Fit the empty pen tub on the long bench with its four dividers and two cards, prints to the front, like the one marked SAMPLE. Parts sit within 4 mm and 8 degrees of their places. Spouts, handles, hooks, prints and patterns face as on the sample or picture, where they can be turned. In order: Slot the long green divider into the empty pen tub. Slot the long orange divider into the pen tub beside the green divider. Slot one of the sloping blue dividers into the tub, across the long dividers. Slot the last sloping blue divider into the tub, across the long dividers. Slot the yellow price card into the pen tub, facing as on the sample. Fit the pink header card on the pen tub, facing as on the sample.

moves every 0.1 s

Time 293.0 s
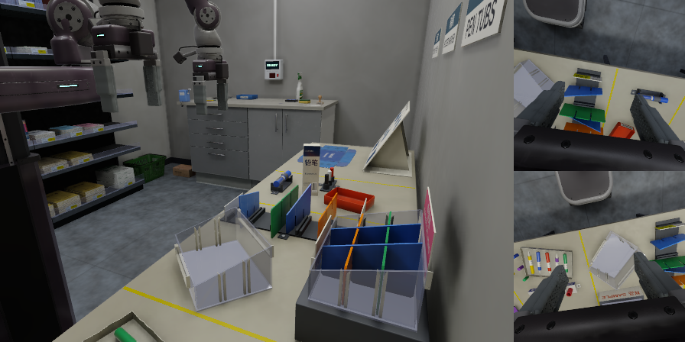C518 R443516394500600500542500591094e397408381 L468527465501600500543500590094e432410460

R499499499 L499499499
B499501498
L499499500 B497505492
R498499500 B494511483
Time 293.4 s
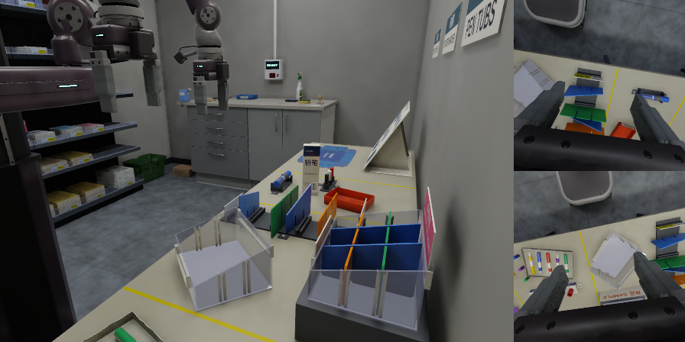C518 R443516394500600500544500590094e396408382 L469527465500600500545500590094e433410460

B492517474
B489523465
B487528457
B484533449
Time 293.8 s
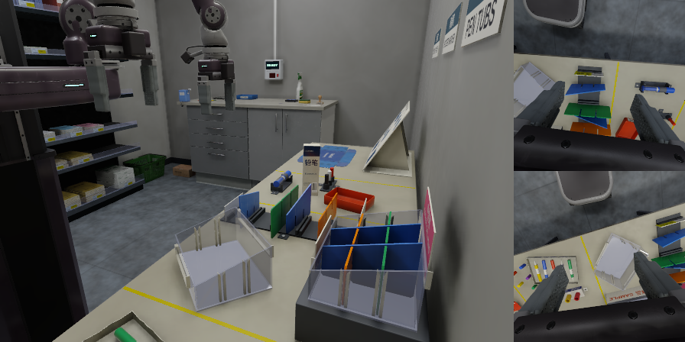C518 R440516397500600500553500585094e393408388 L473527464501600500554500584094e437410463

B482537443
L499499500 B480541436
B479545431
B478549425
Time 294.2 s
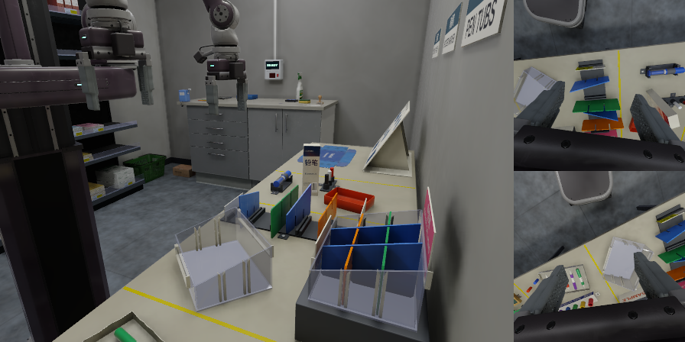C518 R435516401500600500568500573094e387408401 L480526461501600500569500573094e444410466

B477551421
R500500501 B477553418
B476555416
B475557414
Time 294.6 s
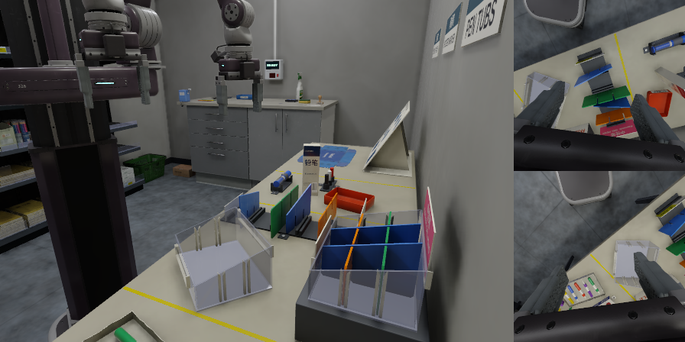C518 R430516408500600500583500555094e384408418 L489526455501600500584500554094e454410469

B475557413
B475556414
B476555415
B476554418
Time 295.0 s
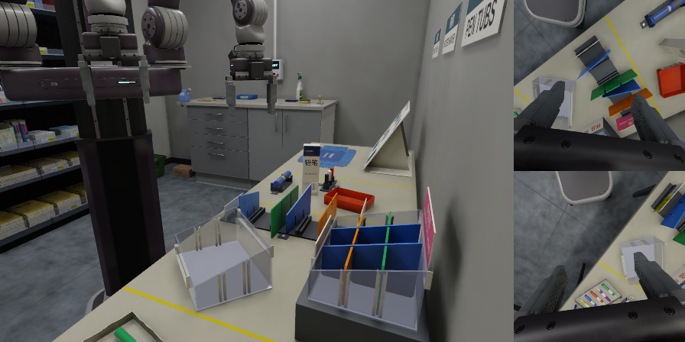C518 R428516416500600500594500533094e385408437 L496526447500600500595500532094e466410469

B477552421
B478549425
B479546429
B480542435
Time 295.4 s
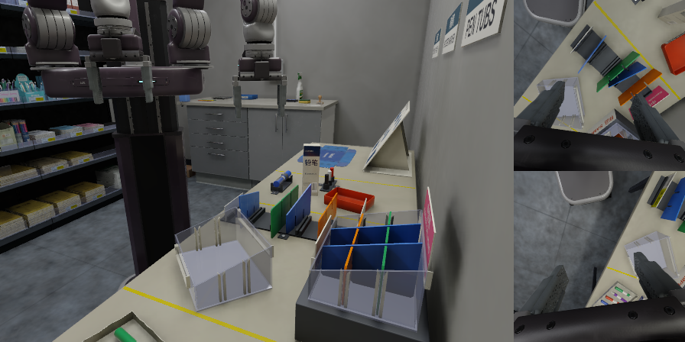C518 R427516423500600500599500512094e391408454 L501527439500600500599500511094e476410467

B482537442
B485533449
B487528456
B489523464
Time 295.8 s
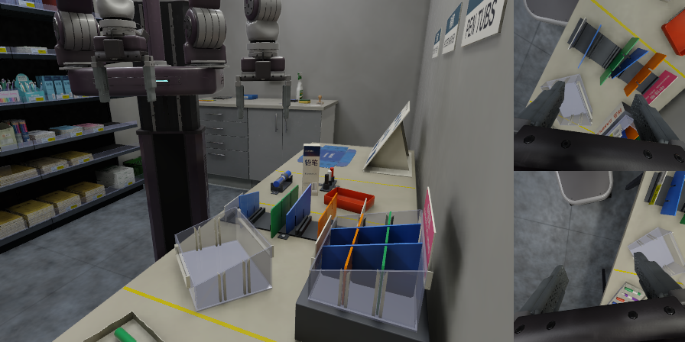C518 R427516428500600500600500498094e396408464 L502527433500600500600500497094e482410464

B491517473
B494512481
B497506490
hold
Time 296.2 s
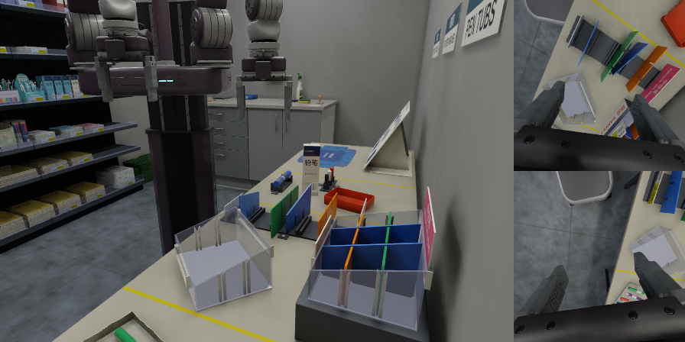C518 R428516429500600500600500493094e398408468 L503527431500600500600500492094e485410463

hold
hold
hold
hold
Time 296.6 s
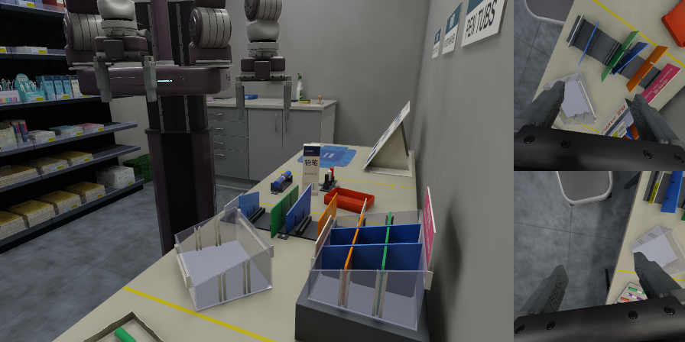C518 R427516429500600500600500493094e398408468 L503527431500600500600500492094e485410463

hold
hold
hold
L503493502
L510489503500501500460
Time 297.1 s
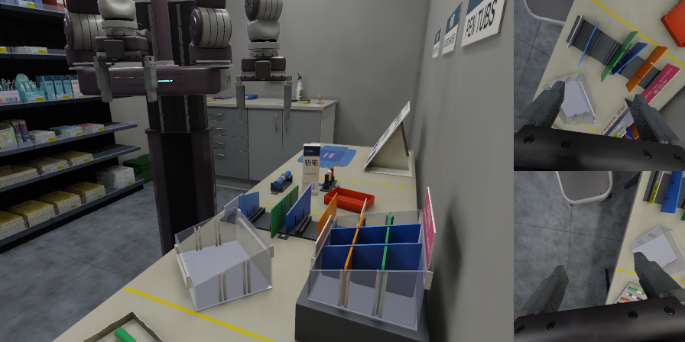C518 R427516429500600500600500493094e398408468 L503526431500600500600500492094e485410463

L521491506500504500460
L530499508500508500460
L529518508500511500461
L522538506500513500500
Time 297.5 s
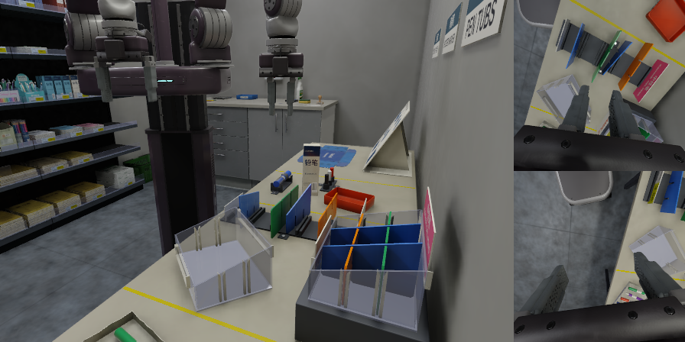C518 R428516429500600500600500493094e398408468 L514526434500600499598500482017e491411464

L513552505500514500500
L507556504500515499500
L503555503500515499500
L501551502500513499500
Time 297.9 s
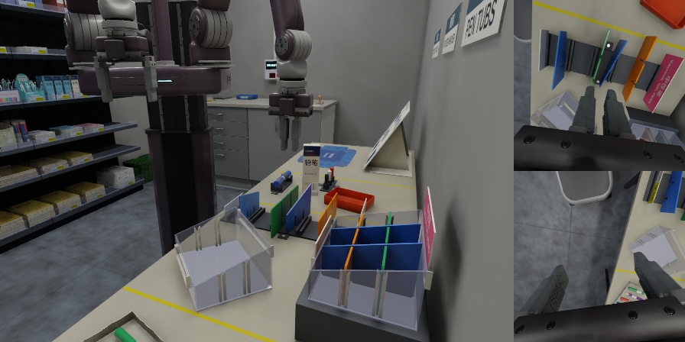C518 R428516429500600500600500493094e398408468 L518549434499600500593501462016e502427454

L500539502499509499500
L499526502
L498512502
L498503502500501499500
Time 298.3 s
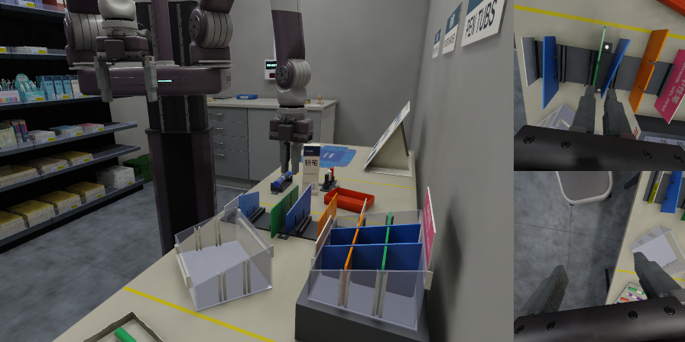C518 R428516429500600500600500493094e398408468 L519561435500600500589500455016e505438450

hold
hold
L499505501
L498513502
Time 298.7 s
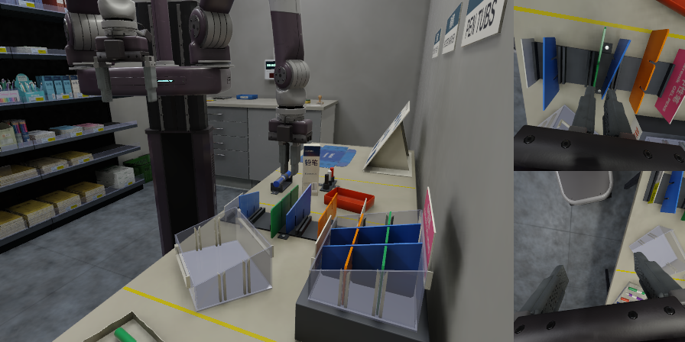C518 R427516429500600500600500493094e398408468 L518562435500600500589500454016e505438450

L497524503
L496532503
L497534503
L498530502499500500500
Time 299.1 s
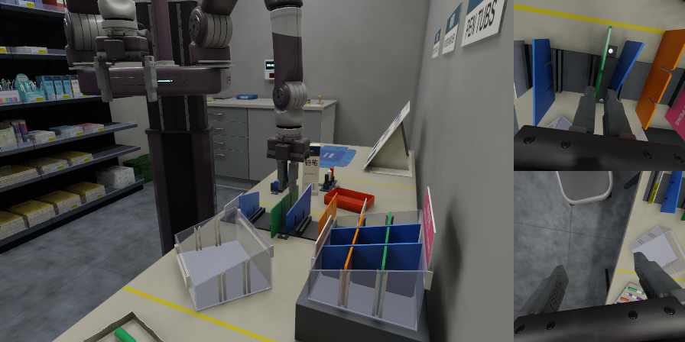C518 R428516429500600500600500493094e398408468 L518574435500600500589500454016e508449447

L499522502
L499514502
L499506501
hold
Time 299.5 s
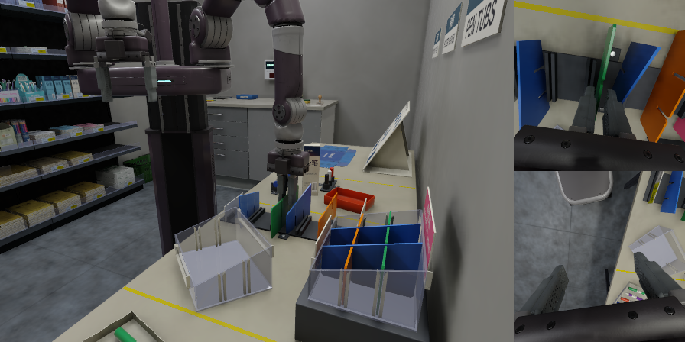C518 R428516429500600500600500493094e398408468 L518581436500600500589500454016e509456446

hold
L499499501500500500484
hold
hold
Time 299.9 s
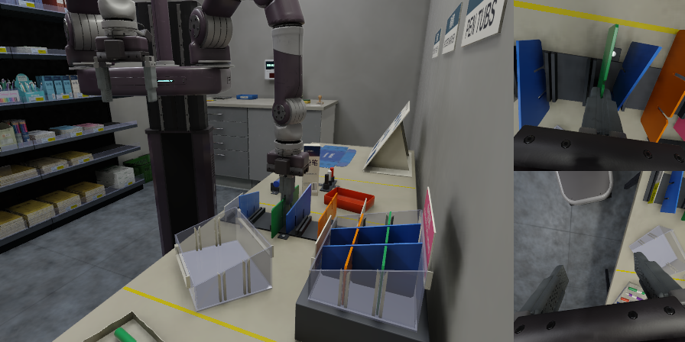C518 R428516429500600500600500493094e398408468 L517582436500600500589500454002e509456446

hold
L500497501
L500491500
L499483500
L497468498500498500500
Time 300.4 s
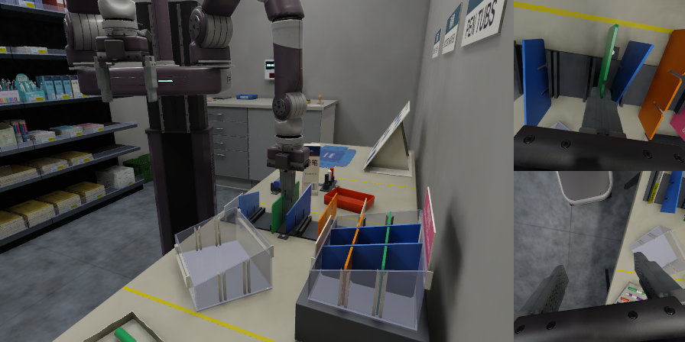C518 R428516429500600500600500493094e398408468 L518578435500600500589500454002e509453446

L495456495500495500500
L490455487500489500500
L484462480501484500500
L480471472501481500500
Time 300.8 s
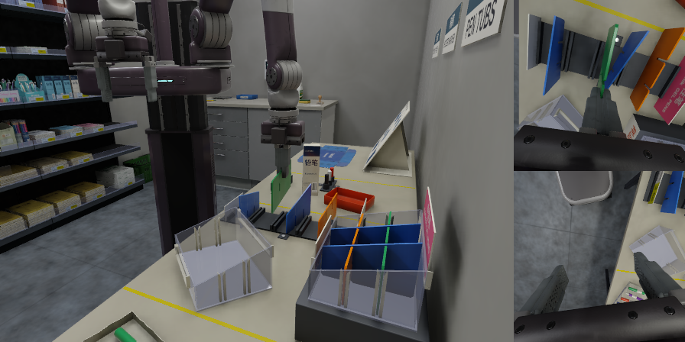C518 R427516429500600500600500493094e398408468 L513560429501600500596500471002e502438447

L476478468500480500500
L474484465499480500500
L473488464500480501500
L473492463500480501500
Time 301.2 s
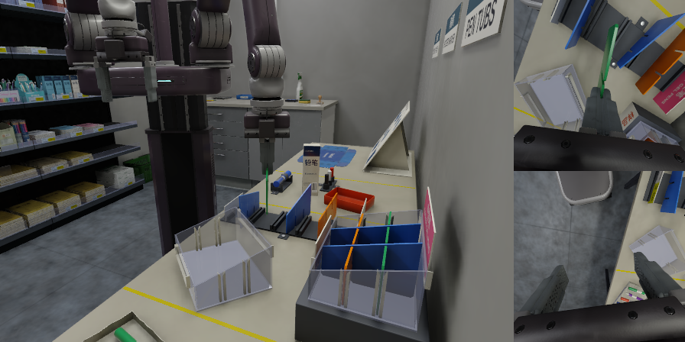C518 R427516429500600500600500493094e398408468 L503554414500600501600500499002e491434442

L473495463499480500500
L472498463499480500500
L472499462499480500500
L472502463499481500500
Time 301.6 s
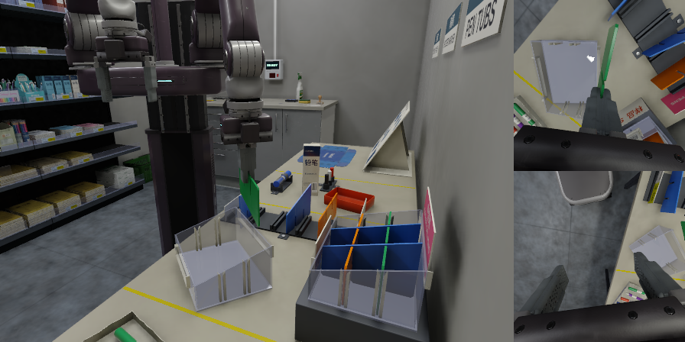C518 R428516429500600500600500493094e398408468 L492554399501600500596499527002e483437435

L474505465499483500500
L480508474499489501500
L487509485499494501500
L494506494
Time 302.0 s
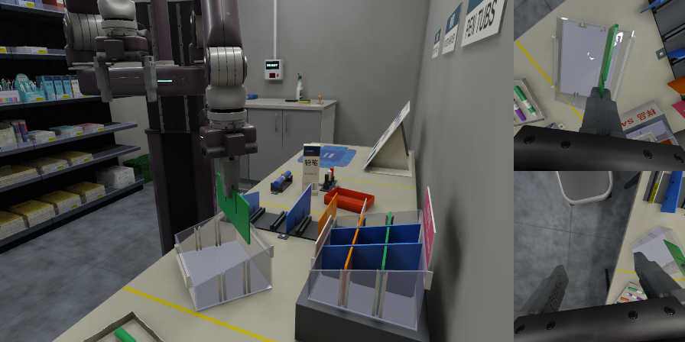C518 R427516429500600500600500493094e398408468 L485557389500600500592500540002e478443430

hold
hold
hold
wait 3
L498498502
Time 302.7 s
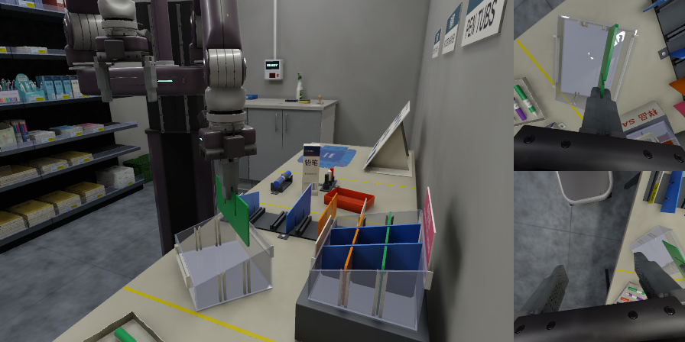C518 R428516429500600500600500493094e398408468 L485557389500600499592500540002e478444429

hold
hold
hold
L498505501
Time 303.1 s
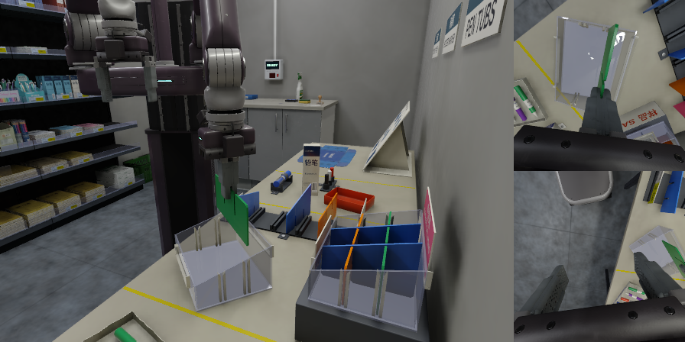C518 R427516429500600500600500493094e398408468 L485557389500600500592500540002e477444430

L497511501500501499500
L497515501
L497514501
L498516502
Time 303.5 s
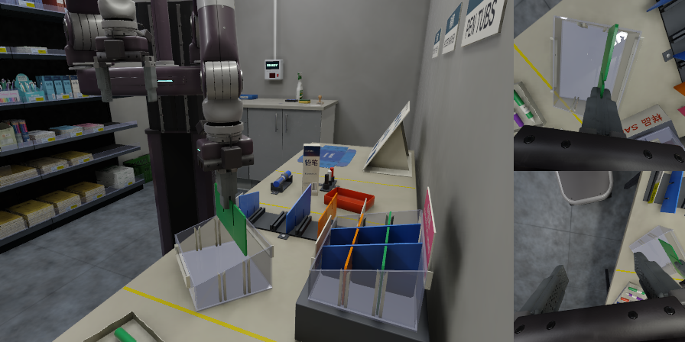C518 R428516429500600500600500493094e398408468 L484563389501600500592499539002e477449428

L499518502
L500523502
L500527501
L499529501
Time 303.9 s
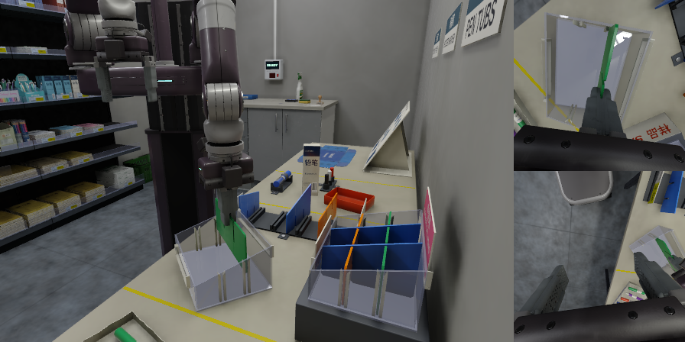C518 R428516429500600500600500493094e398408468 L484573389500600500592500540002e477457426

L499526502
L499519501
L500511501
hold
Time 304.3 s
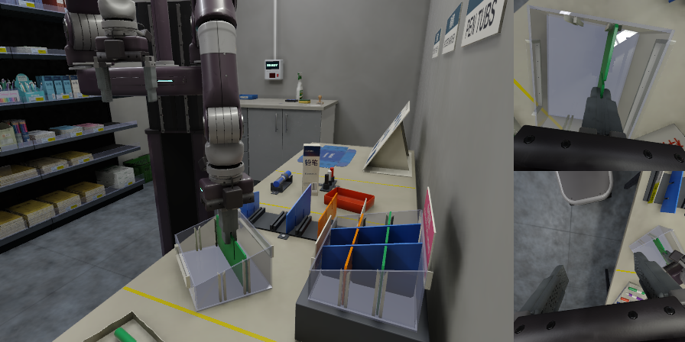C518 R428516429500600500600500493094e398408468 L484582389501600499592500539002e477465425

L499501502
hold
hold
L500501501500500500522
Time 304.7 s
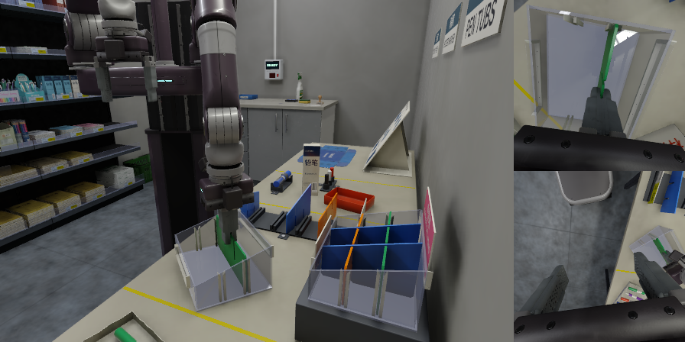C518 R427516429500600500600500493094e398408468 L484582389501600500592500539002e477465425

hold
hold
L499498501
L499494501
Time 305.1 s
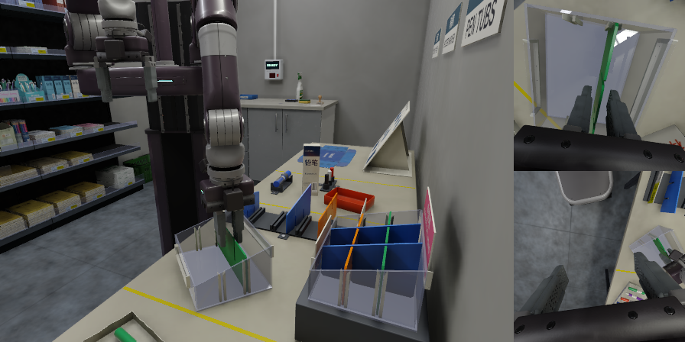C518 R428516429500600500600500493094e398408468 L484582389500600500592500540024e477466425

L499487501
L502477503500501500500
L508466506500503500500
L519465513500508500500
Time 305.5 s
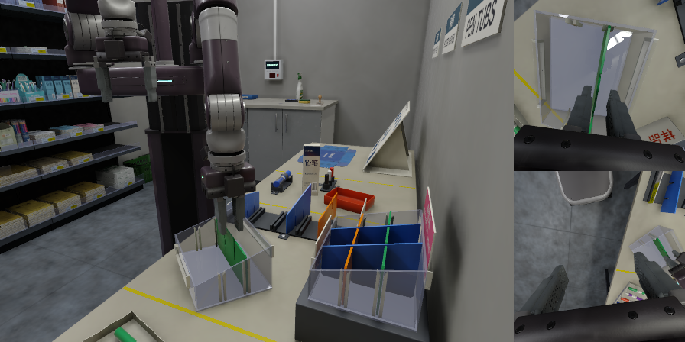C518 R427516429500600500600500493094e398408468 L485574390501600499593500538024e478457426

L530474521501514500500
L539485527501518500500
L542493529501519500500
L543498529500520500500
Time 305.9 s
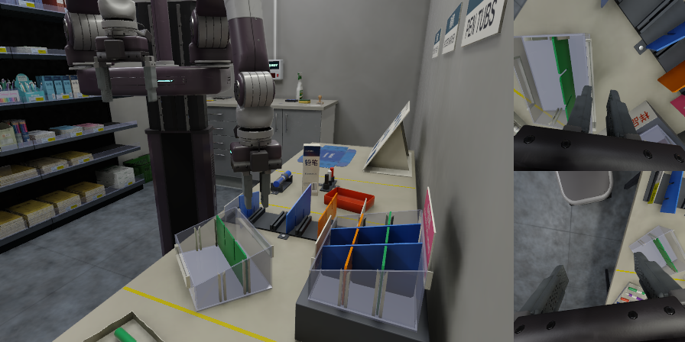C518 R428516429500600500600500493094e398408468 L500567400500600500599500516024e488449432

L543499529500520500500
L543499529500520500500
L543500530501520500500
L543501530500520499500
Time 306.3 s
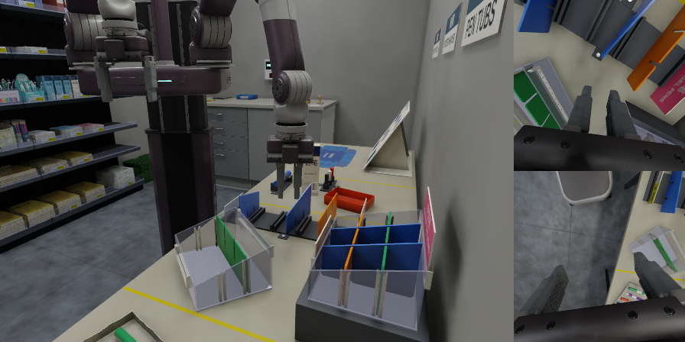C518 R428516429500600500600500493094e398408468 L518567412499600500599501487024e502448439

L543501529500520499500
L543502529500519499500
L542504528500517499500
L534506524500513499500
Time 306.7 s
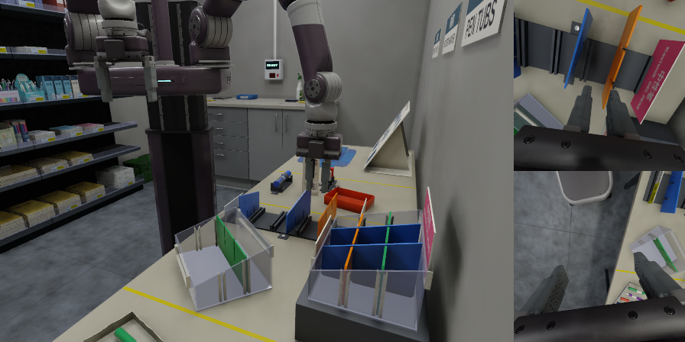C518 R428516429500600500600500493094e398408468 L536568423500600499592500462024e513449447

L523508516500507499500
L512507509501503500500
hold
L500499502500500499500
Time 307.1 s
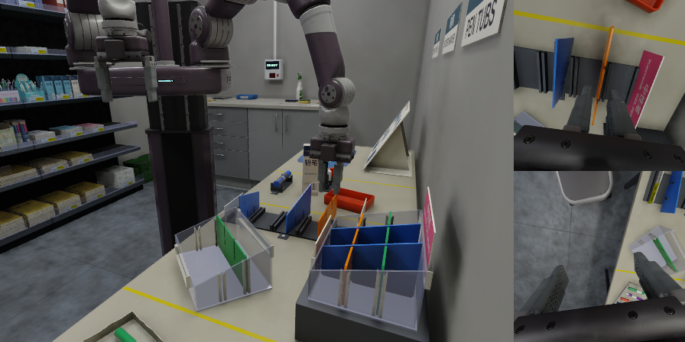C518 R428516429500600500600500493094e398408468 L542571428499600500589501455024e518453450

hold
L499499501
hold
L500503501
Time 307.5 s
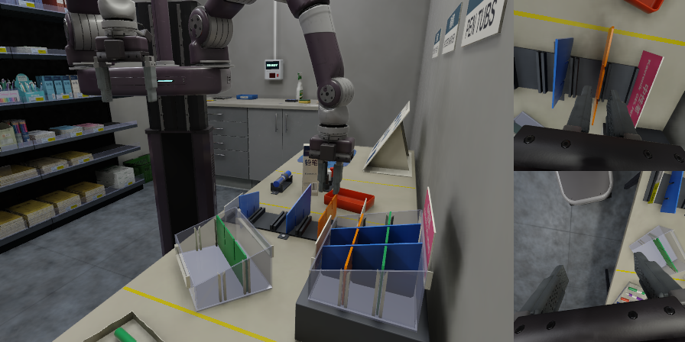C518 R427516429500600500600500493094e398408468 L542571428500600500590500456024e518453450

L500510501
L500519501
L500527501
L500527502
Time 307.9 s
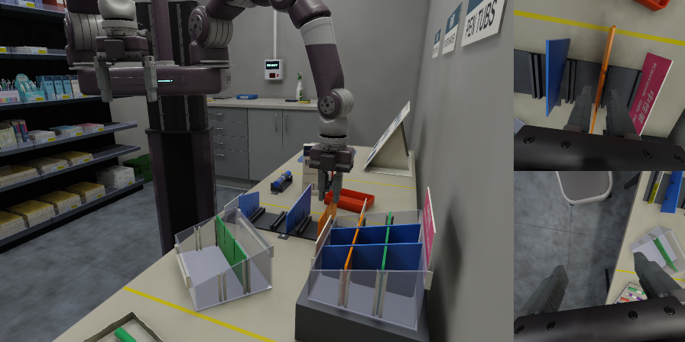C518 R428516429500600500600500493094e398408468 L543578428500600500590500456024e519460449

L499521502
L499511502
L499504501
hold
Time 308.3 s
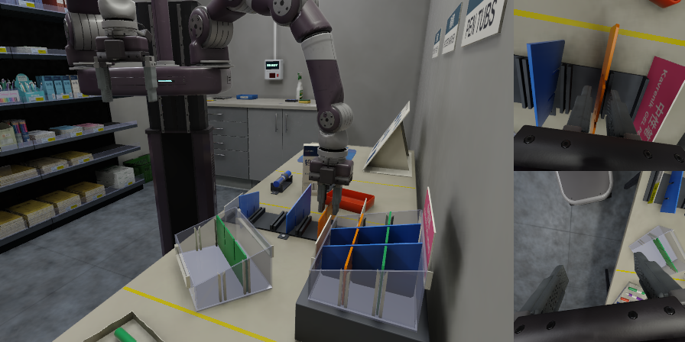C518 R428516429500600500600500493094e398408468 L543585428500600500590500456024e520465449

hold
L499498501500500500476
hold
hold
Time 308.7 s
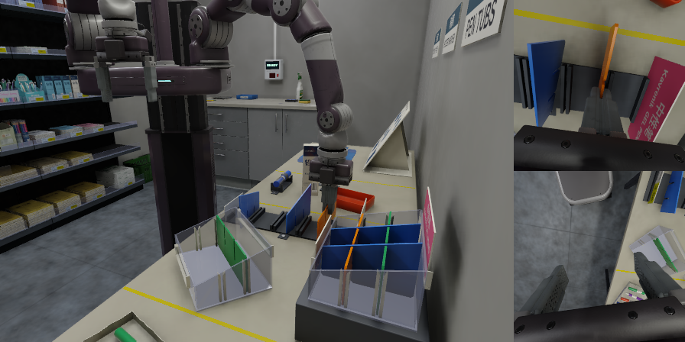C518 R428516429500600500600500493094e398408468 L543585428500600500590500456002e520465449

hold
L499495500
L500488500
L499475500
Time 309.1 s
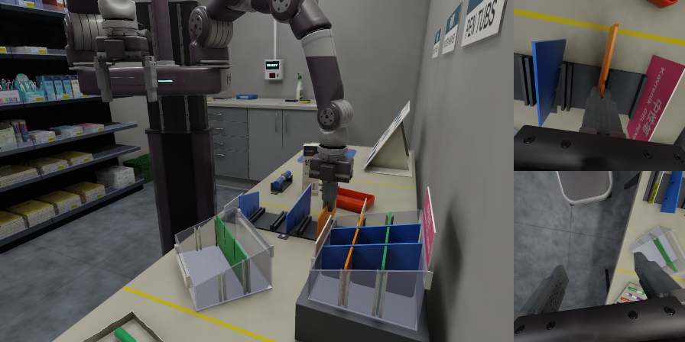C518 R428516429500600500600500493094e398408468 L543582428500600500590500456002e519464449

L497460499
L489452495500498500500
L478453488500495500500
L466463481501490501500
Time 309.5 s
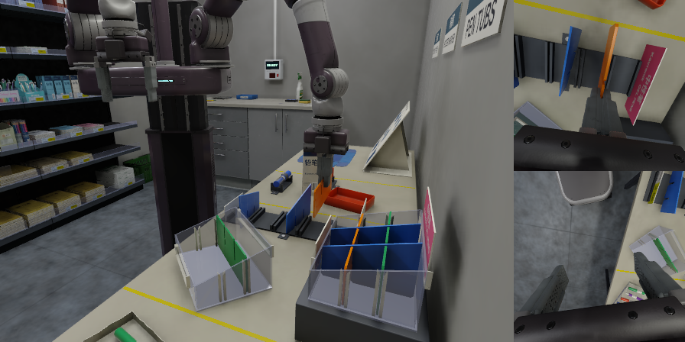C518 R427516429500600500600500493094e398408468 L537564424501600499592499460002e514448449

L458477475501485501500
L453488472500482501500
L450495471500481500500
L449498470500481500500
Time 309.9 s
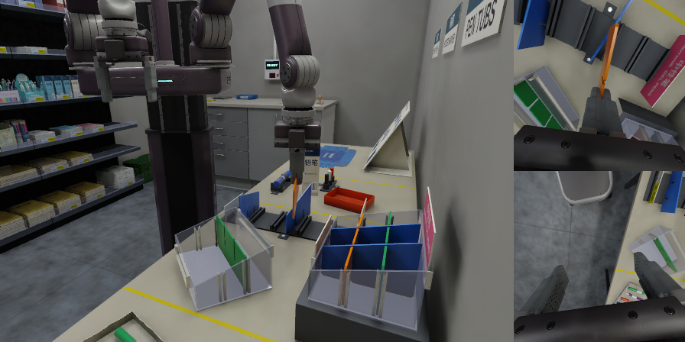C518 R428516429500600500600500493094e398408468 L518560412501600501599499485002e502442442

L449499470500481500500
L450499470499480501500
L450500471499480501500
L449501471499481501500
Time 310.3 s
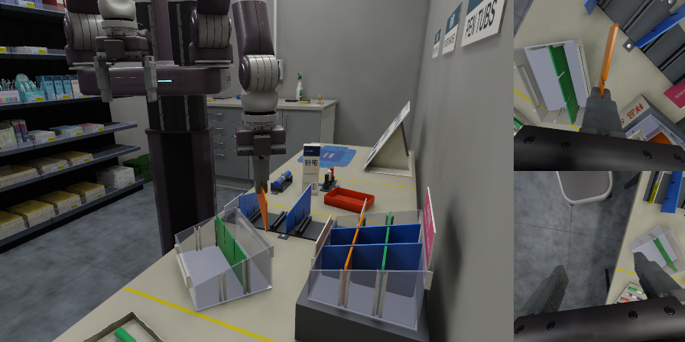C518 R427516429500600500600500493094e398408468 L498560400501600500599499513002e488443434

L449501470500481500500
L451502471500482500500
L452505473499483500500
L461507477499488501500
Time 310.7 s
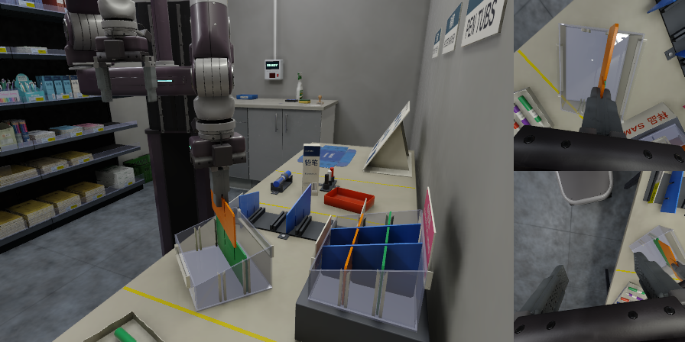C518 R427516429500600500600500493094e398408468 L478561388501600500593499536002e474447428

L473508485499494501500
L485506492
L494502498499499500500
L498499500
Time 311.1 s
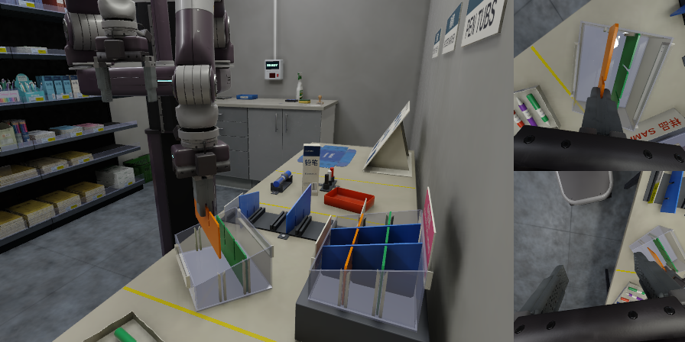C518 R428516429500600500600500493094e398408468 L473564384500600500592500540002e470451426

hold
L499499501
L499502501
L499508501
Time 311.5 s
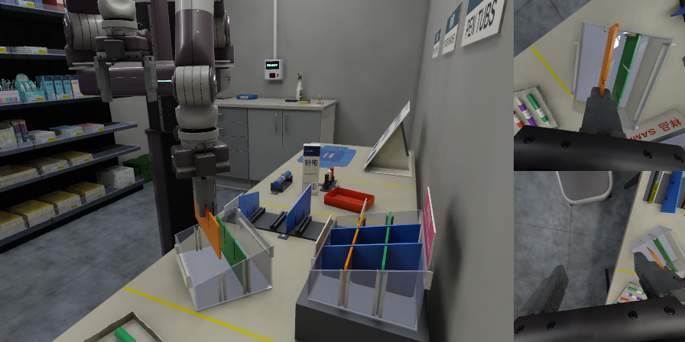C518 R427516429500600500600500493094e398408468 L473565384500600500592500540002e470451426

L499512501
L499514502
L499514501
L499515502
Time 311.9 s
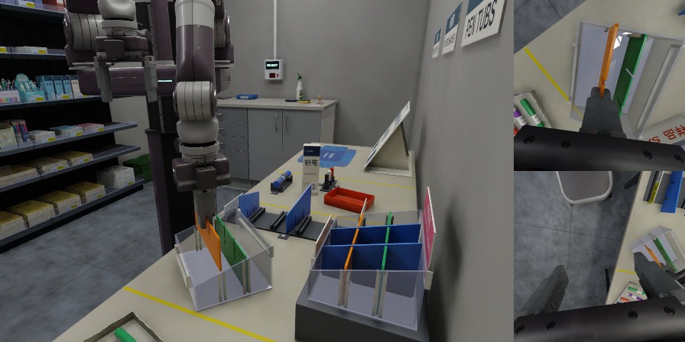C518 R428516429500600500600500493094e398408468 L473571384500600500592500540002e470456425

L500517501
L500522501
L499524501
L499524501
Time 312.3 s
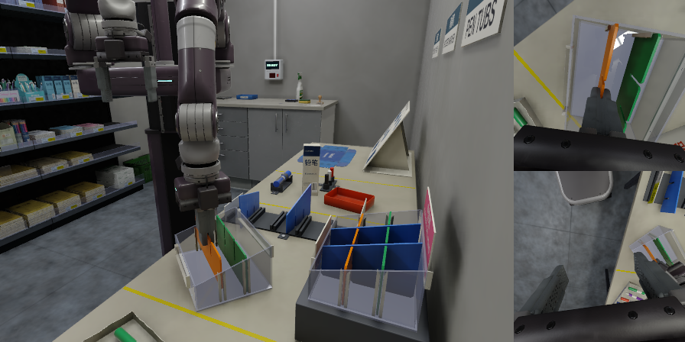C518 R428516429500600500600500493094e398408468 L473580384500600500592500540002e470465423

L499519501
L500512502
L499506502
L499502501
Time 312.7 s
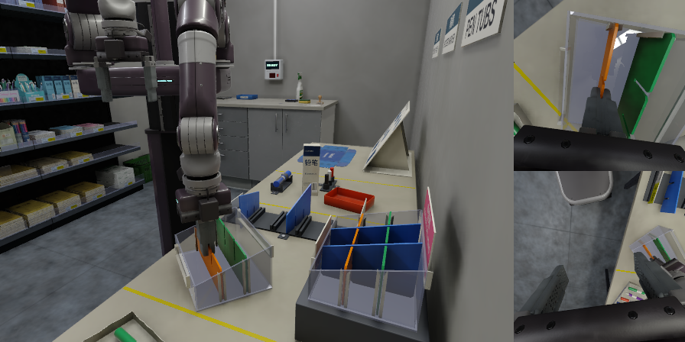C518 R427516429500600500600500493094e398408468 L473585384500600499592500540002e470470423

hold
hold
L500502501500500501523
hold
hold
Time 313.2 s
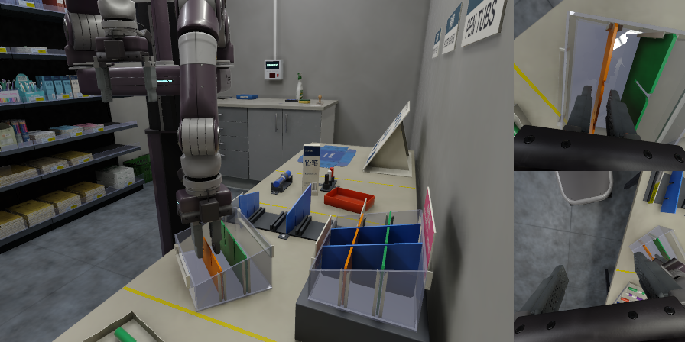C518 R427516429500600500600500493094e398408468 L473586384500600500592500540025e470471423

L499498501
L499494502
L499488502
L502479503
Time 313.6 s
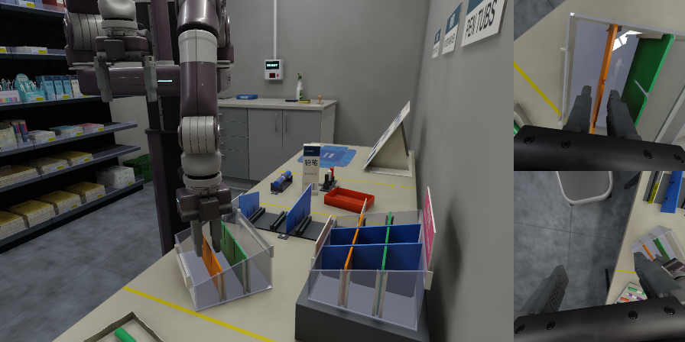C518 R427516429500600500600500493094e398408468 L473584385499600500592501540025e470469423

L507470507500500499500
L516468516501503499500
L526474527501507500500
L534482534501514500500
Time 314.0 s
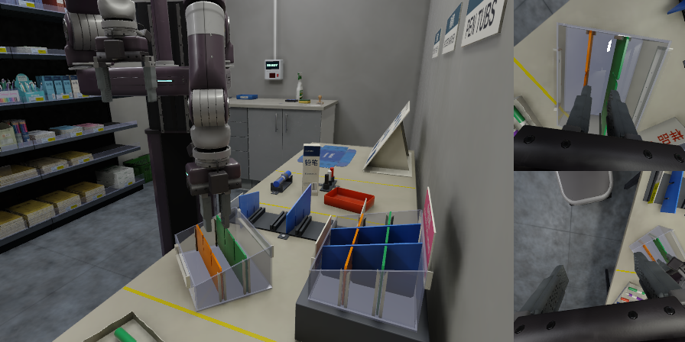C518 R427516429500600500600500493094e398408468 L480573391500600500593500536025e475456426

L538488538500521500500
L539493539500525500500
L538496539501526500500
L538498539501527500500
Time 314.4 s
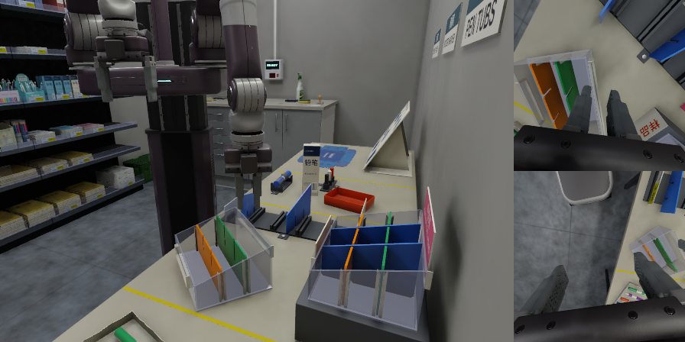C518 R428516429500600500600500493094e398408468 L496570406500600499600500504025e487449433

L539499540501527499500
L539499540500527499500
L539499539500527500500
L538500538500525500500
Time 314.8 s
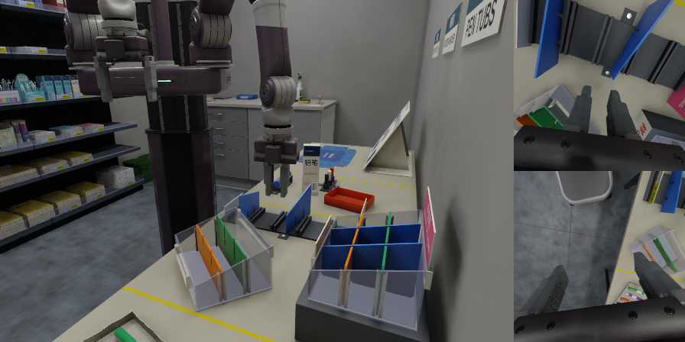C518 R428516429500600500600500493094e398408468 L512569422499600499594500466025e500446441

L536501536500522499500
L529502531501517499500
L519503521501510499500
L511503512
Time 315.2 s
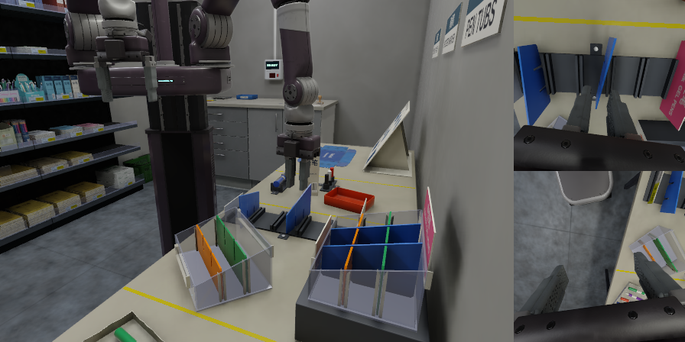C518 R428516429500600500600500493094e398408468 L524571434500600500583500444025e510447449

hold
hold
hold
L500504501
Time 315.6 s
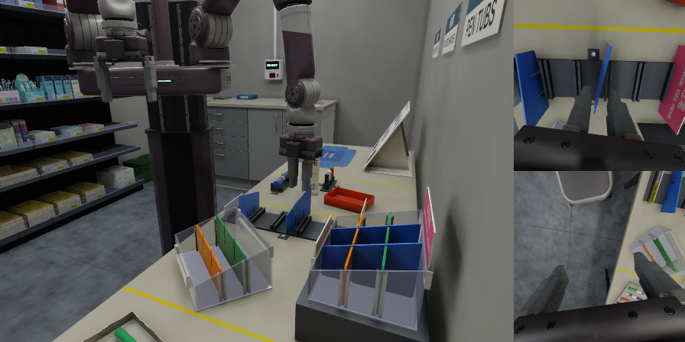C518 R427516429500600500600500493094e398408468 L525571435500600500583500444025e511447449

L500511501
L500519501
L499522501
L499519501
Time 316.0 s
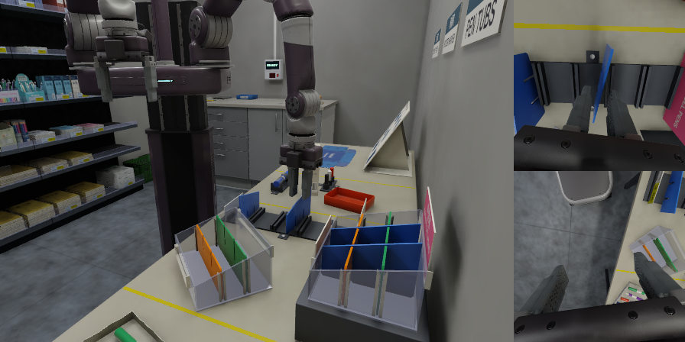C518 R428516429500600500600500493094e398408468 L525578435500600500583500444025e513454448

L499513501
L499506501
L499501501
hold
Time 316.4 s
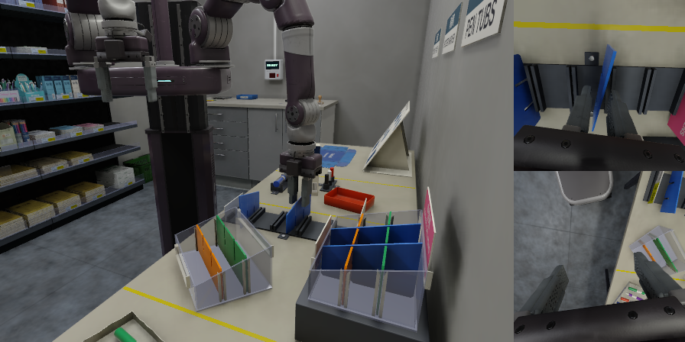C518 R428516429500600500600500493094e398408468 L525582435500600500583500444025e513458448

L499499501500500500475
hold
hold
hold
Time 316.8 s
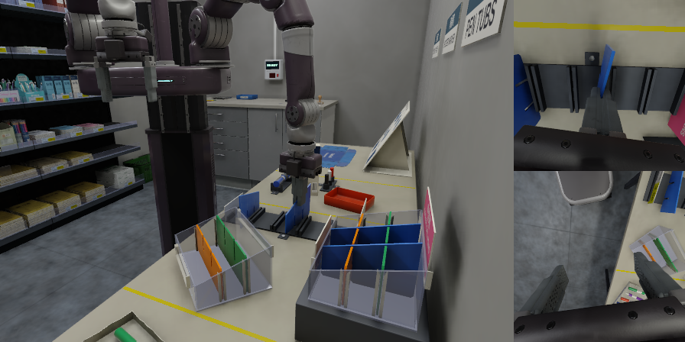C518 R428516429500600500600500493094e398408468 L525582435500600500583500444002e513458448

L499498501
L499492501
L499484501
L498472499
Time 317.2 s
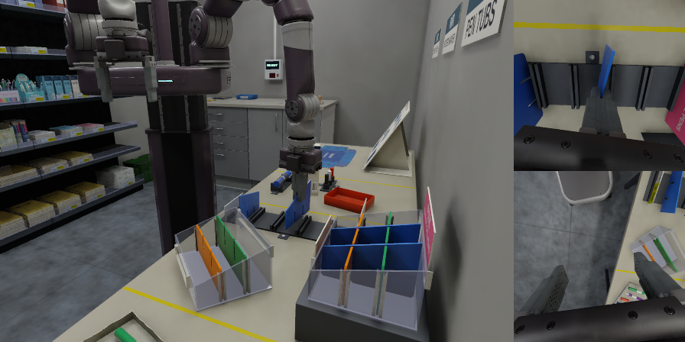C518 R428516429500600500600500493094e398408468 L525578435500600500583500444002e513455448

L495461496500502500500
L486458489500506500500
L475461481500510501500
L467470474500513501500
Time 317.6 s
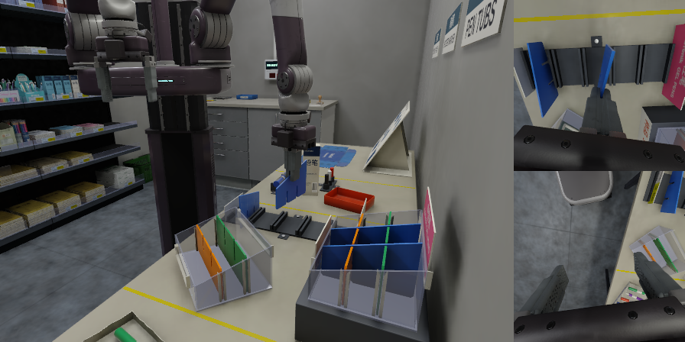C518 R427516429500600500600500493094e398408468 L518562429500600500577500436002e506441448

L462478470500514501500
L460485469500514500500
L458489468500514500500
L458493467500514501500
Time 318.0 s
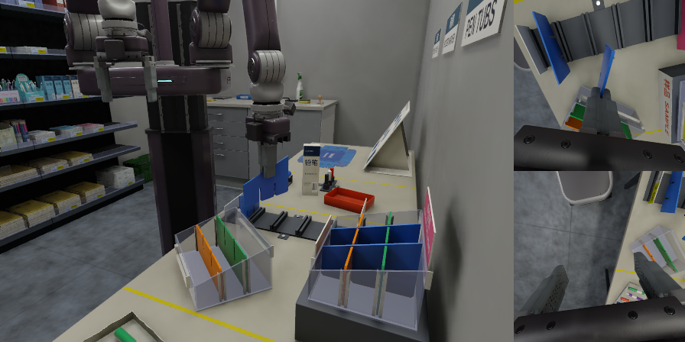C518 R428516429500600500600500493094e398408468 L502557416501600500563500422002e492436441

L457496467499514501500
L457498466499514501500
L457499467499513501500
L460500469500512501500
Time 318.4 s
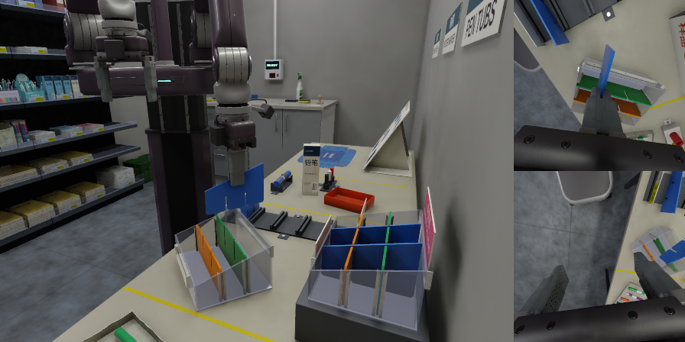C518 R427516429500600500600500493094e398408468 L485556402500600500547500412002e480438435

L463501472500510500500
L473503479499507500500
L482503488
L491502495
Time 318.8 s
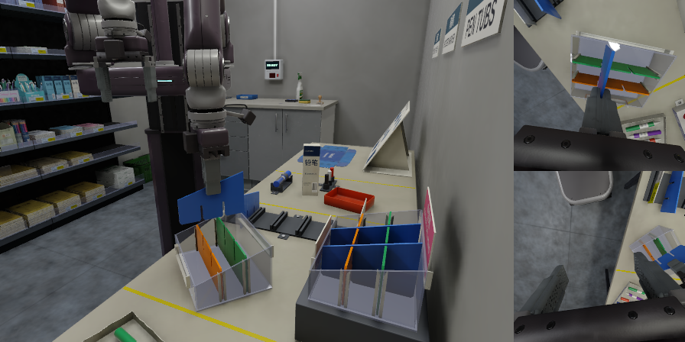C518 R427516429500600500600500493094e398408468 L476557394500600500540500408002e472441431

hold
hold
hold
L501503500
L502509500
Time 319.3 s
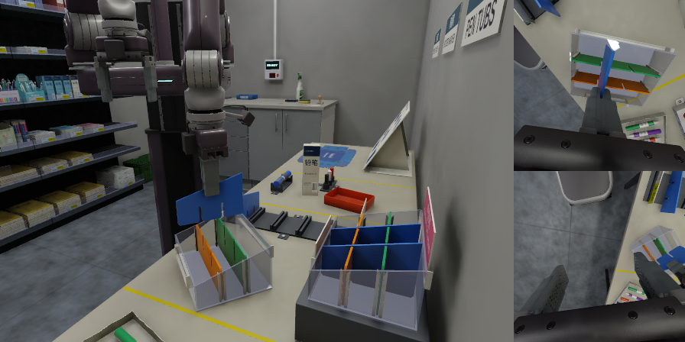C518 R427516429500600500600500493094e398408468 L476558394500600500540500408002e472442430

L501513500
L500514501
L500518501
L500523501
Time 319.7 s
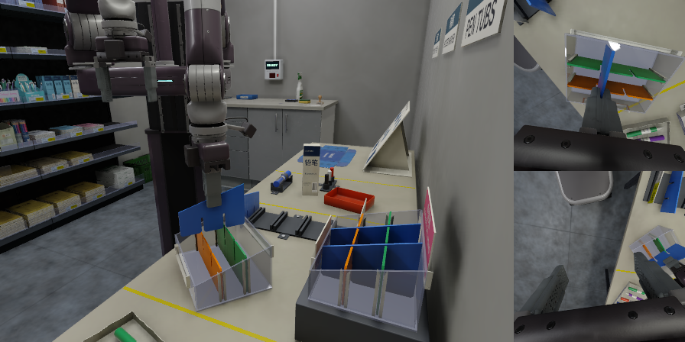C518 R428516429500600500600500493094e398408468 L476565393500600500540500408002e472448428

L499527502
L499529501
L499529501
L499526502
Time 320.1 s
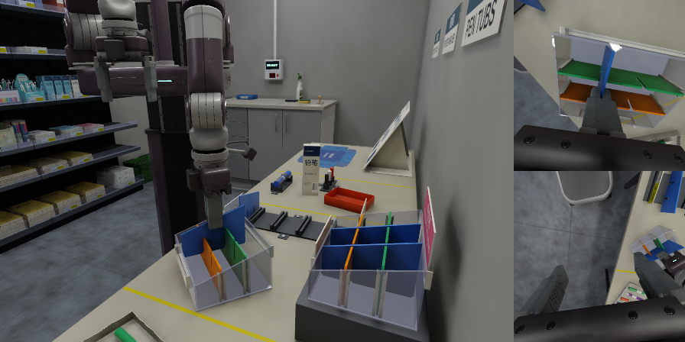C518 R428516429500600500600500493094e398408468 L476577393500600500540500408002e472459426

L499518502
L499510501
L499504501
hold
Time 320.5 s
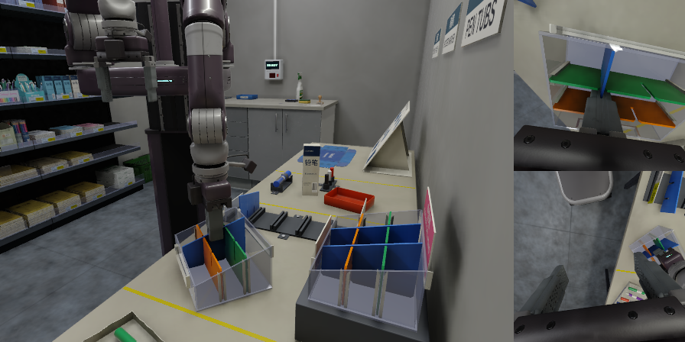C518 R427516429500600500600500493094e398408468 L476582393500600500540500408002e472464425

hold
hold
L500501501500500500523
hold
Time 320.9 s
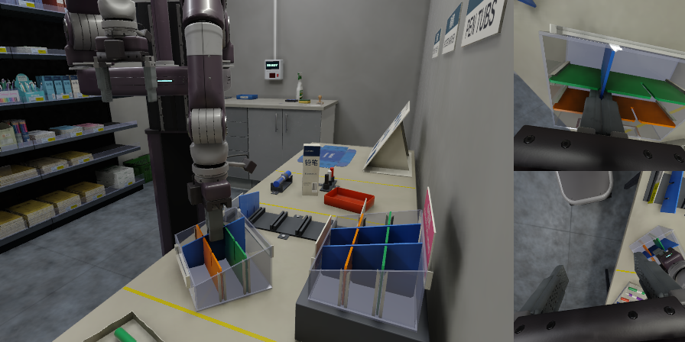C518 R427516429500600500600500493094e398408468 L476583393501600500540499408020e472464425

hold
hold
L499494501
L499487501
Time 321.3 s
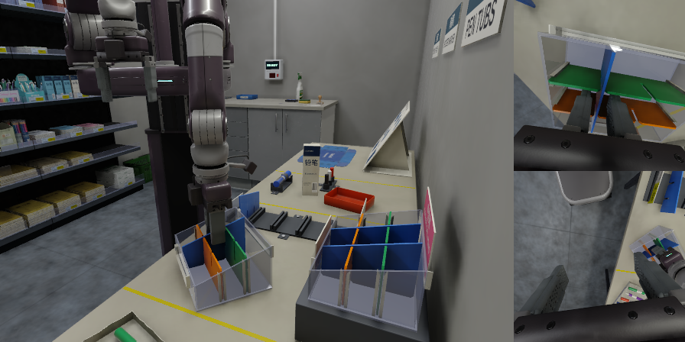C518 R428516429500600500600500493094e398408468 L476583393501600500540499408025e472463425

L500476504500498500500
L502464510501495501500
L506463520500490501500
L510473532500485500500
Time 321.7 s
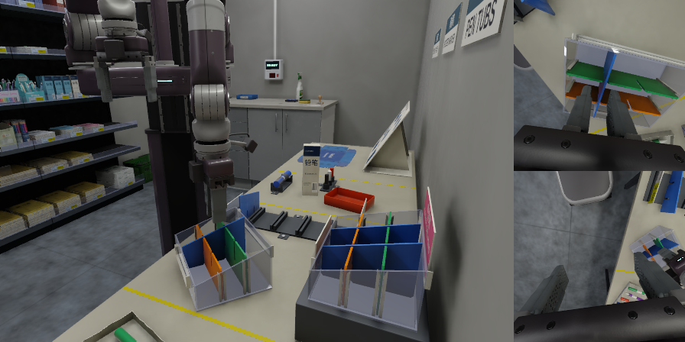C518 R427516429500600500600500493094e398408468 L477570397500600499546500411025e474451428

L513486541501481500500
L514494544501480500500
L514498545501479500500
L514499545501479499500
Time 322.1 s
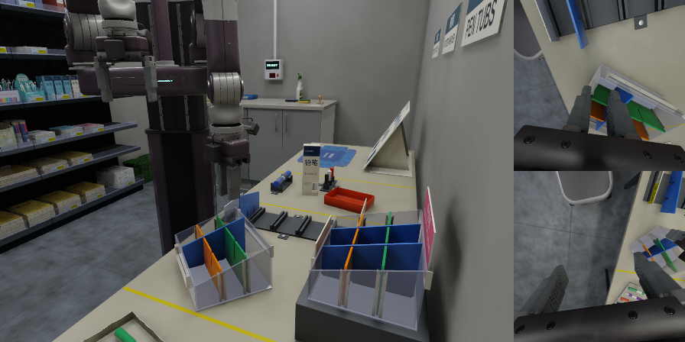C518 R428516429500600500600500493094e398408468 L483567414500600499569500428025e479443434

L514499545501480499500
Re501500500 L513500545500480500500e517497518
L513502544500480500500e518500521
Re499501501 L514504543500481500500e518503522
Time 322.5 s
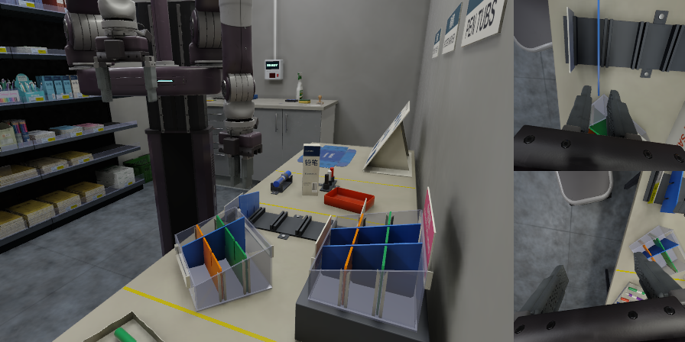C518 R428516429500600500600500493094e398408468 L489568433500600499587500451025e486442441

L511506537501485500500e519505515
L507507526501491500500
L503507515
hold
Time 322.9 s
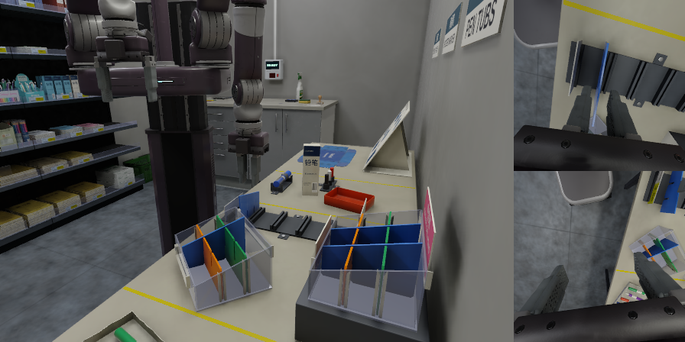C518 R428516429500600500600500493094e398408468 L493571444500600500593500464025e492444446

hold
L499499501
hold
hold
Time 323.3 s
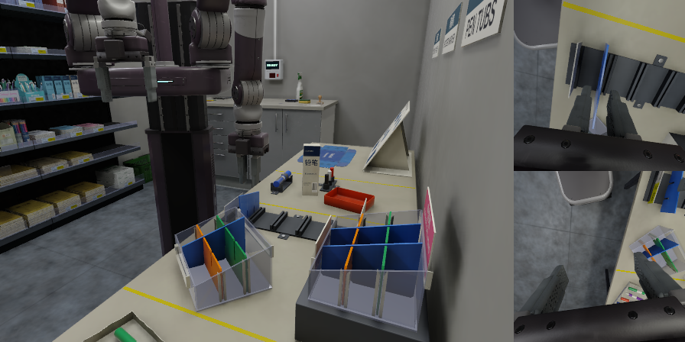C518 R427516429500600500600500493094e398408468 L493571444500600500593500464025e492445446

L500505500
L499512500
L499519501499499500500
L499522501
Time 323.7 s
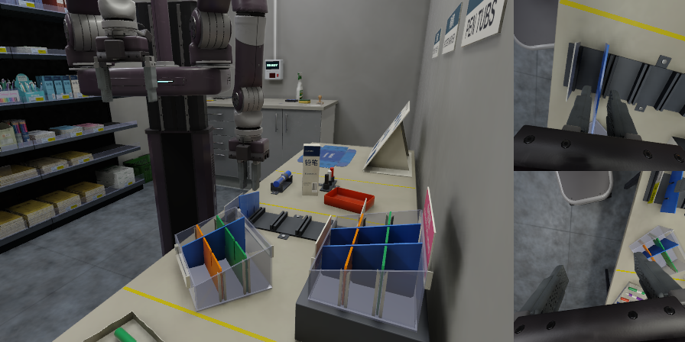C518 R428516429500600500600500493094e398408468 L493576444500600500593500464025e493449444

L499519502
L499513501500500500475
L499506501
hold
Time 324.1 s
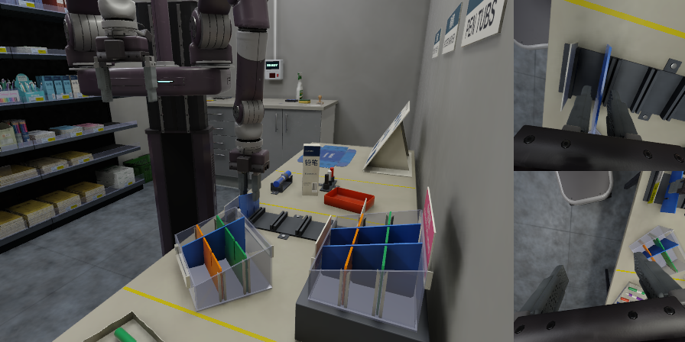C518 R428516429500600500600500493094e398408468 L493582444500600500594500465025e494456443

hold
hold
hold
L499498501
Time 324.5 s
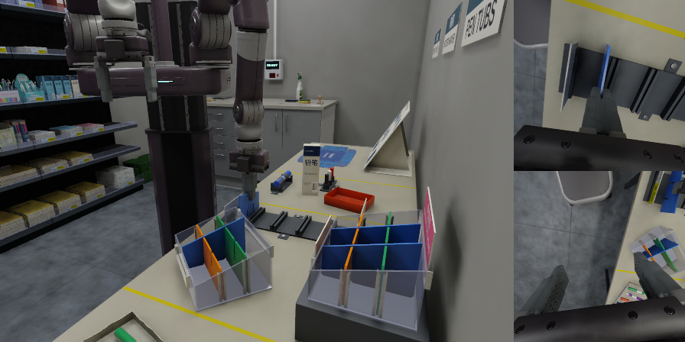C518 R428516429500600500600500493094e398408468 L493582444500600500594500465002e494456443

L499492501
L499482500
L499468497500496499500
L498458493500490500500
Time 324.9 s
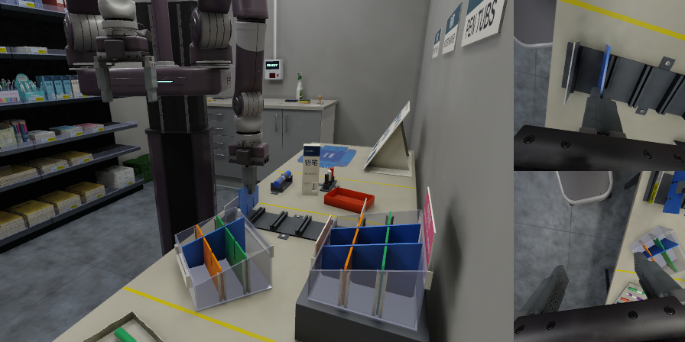C518 R428516429500600500600500493094e398408468 L493575444500600500594500466002e492449444

L497461486500480500500
L496470480500471500500
L495478474501466500500
Re500499500 L494483471500465500500e488488496
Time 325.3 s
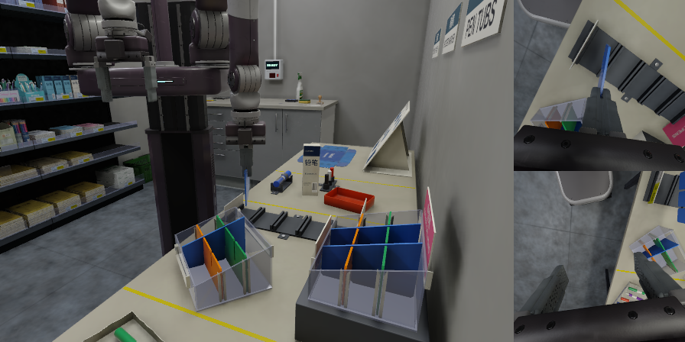C518 R427516429500600500600500493094e398408468 L492562436500600500600500503002e488436445

L494487470500465500500e487494497
L494489469500465499500e488496496
L493491469500465500500
L493493469500465500500
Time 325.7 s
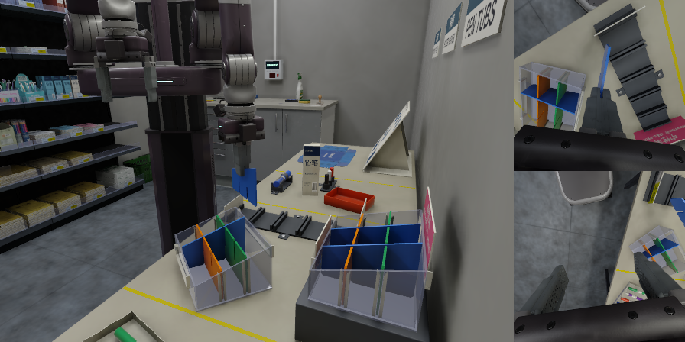C518 R427516429500600500600500493094e398408468 L489558423500600501586499550002e483435442

L493494469499465500500
L494495468499465500500
L493496468500466500500
L493497469500466500500
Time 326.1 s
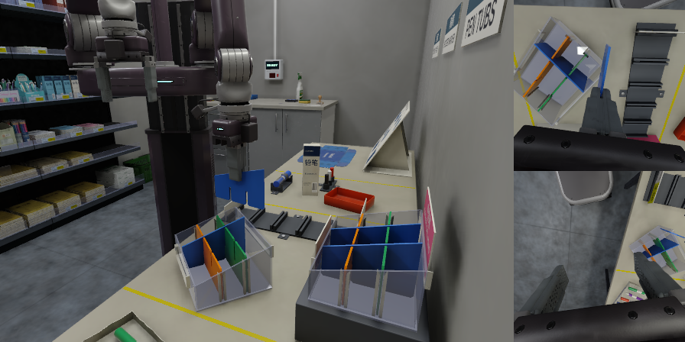C518 R428516429500600500600500493094e398408468 L487556409500600501551499586002e480436438

L493498469499465499500
L493499468499465499500
L493499468499466500500
L494499468499466500500
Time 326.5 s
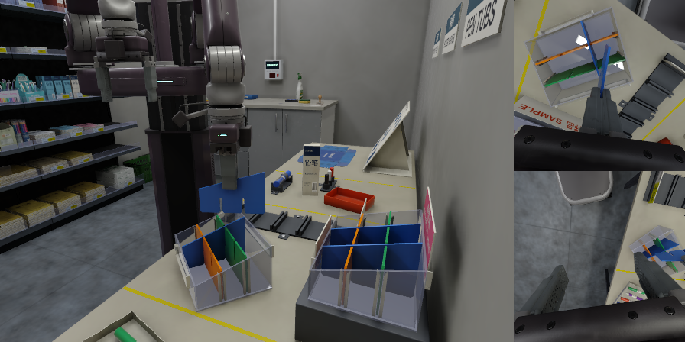C518 R427516429500600500600500493094e398408468 L484556395500600501504499600002e477441433

L493500467500466500500
L493501467500469500500
L494502473499479499500
L495503481499489499500
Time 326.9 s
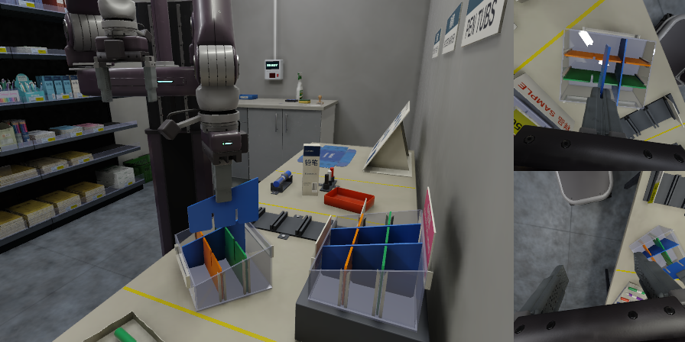C518 R428516429500600500600500493094e398408468 L482557382500600501463499593002e475448428

L497502490
hold
hold
hold
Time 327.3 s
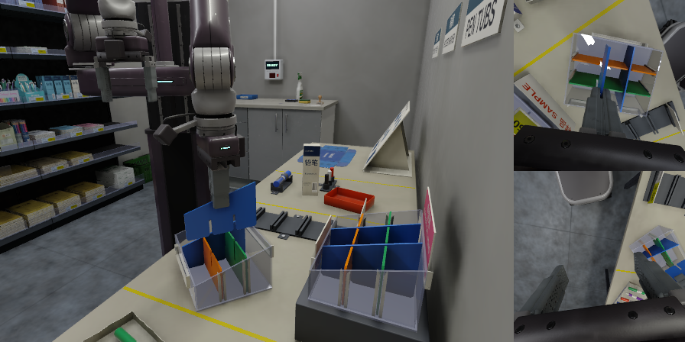C518 R428516429500600500600500493094e398408468 L482557379500600500460500592002e475450427

hold
L499504501499500501500
L498509501498500501500
L499512501
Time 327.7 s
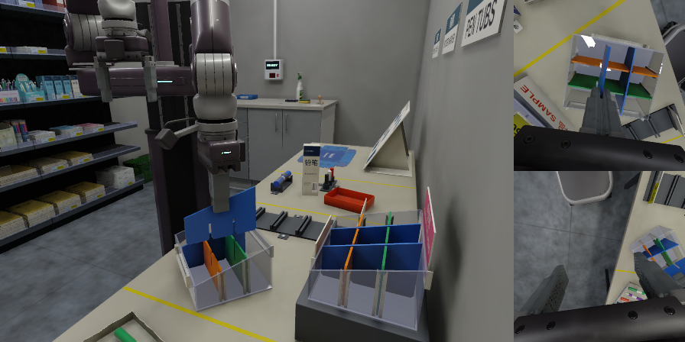C518 R428516429500600500600500493094e398408468 L481560379499600499460501592002e475452426

L499513501
L499518501
L499524501
L499528501
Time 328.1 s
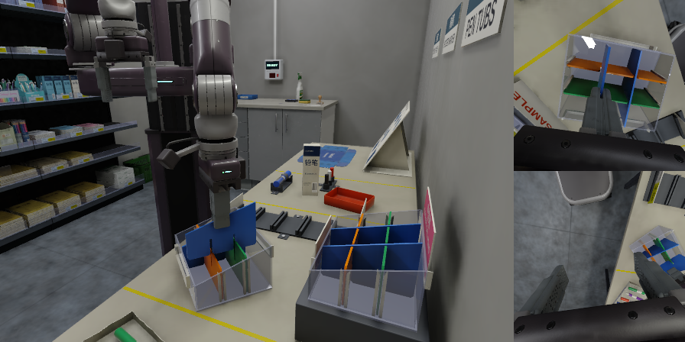C518 R427516429500600500600500493094e398408468 L481569379499600499460500592002e475458425

L499529502
L499528502
L500525501
L500518501
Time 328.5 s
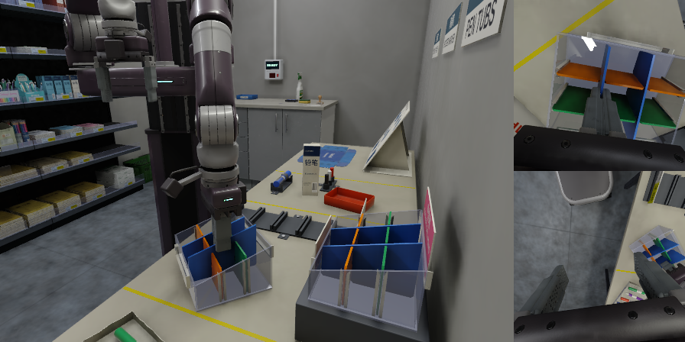C518 R428516429500600500600500493094e398408468 L481581379499600499460500592002e475469424

L499510501
L499504501
hold
hold
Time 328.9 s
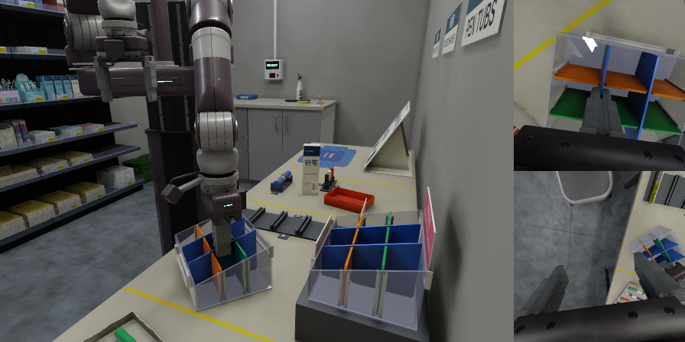C518 R427516429500600500600500493094e398408468 L481582379500600499460501592002e475472423

hold
hold
L499501501500500501523
hold
hold
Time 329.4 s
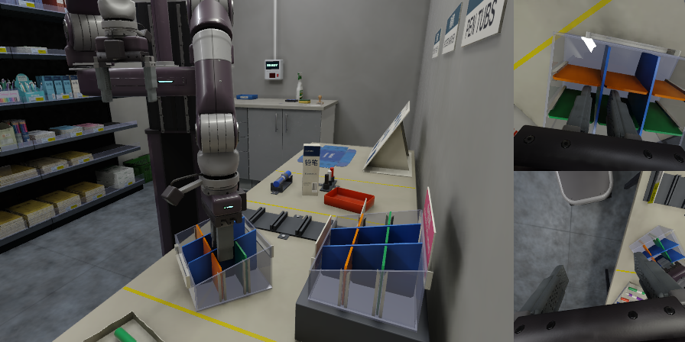C518 R428516429500600500600500493094e399408468 L481583379499600499460500592025e475472423

hold
L499494502
L499487501500500499500
L500477503500502499500
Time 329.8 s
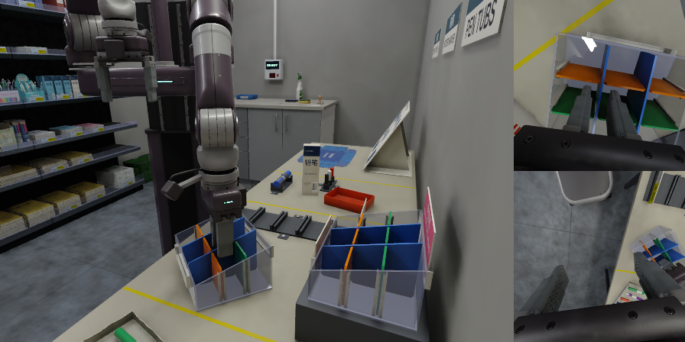C518 R428516429500600500600500493094e398408468 L481580379500600499461501592025e475470424

L500466509501506499500
L500463518501514500500
L499471527501523500500
L499482533501530500500
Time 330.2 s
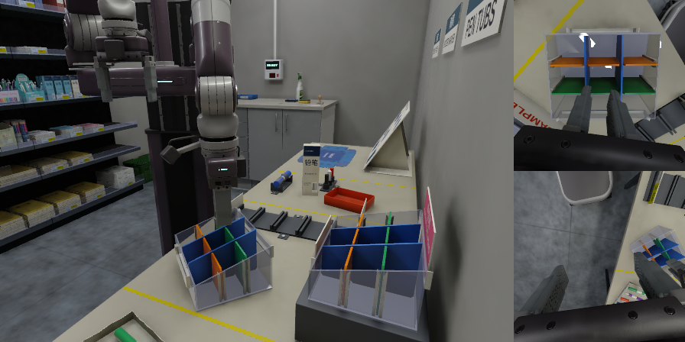C518 R427516429500600500600500493094e398408468 L481567387500600500484500599025e475455427

L499490535501533500500
L500495536501533500500
L500498537500533500500
L499499536500533500500
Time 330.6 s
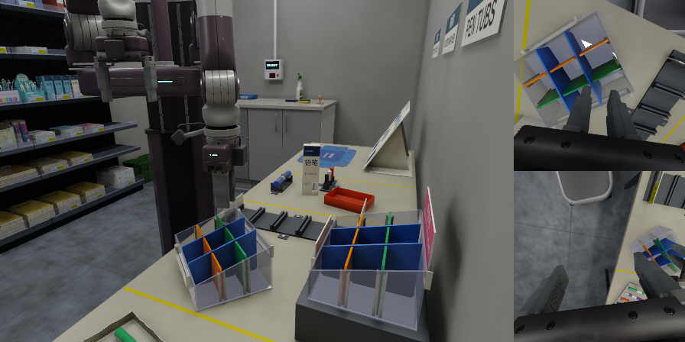C518 R428516429500600500600500493094e398408468 L482566402500600499531501595025e476447432

L499499537501533500500
L499498537501533500500
L500499536501533500500
L500499536500532500500
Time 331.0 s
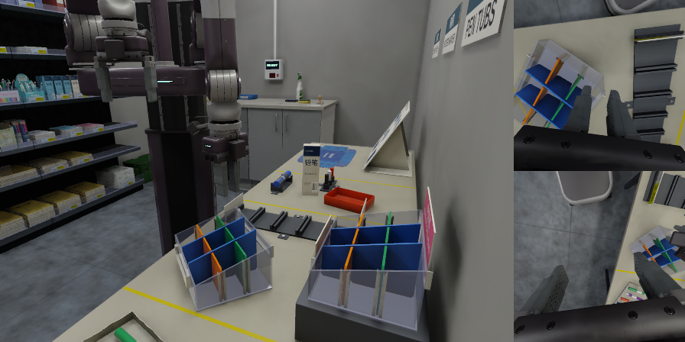C518 R427516429500600500600500493094e398408468 L482566416500600500571500570025e477443436

L499500536500532500500
Re500499500 L499501536501533500500e504497511
Re500499499 L499503535501533500500e503501516
L499504535500533501500
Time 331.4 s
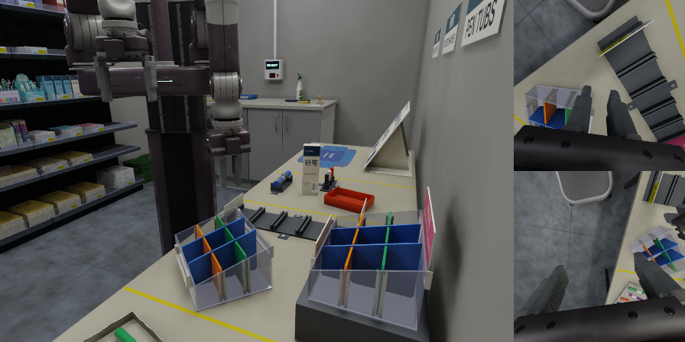C518 R428516429500600500600500493094e399408468 L481567431500600500595500530025e478441441

L499506535500533501500e508504504
Re499500499 L500509534500532500500e509508498
L500513532500532499500
L500518529500531499500
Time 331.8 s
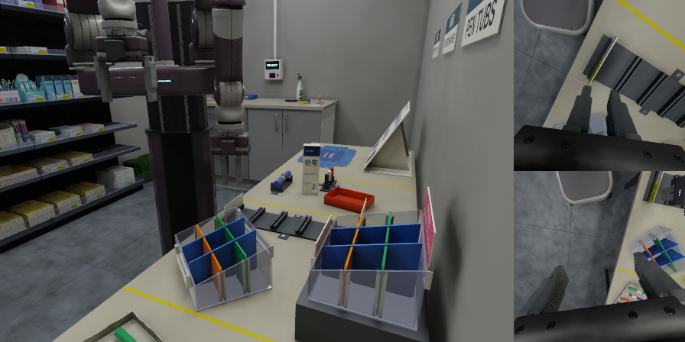C518 R428516429500600500600500493094e399408467 L482572444500600499599500484025e482445441

L499525527501530500500
L499526520500523500500
L499522510500513500500
L499514504
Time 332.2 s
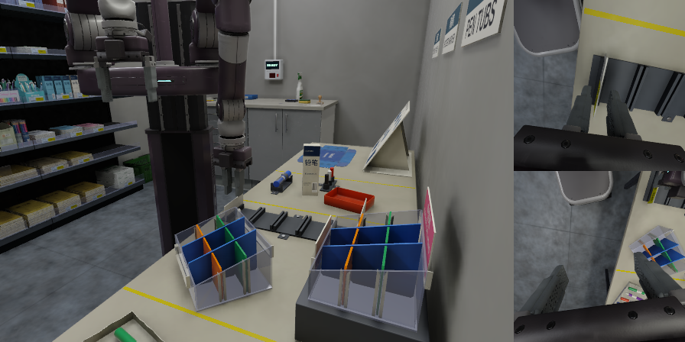C518 R428516429500600500600500493094e399408467 L482582451500600500591500458025e485456440

hold
hold
hold
L499505500
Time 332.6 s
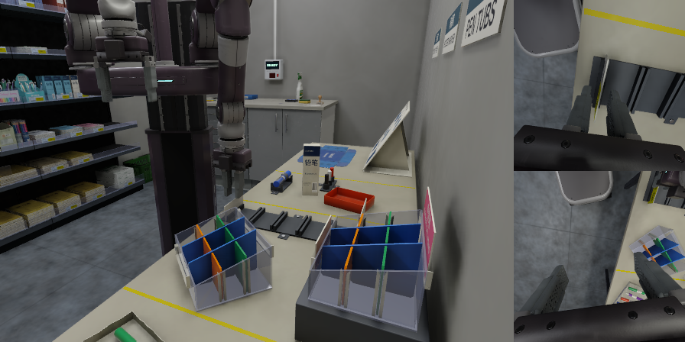C518 R427516429500600500600500493094e399408467 L481583451500600500591500458025e485458440

L499510499
L499512499
L500511501
L500507501
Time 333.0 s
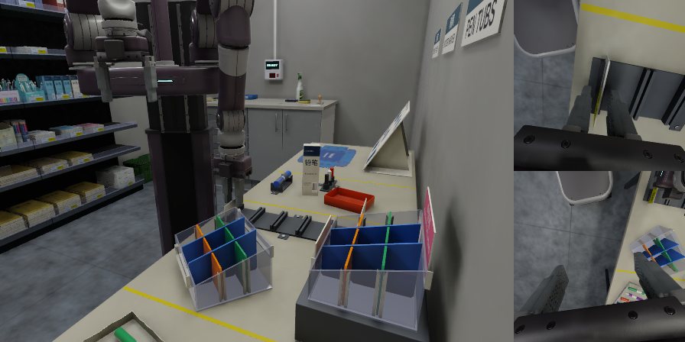C518 R428516429500600500600500493094e399408467 L481589450500600500591500458025e485463439

L499501501499501500500
L499499501
L499499501500500500475
hold
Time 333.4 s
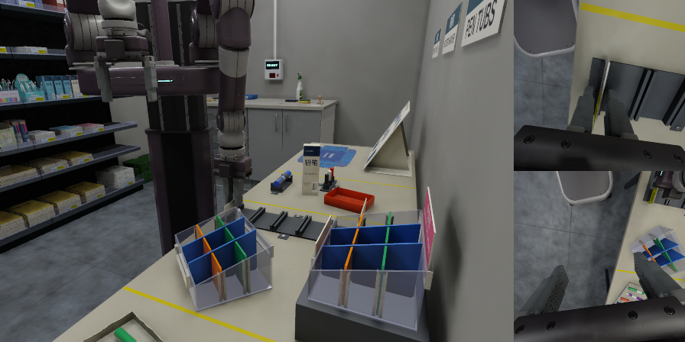C518 R428516429500600500600500493094e399408467 L481589450500600500591500458004e485463439

hold
hold
L499498502
L499492502
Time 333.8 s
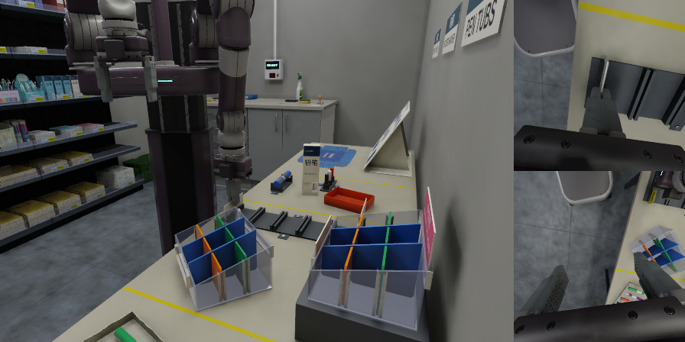C518 R428516429500600500600500493094e399408467 L482588450500600500591500458001e485463439

L499483501
L497469496500499500500
L496459490500496500500
L492462475500490500500
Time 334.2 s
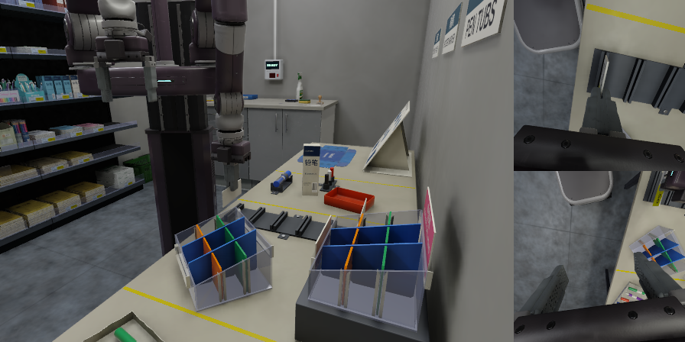C518 R427516429500600500600500493094e399408467 L481575448500600500592500461001e483451440

L488472460500485500500
L485484449500482500500
L484493446500480500500
L484499446500480500500
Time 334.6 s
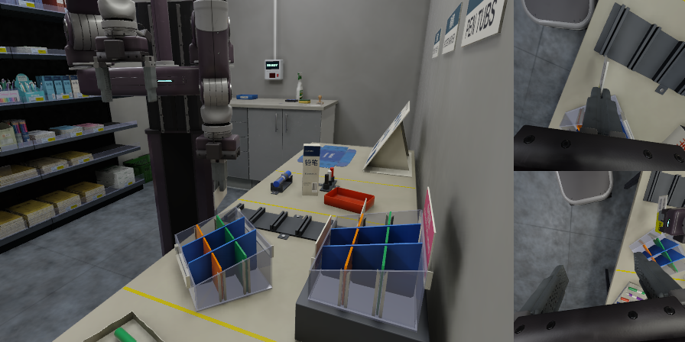C518 R427516429500600500600500493094e399408467 L474570427500600500599500487001e474444437

L484500446500480500500
L484499445500480500500
L484499446499480500500
L483500446499481500500
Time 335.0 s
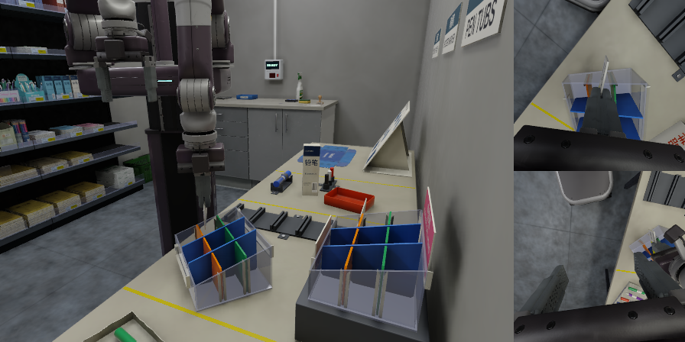C518 R427516429500600500600500493094e399408468 L468570404500600501599500515001e468448431

L483500446499481500500
L484501448499482500500
L486502453499485500500
L489502465499491500500
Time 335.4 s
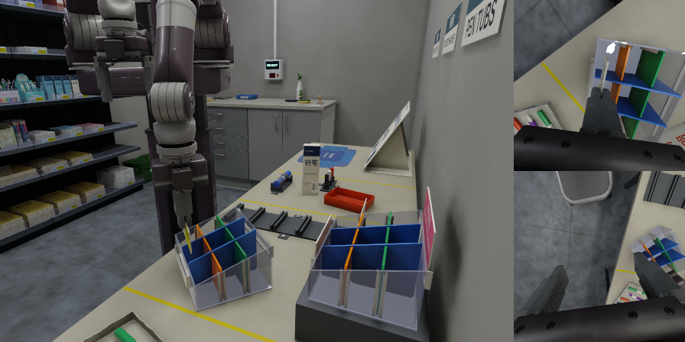C518 R427516429500600500600500493094e399408468 L462571383500600501593499538001e463457425

L493502478499496500500
L497501490
hold
hold
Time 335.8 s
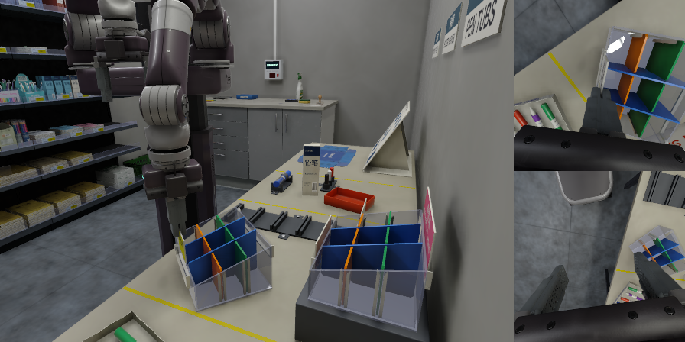C518 R427516429500600500600500493094e399408468 L461571379500600500592500540001e462461423

L499499501
L499500501
L499505500499500500500
L500509500
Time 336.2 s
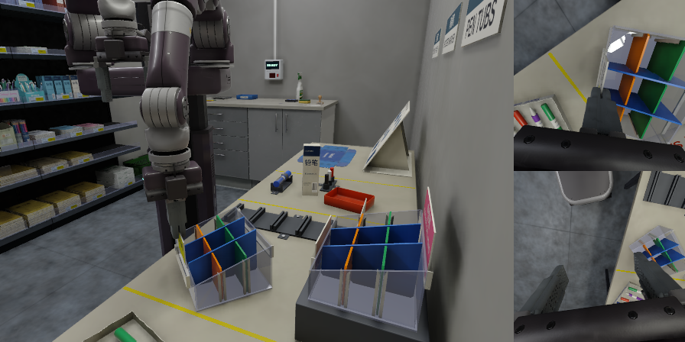C518 R427516429500600500600500493094e399408468 L461573379500600500592500540001e462461423

L500511501
L499510501
L499509501
L500509501
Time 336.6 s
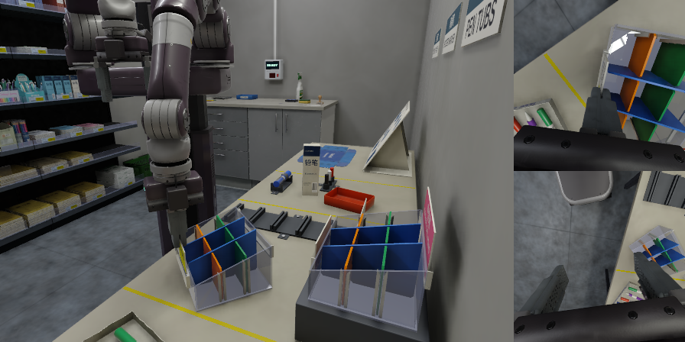C518 R427516429500600500600500493094e399408468 L461577379500600500592500540001e462466423

L500511501
L500512501
L500511501
L500508501
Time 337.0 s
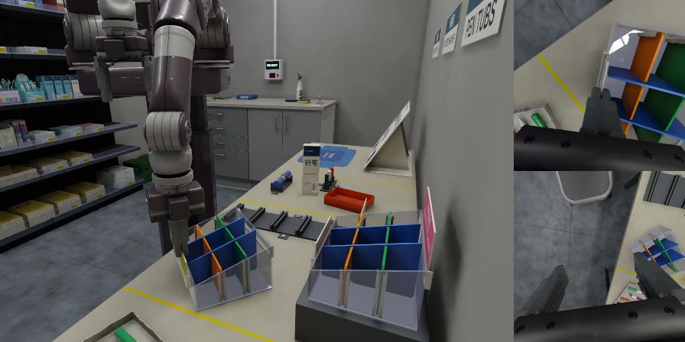C518 R427516429500600500600500493094e399408468 L462582379500600500592500540001e463470422

hold
hold
hold
L500501502499500500523
hold
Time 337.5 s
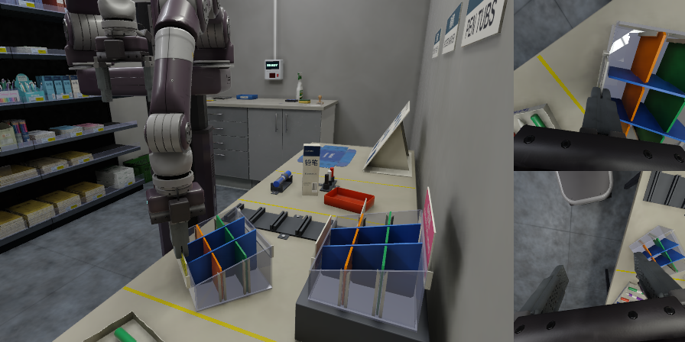C518 R427516429500600500600500493094e399408468 L462583379500600499592500539010e463471422

hold
hold
L499497501
L499491501
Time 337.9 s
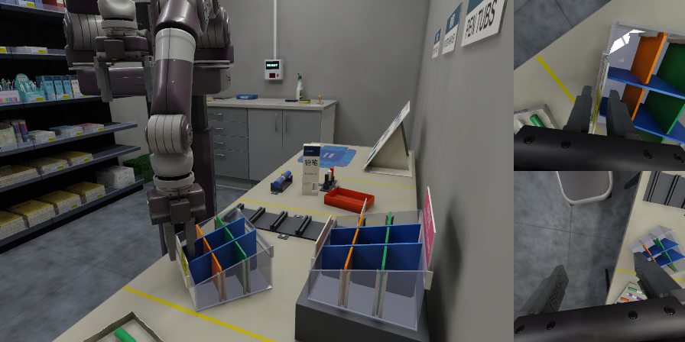C518 R427516429500600500600500493094e399408468 L462583379500600499592500540024e463471422

L501483501501500500500
L508476504
L517474507501501500500
L533479513500506500500
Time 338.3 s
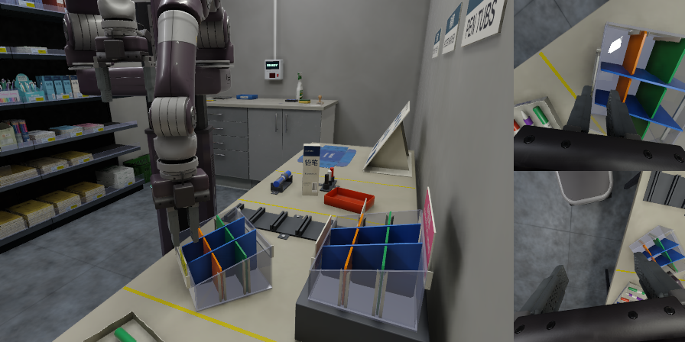C518 R427516429500600500600500493094e399408468 L465575380500600500592500539024e465463423

L546487518500510500500
L553493520500513500500
L554496521501515500500
L555498521501516499500
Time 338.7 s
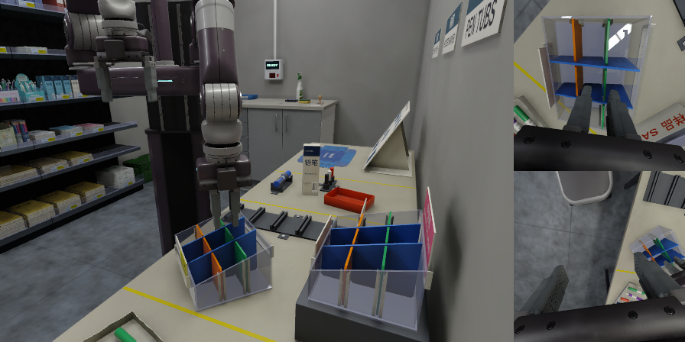C518 R428516429500600500600500493094e399408468 L486571388499600500597501523024e479457426

L555499521500516499500
L555499521500516499500
L554499521500516499500
L554500521500515499500
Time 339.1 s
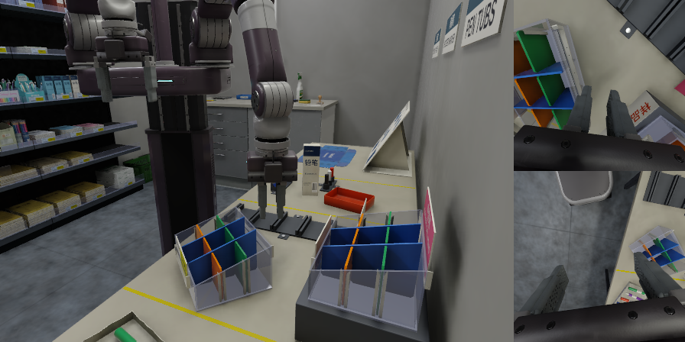C518 R428516429500600500600500493094e399408468 L508571396500600500600500500024e493456431

L555500521500515500500
L555500521500516500500
L555500521500516499500
L555501521500516499500
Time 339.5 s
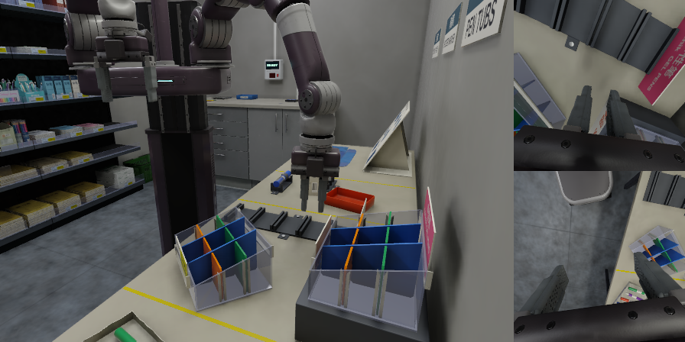C518 R428516429500600500600500493094e399408468 L531572405499600500598501478024e508458438

L554502521500515499500
L552504520500513499500
L549505518500511499500
L536507514500507499500
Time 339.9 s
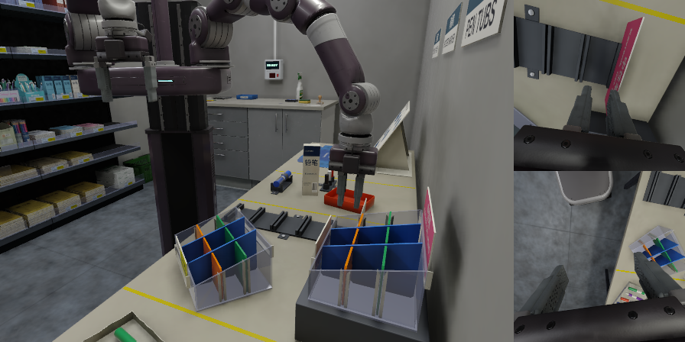C518 R428516429500600500600500493094e398408468 L553573413499600500592501460024e519465445

L522507509
L510504504
hold
hold
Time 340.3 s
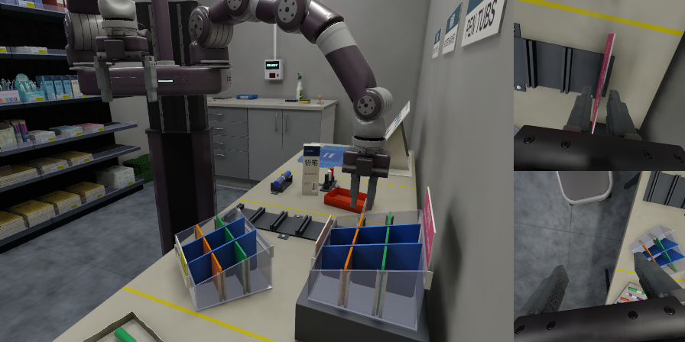C518 R428516429500600500600500493094e398408467 L559575415500600500591501458024e522469447

hold
L499503501
L499507501500501500500
L499511501
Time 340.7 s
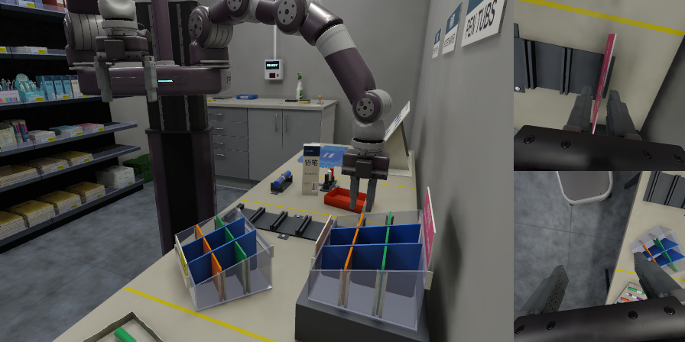C518 R428516429500600500600500493094e398408467 L559577415500600500591501458024e522470447

L500513501
L499512501
L499508501
L499503501499500499500
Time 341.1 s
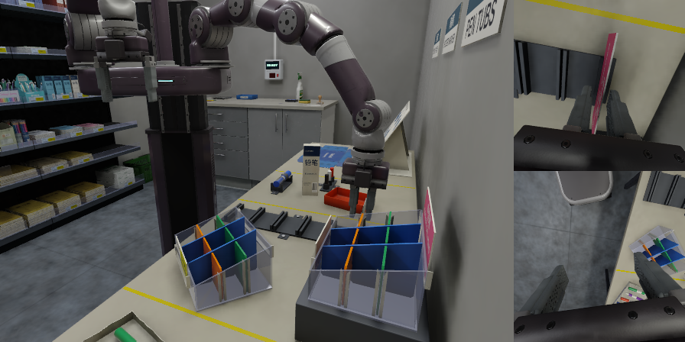C518 R428516429500600500600500493094e398408468 L559582415500600500590501457024e522475447

L499501501
hold
L499499501500500500476
hold
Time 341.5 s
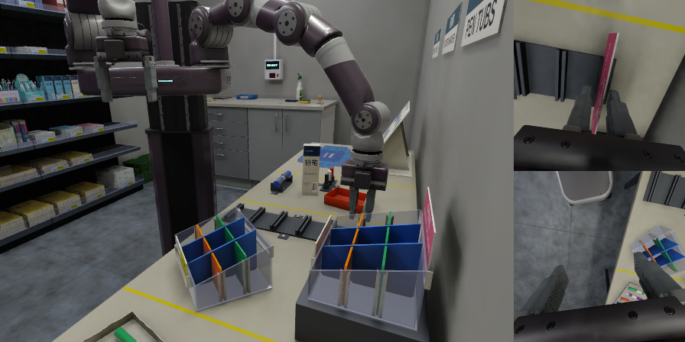C518 R428516429500600500600500493094e398408468 L559583415500600500590500457013e522476447

hold
hold
L499497501
L499492501
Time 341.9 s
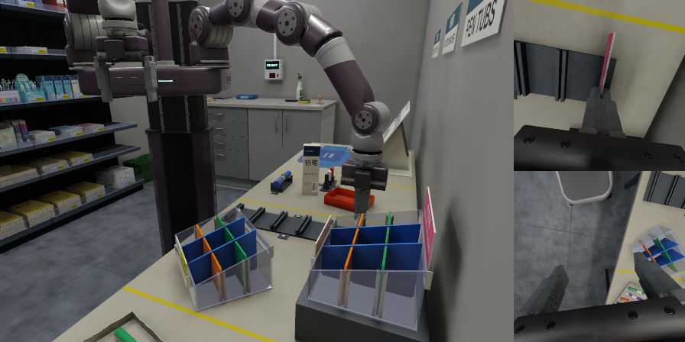C518 R428516429500600500600500493094e398408467 L559583415500600500590500457002e522475447

L499484501
L499469500
L499456500500498500500
L497448500500494500500
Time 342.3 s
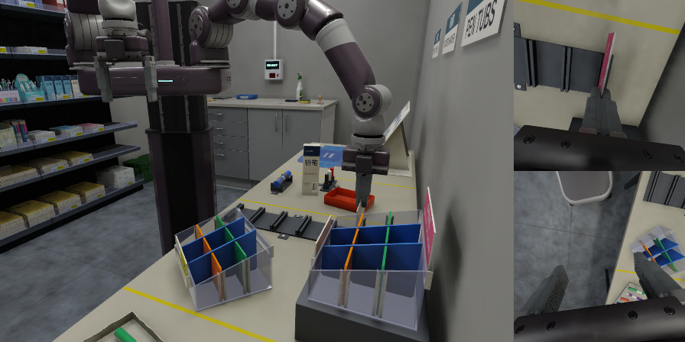C518 R428516429500600500600500493094e398408467 L559574415501600500590499457002e522465448

L493446499500489501500
L488445497501486501500
L482448495501485501500
L471457491501485500500
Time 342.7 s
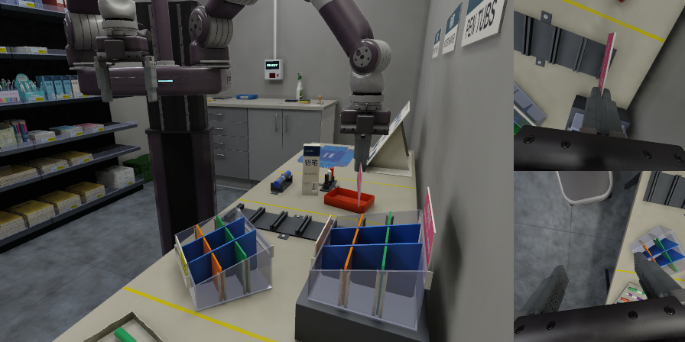C518 R428516429500600500600500493094e398408467 L554550414501600500597499475002e517446449

L460467488500484501500
L452481486500484501500
L449492484500484501500
L447498484501484501500
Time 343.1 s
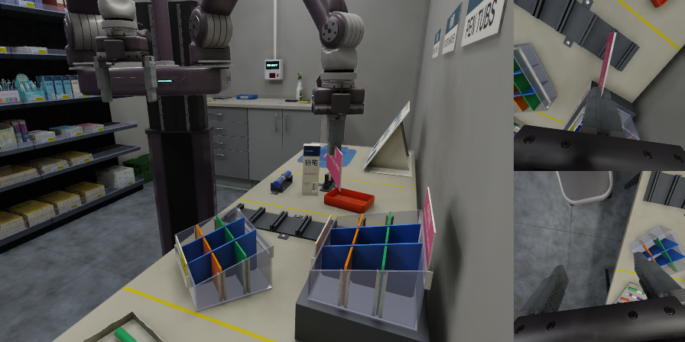C518 R427516429500600500600500493094e399408467 L536542408501600500600499497002e506435446

L447499484500484500500
L446502484500484500500
L446505484500484501500
L448510484500485501500
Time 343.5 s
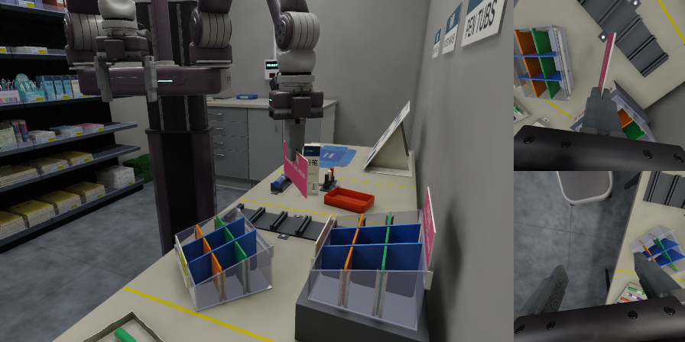C518 R427516429500600500600500493094e399408467 L515543400501600500598499520002e494433441

L451516485500485500500
L458525488500487500500
L468531491499489501500
L481528495499493501500
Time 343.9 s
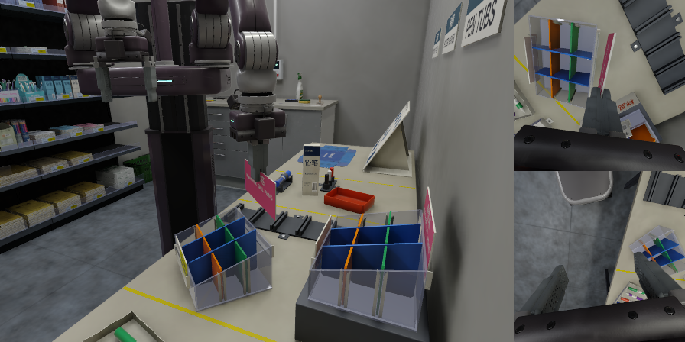C518 R427516429500600500600500493094e399408468 L498552395500600501593499537002e485440434

L492520499
L497510501
hold
hold
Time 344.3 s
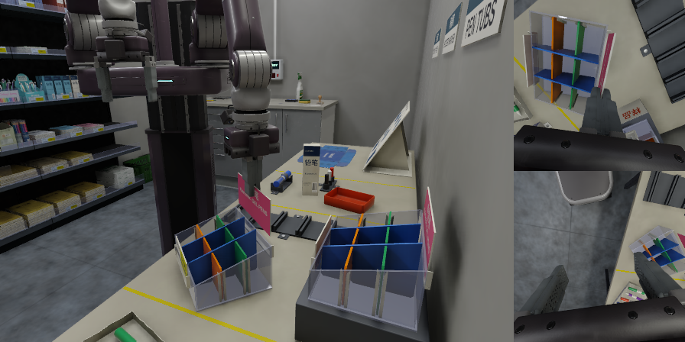C518 R428516429500600500600500493094e399408468 L496558394500600500592500540002e484444432

hold
L500504501499500500500
L500509501
L500511501
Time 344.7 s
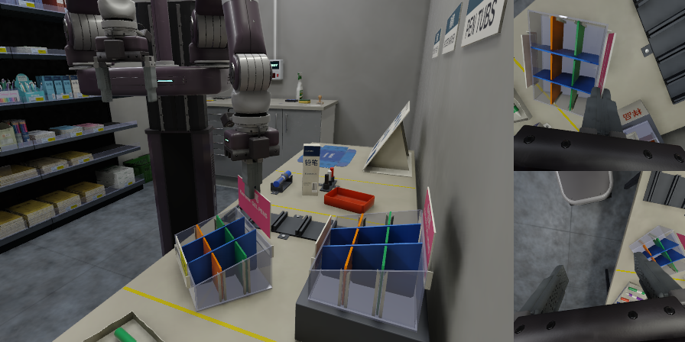C518 R427516429500600500600500493094e399408468 L496560394500600499592500540002e485445432

L499510501
L498511501
L498513501
L499512501
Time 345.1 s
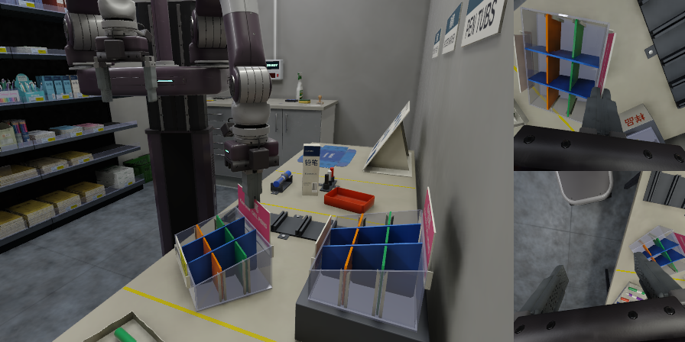C518 R427516429500600500600500493094e399408468 L496565394500600500592500540002e485450430

L499510501
hold
hold
hold
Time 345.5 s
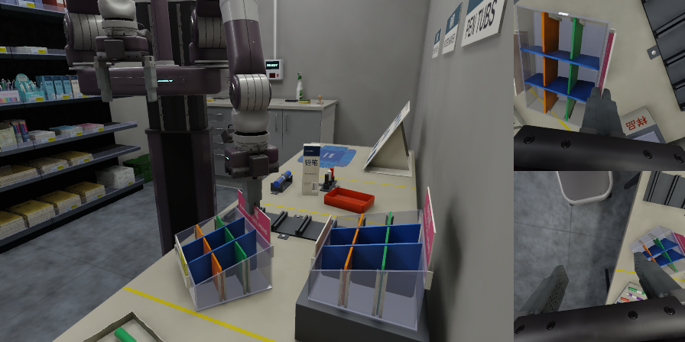C518 R427516429500600500600500493094e399408468 L496568394500600499592500540002e485452430

L499501502500500500536
hold
hold
hold
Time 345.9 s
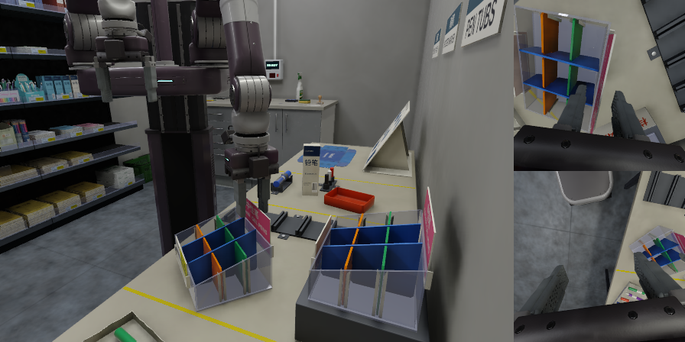C518 R428516429500600500600500493094e399408467 L496568394500600499592501540038e485452430

L499497501
L499492501
L499485500
L499473501
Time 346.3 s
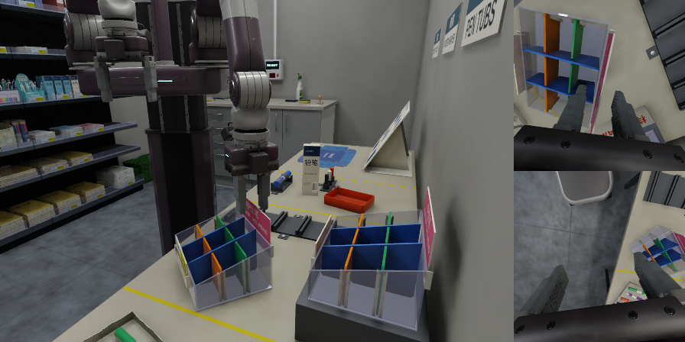C518 R428516429500600500600500493094e399408468 L496566394500600499592501540038e485450430

L499462503
L496457512
L493458523
L490467533
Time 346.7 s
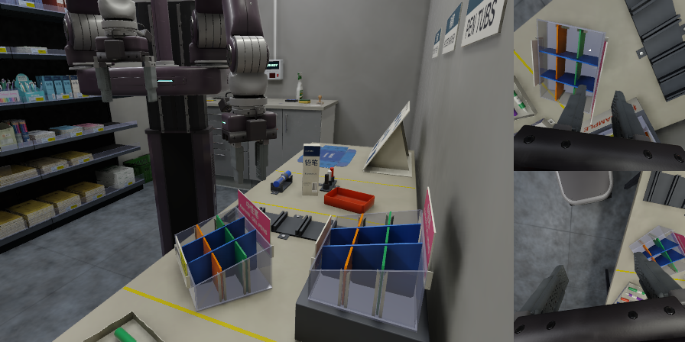C518 R428516429500600500600500493094e399408468 L494550398500600499592501540038e483435437

L489477536
L491487530
L494492520
L496497510
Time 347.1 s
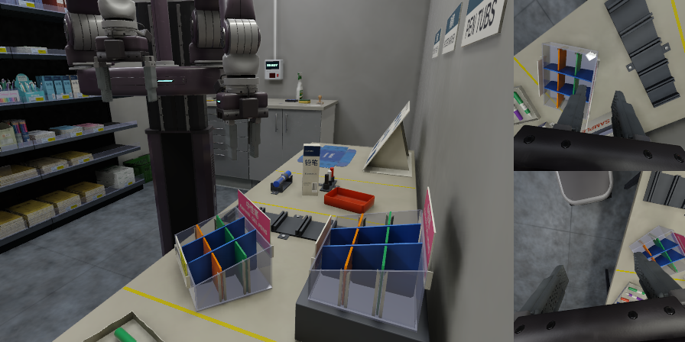C518 R427516429500600500600500493094e399408467 L491543410500600499592501540038e481426444

L498498504
hold
hold
L499499501
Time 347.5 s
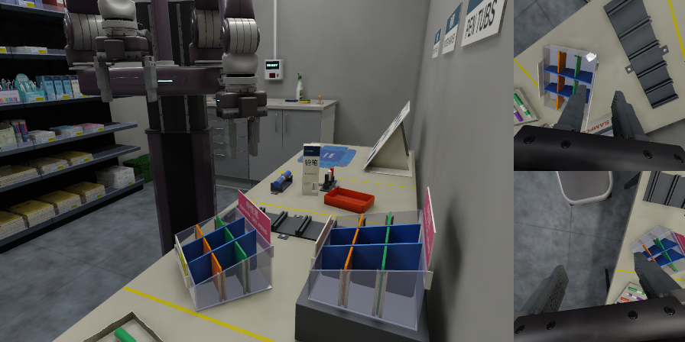C518 R428516429500600500600500493094e399408467 L491543411500600499592501540038e481426444

hold
hold
hold
hold
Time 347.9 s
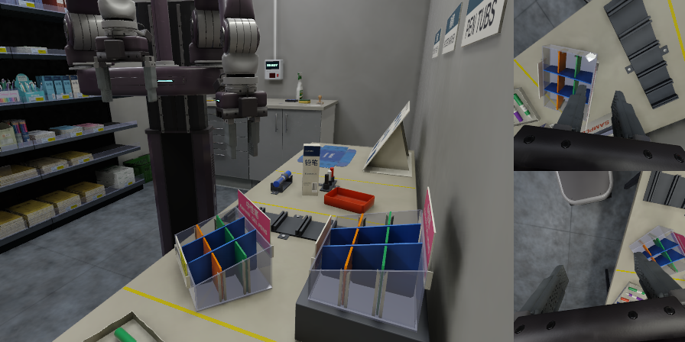C518 R428516429500600500600500493094e399408467 L491543411500600499592501540038e481426444

hold
hold
hold
hold
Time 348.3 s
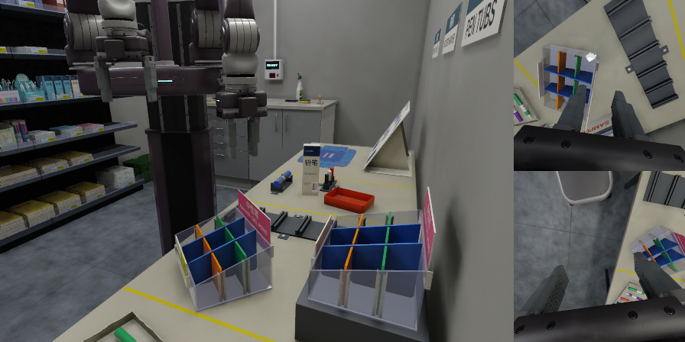C518 R428516429500600500600500493094e399408467 L491543411500600499592501540038e481426444

done
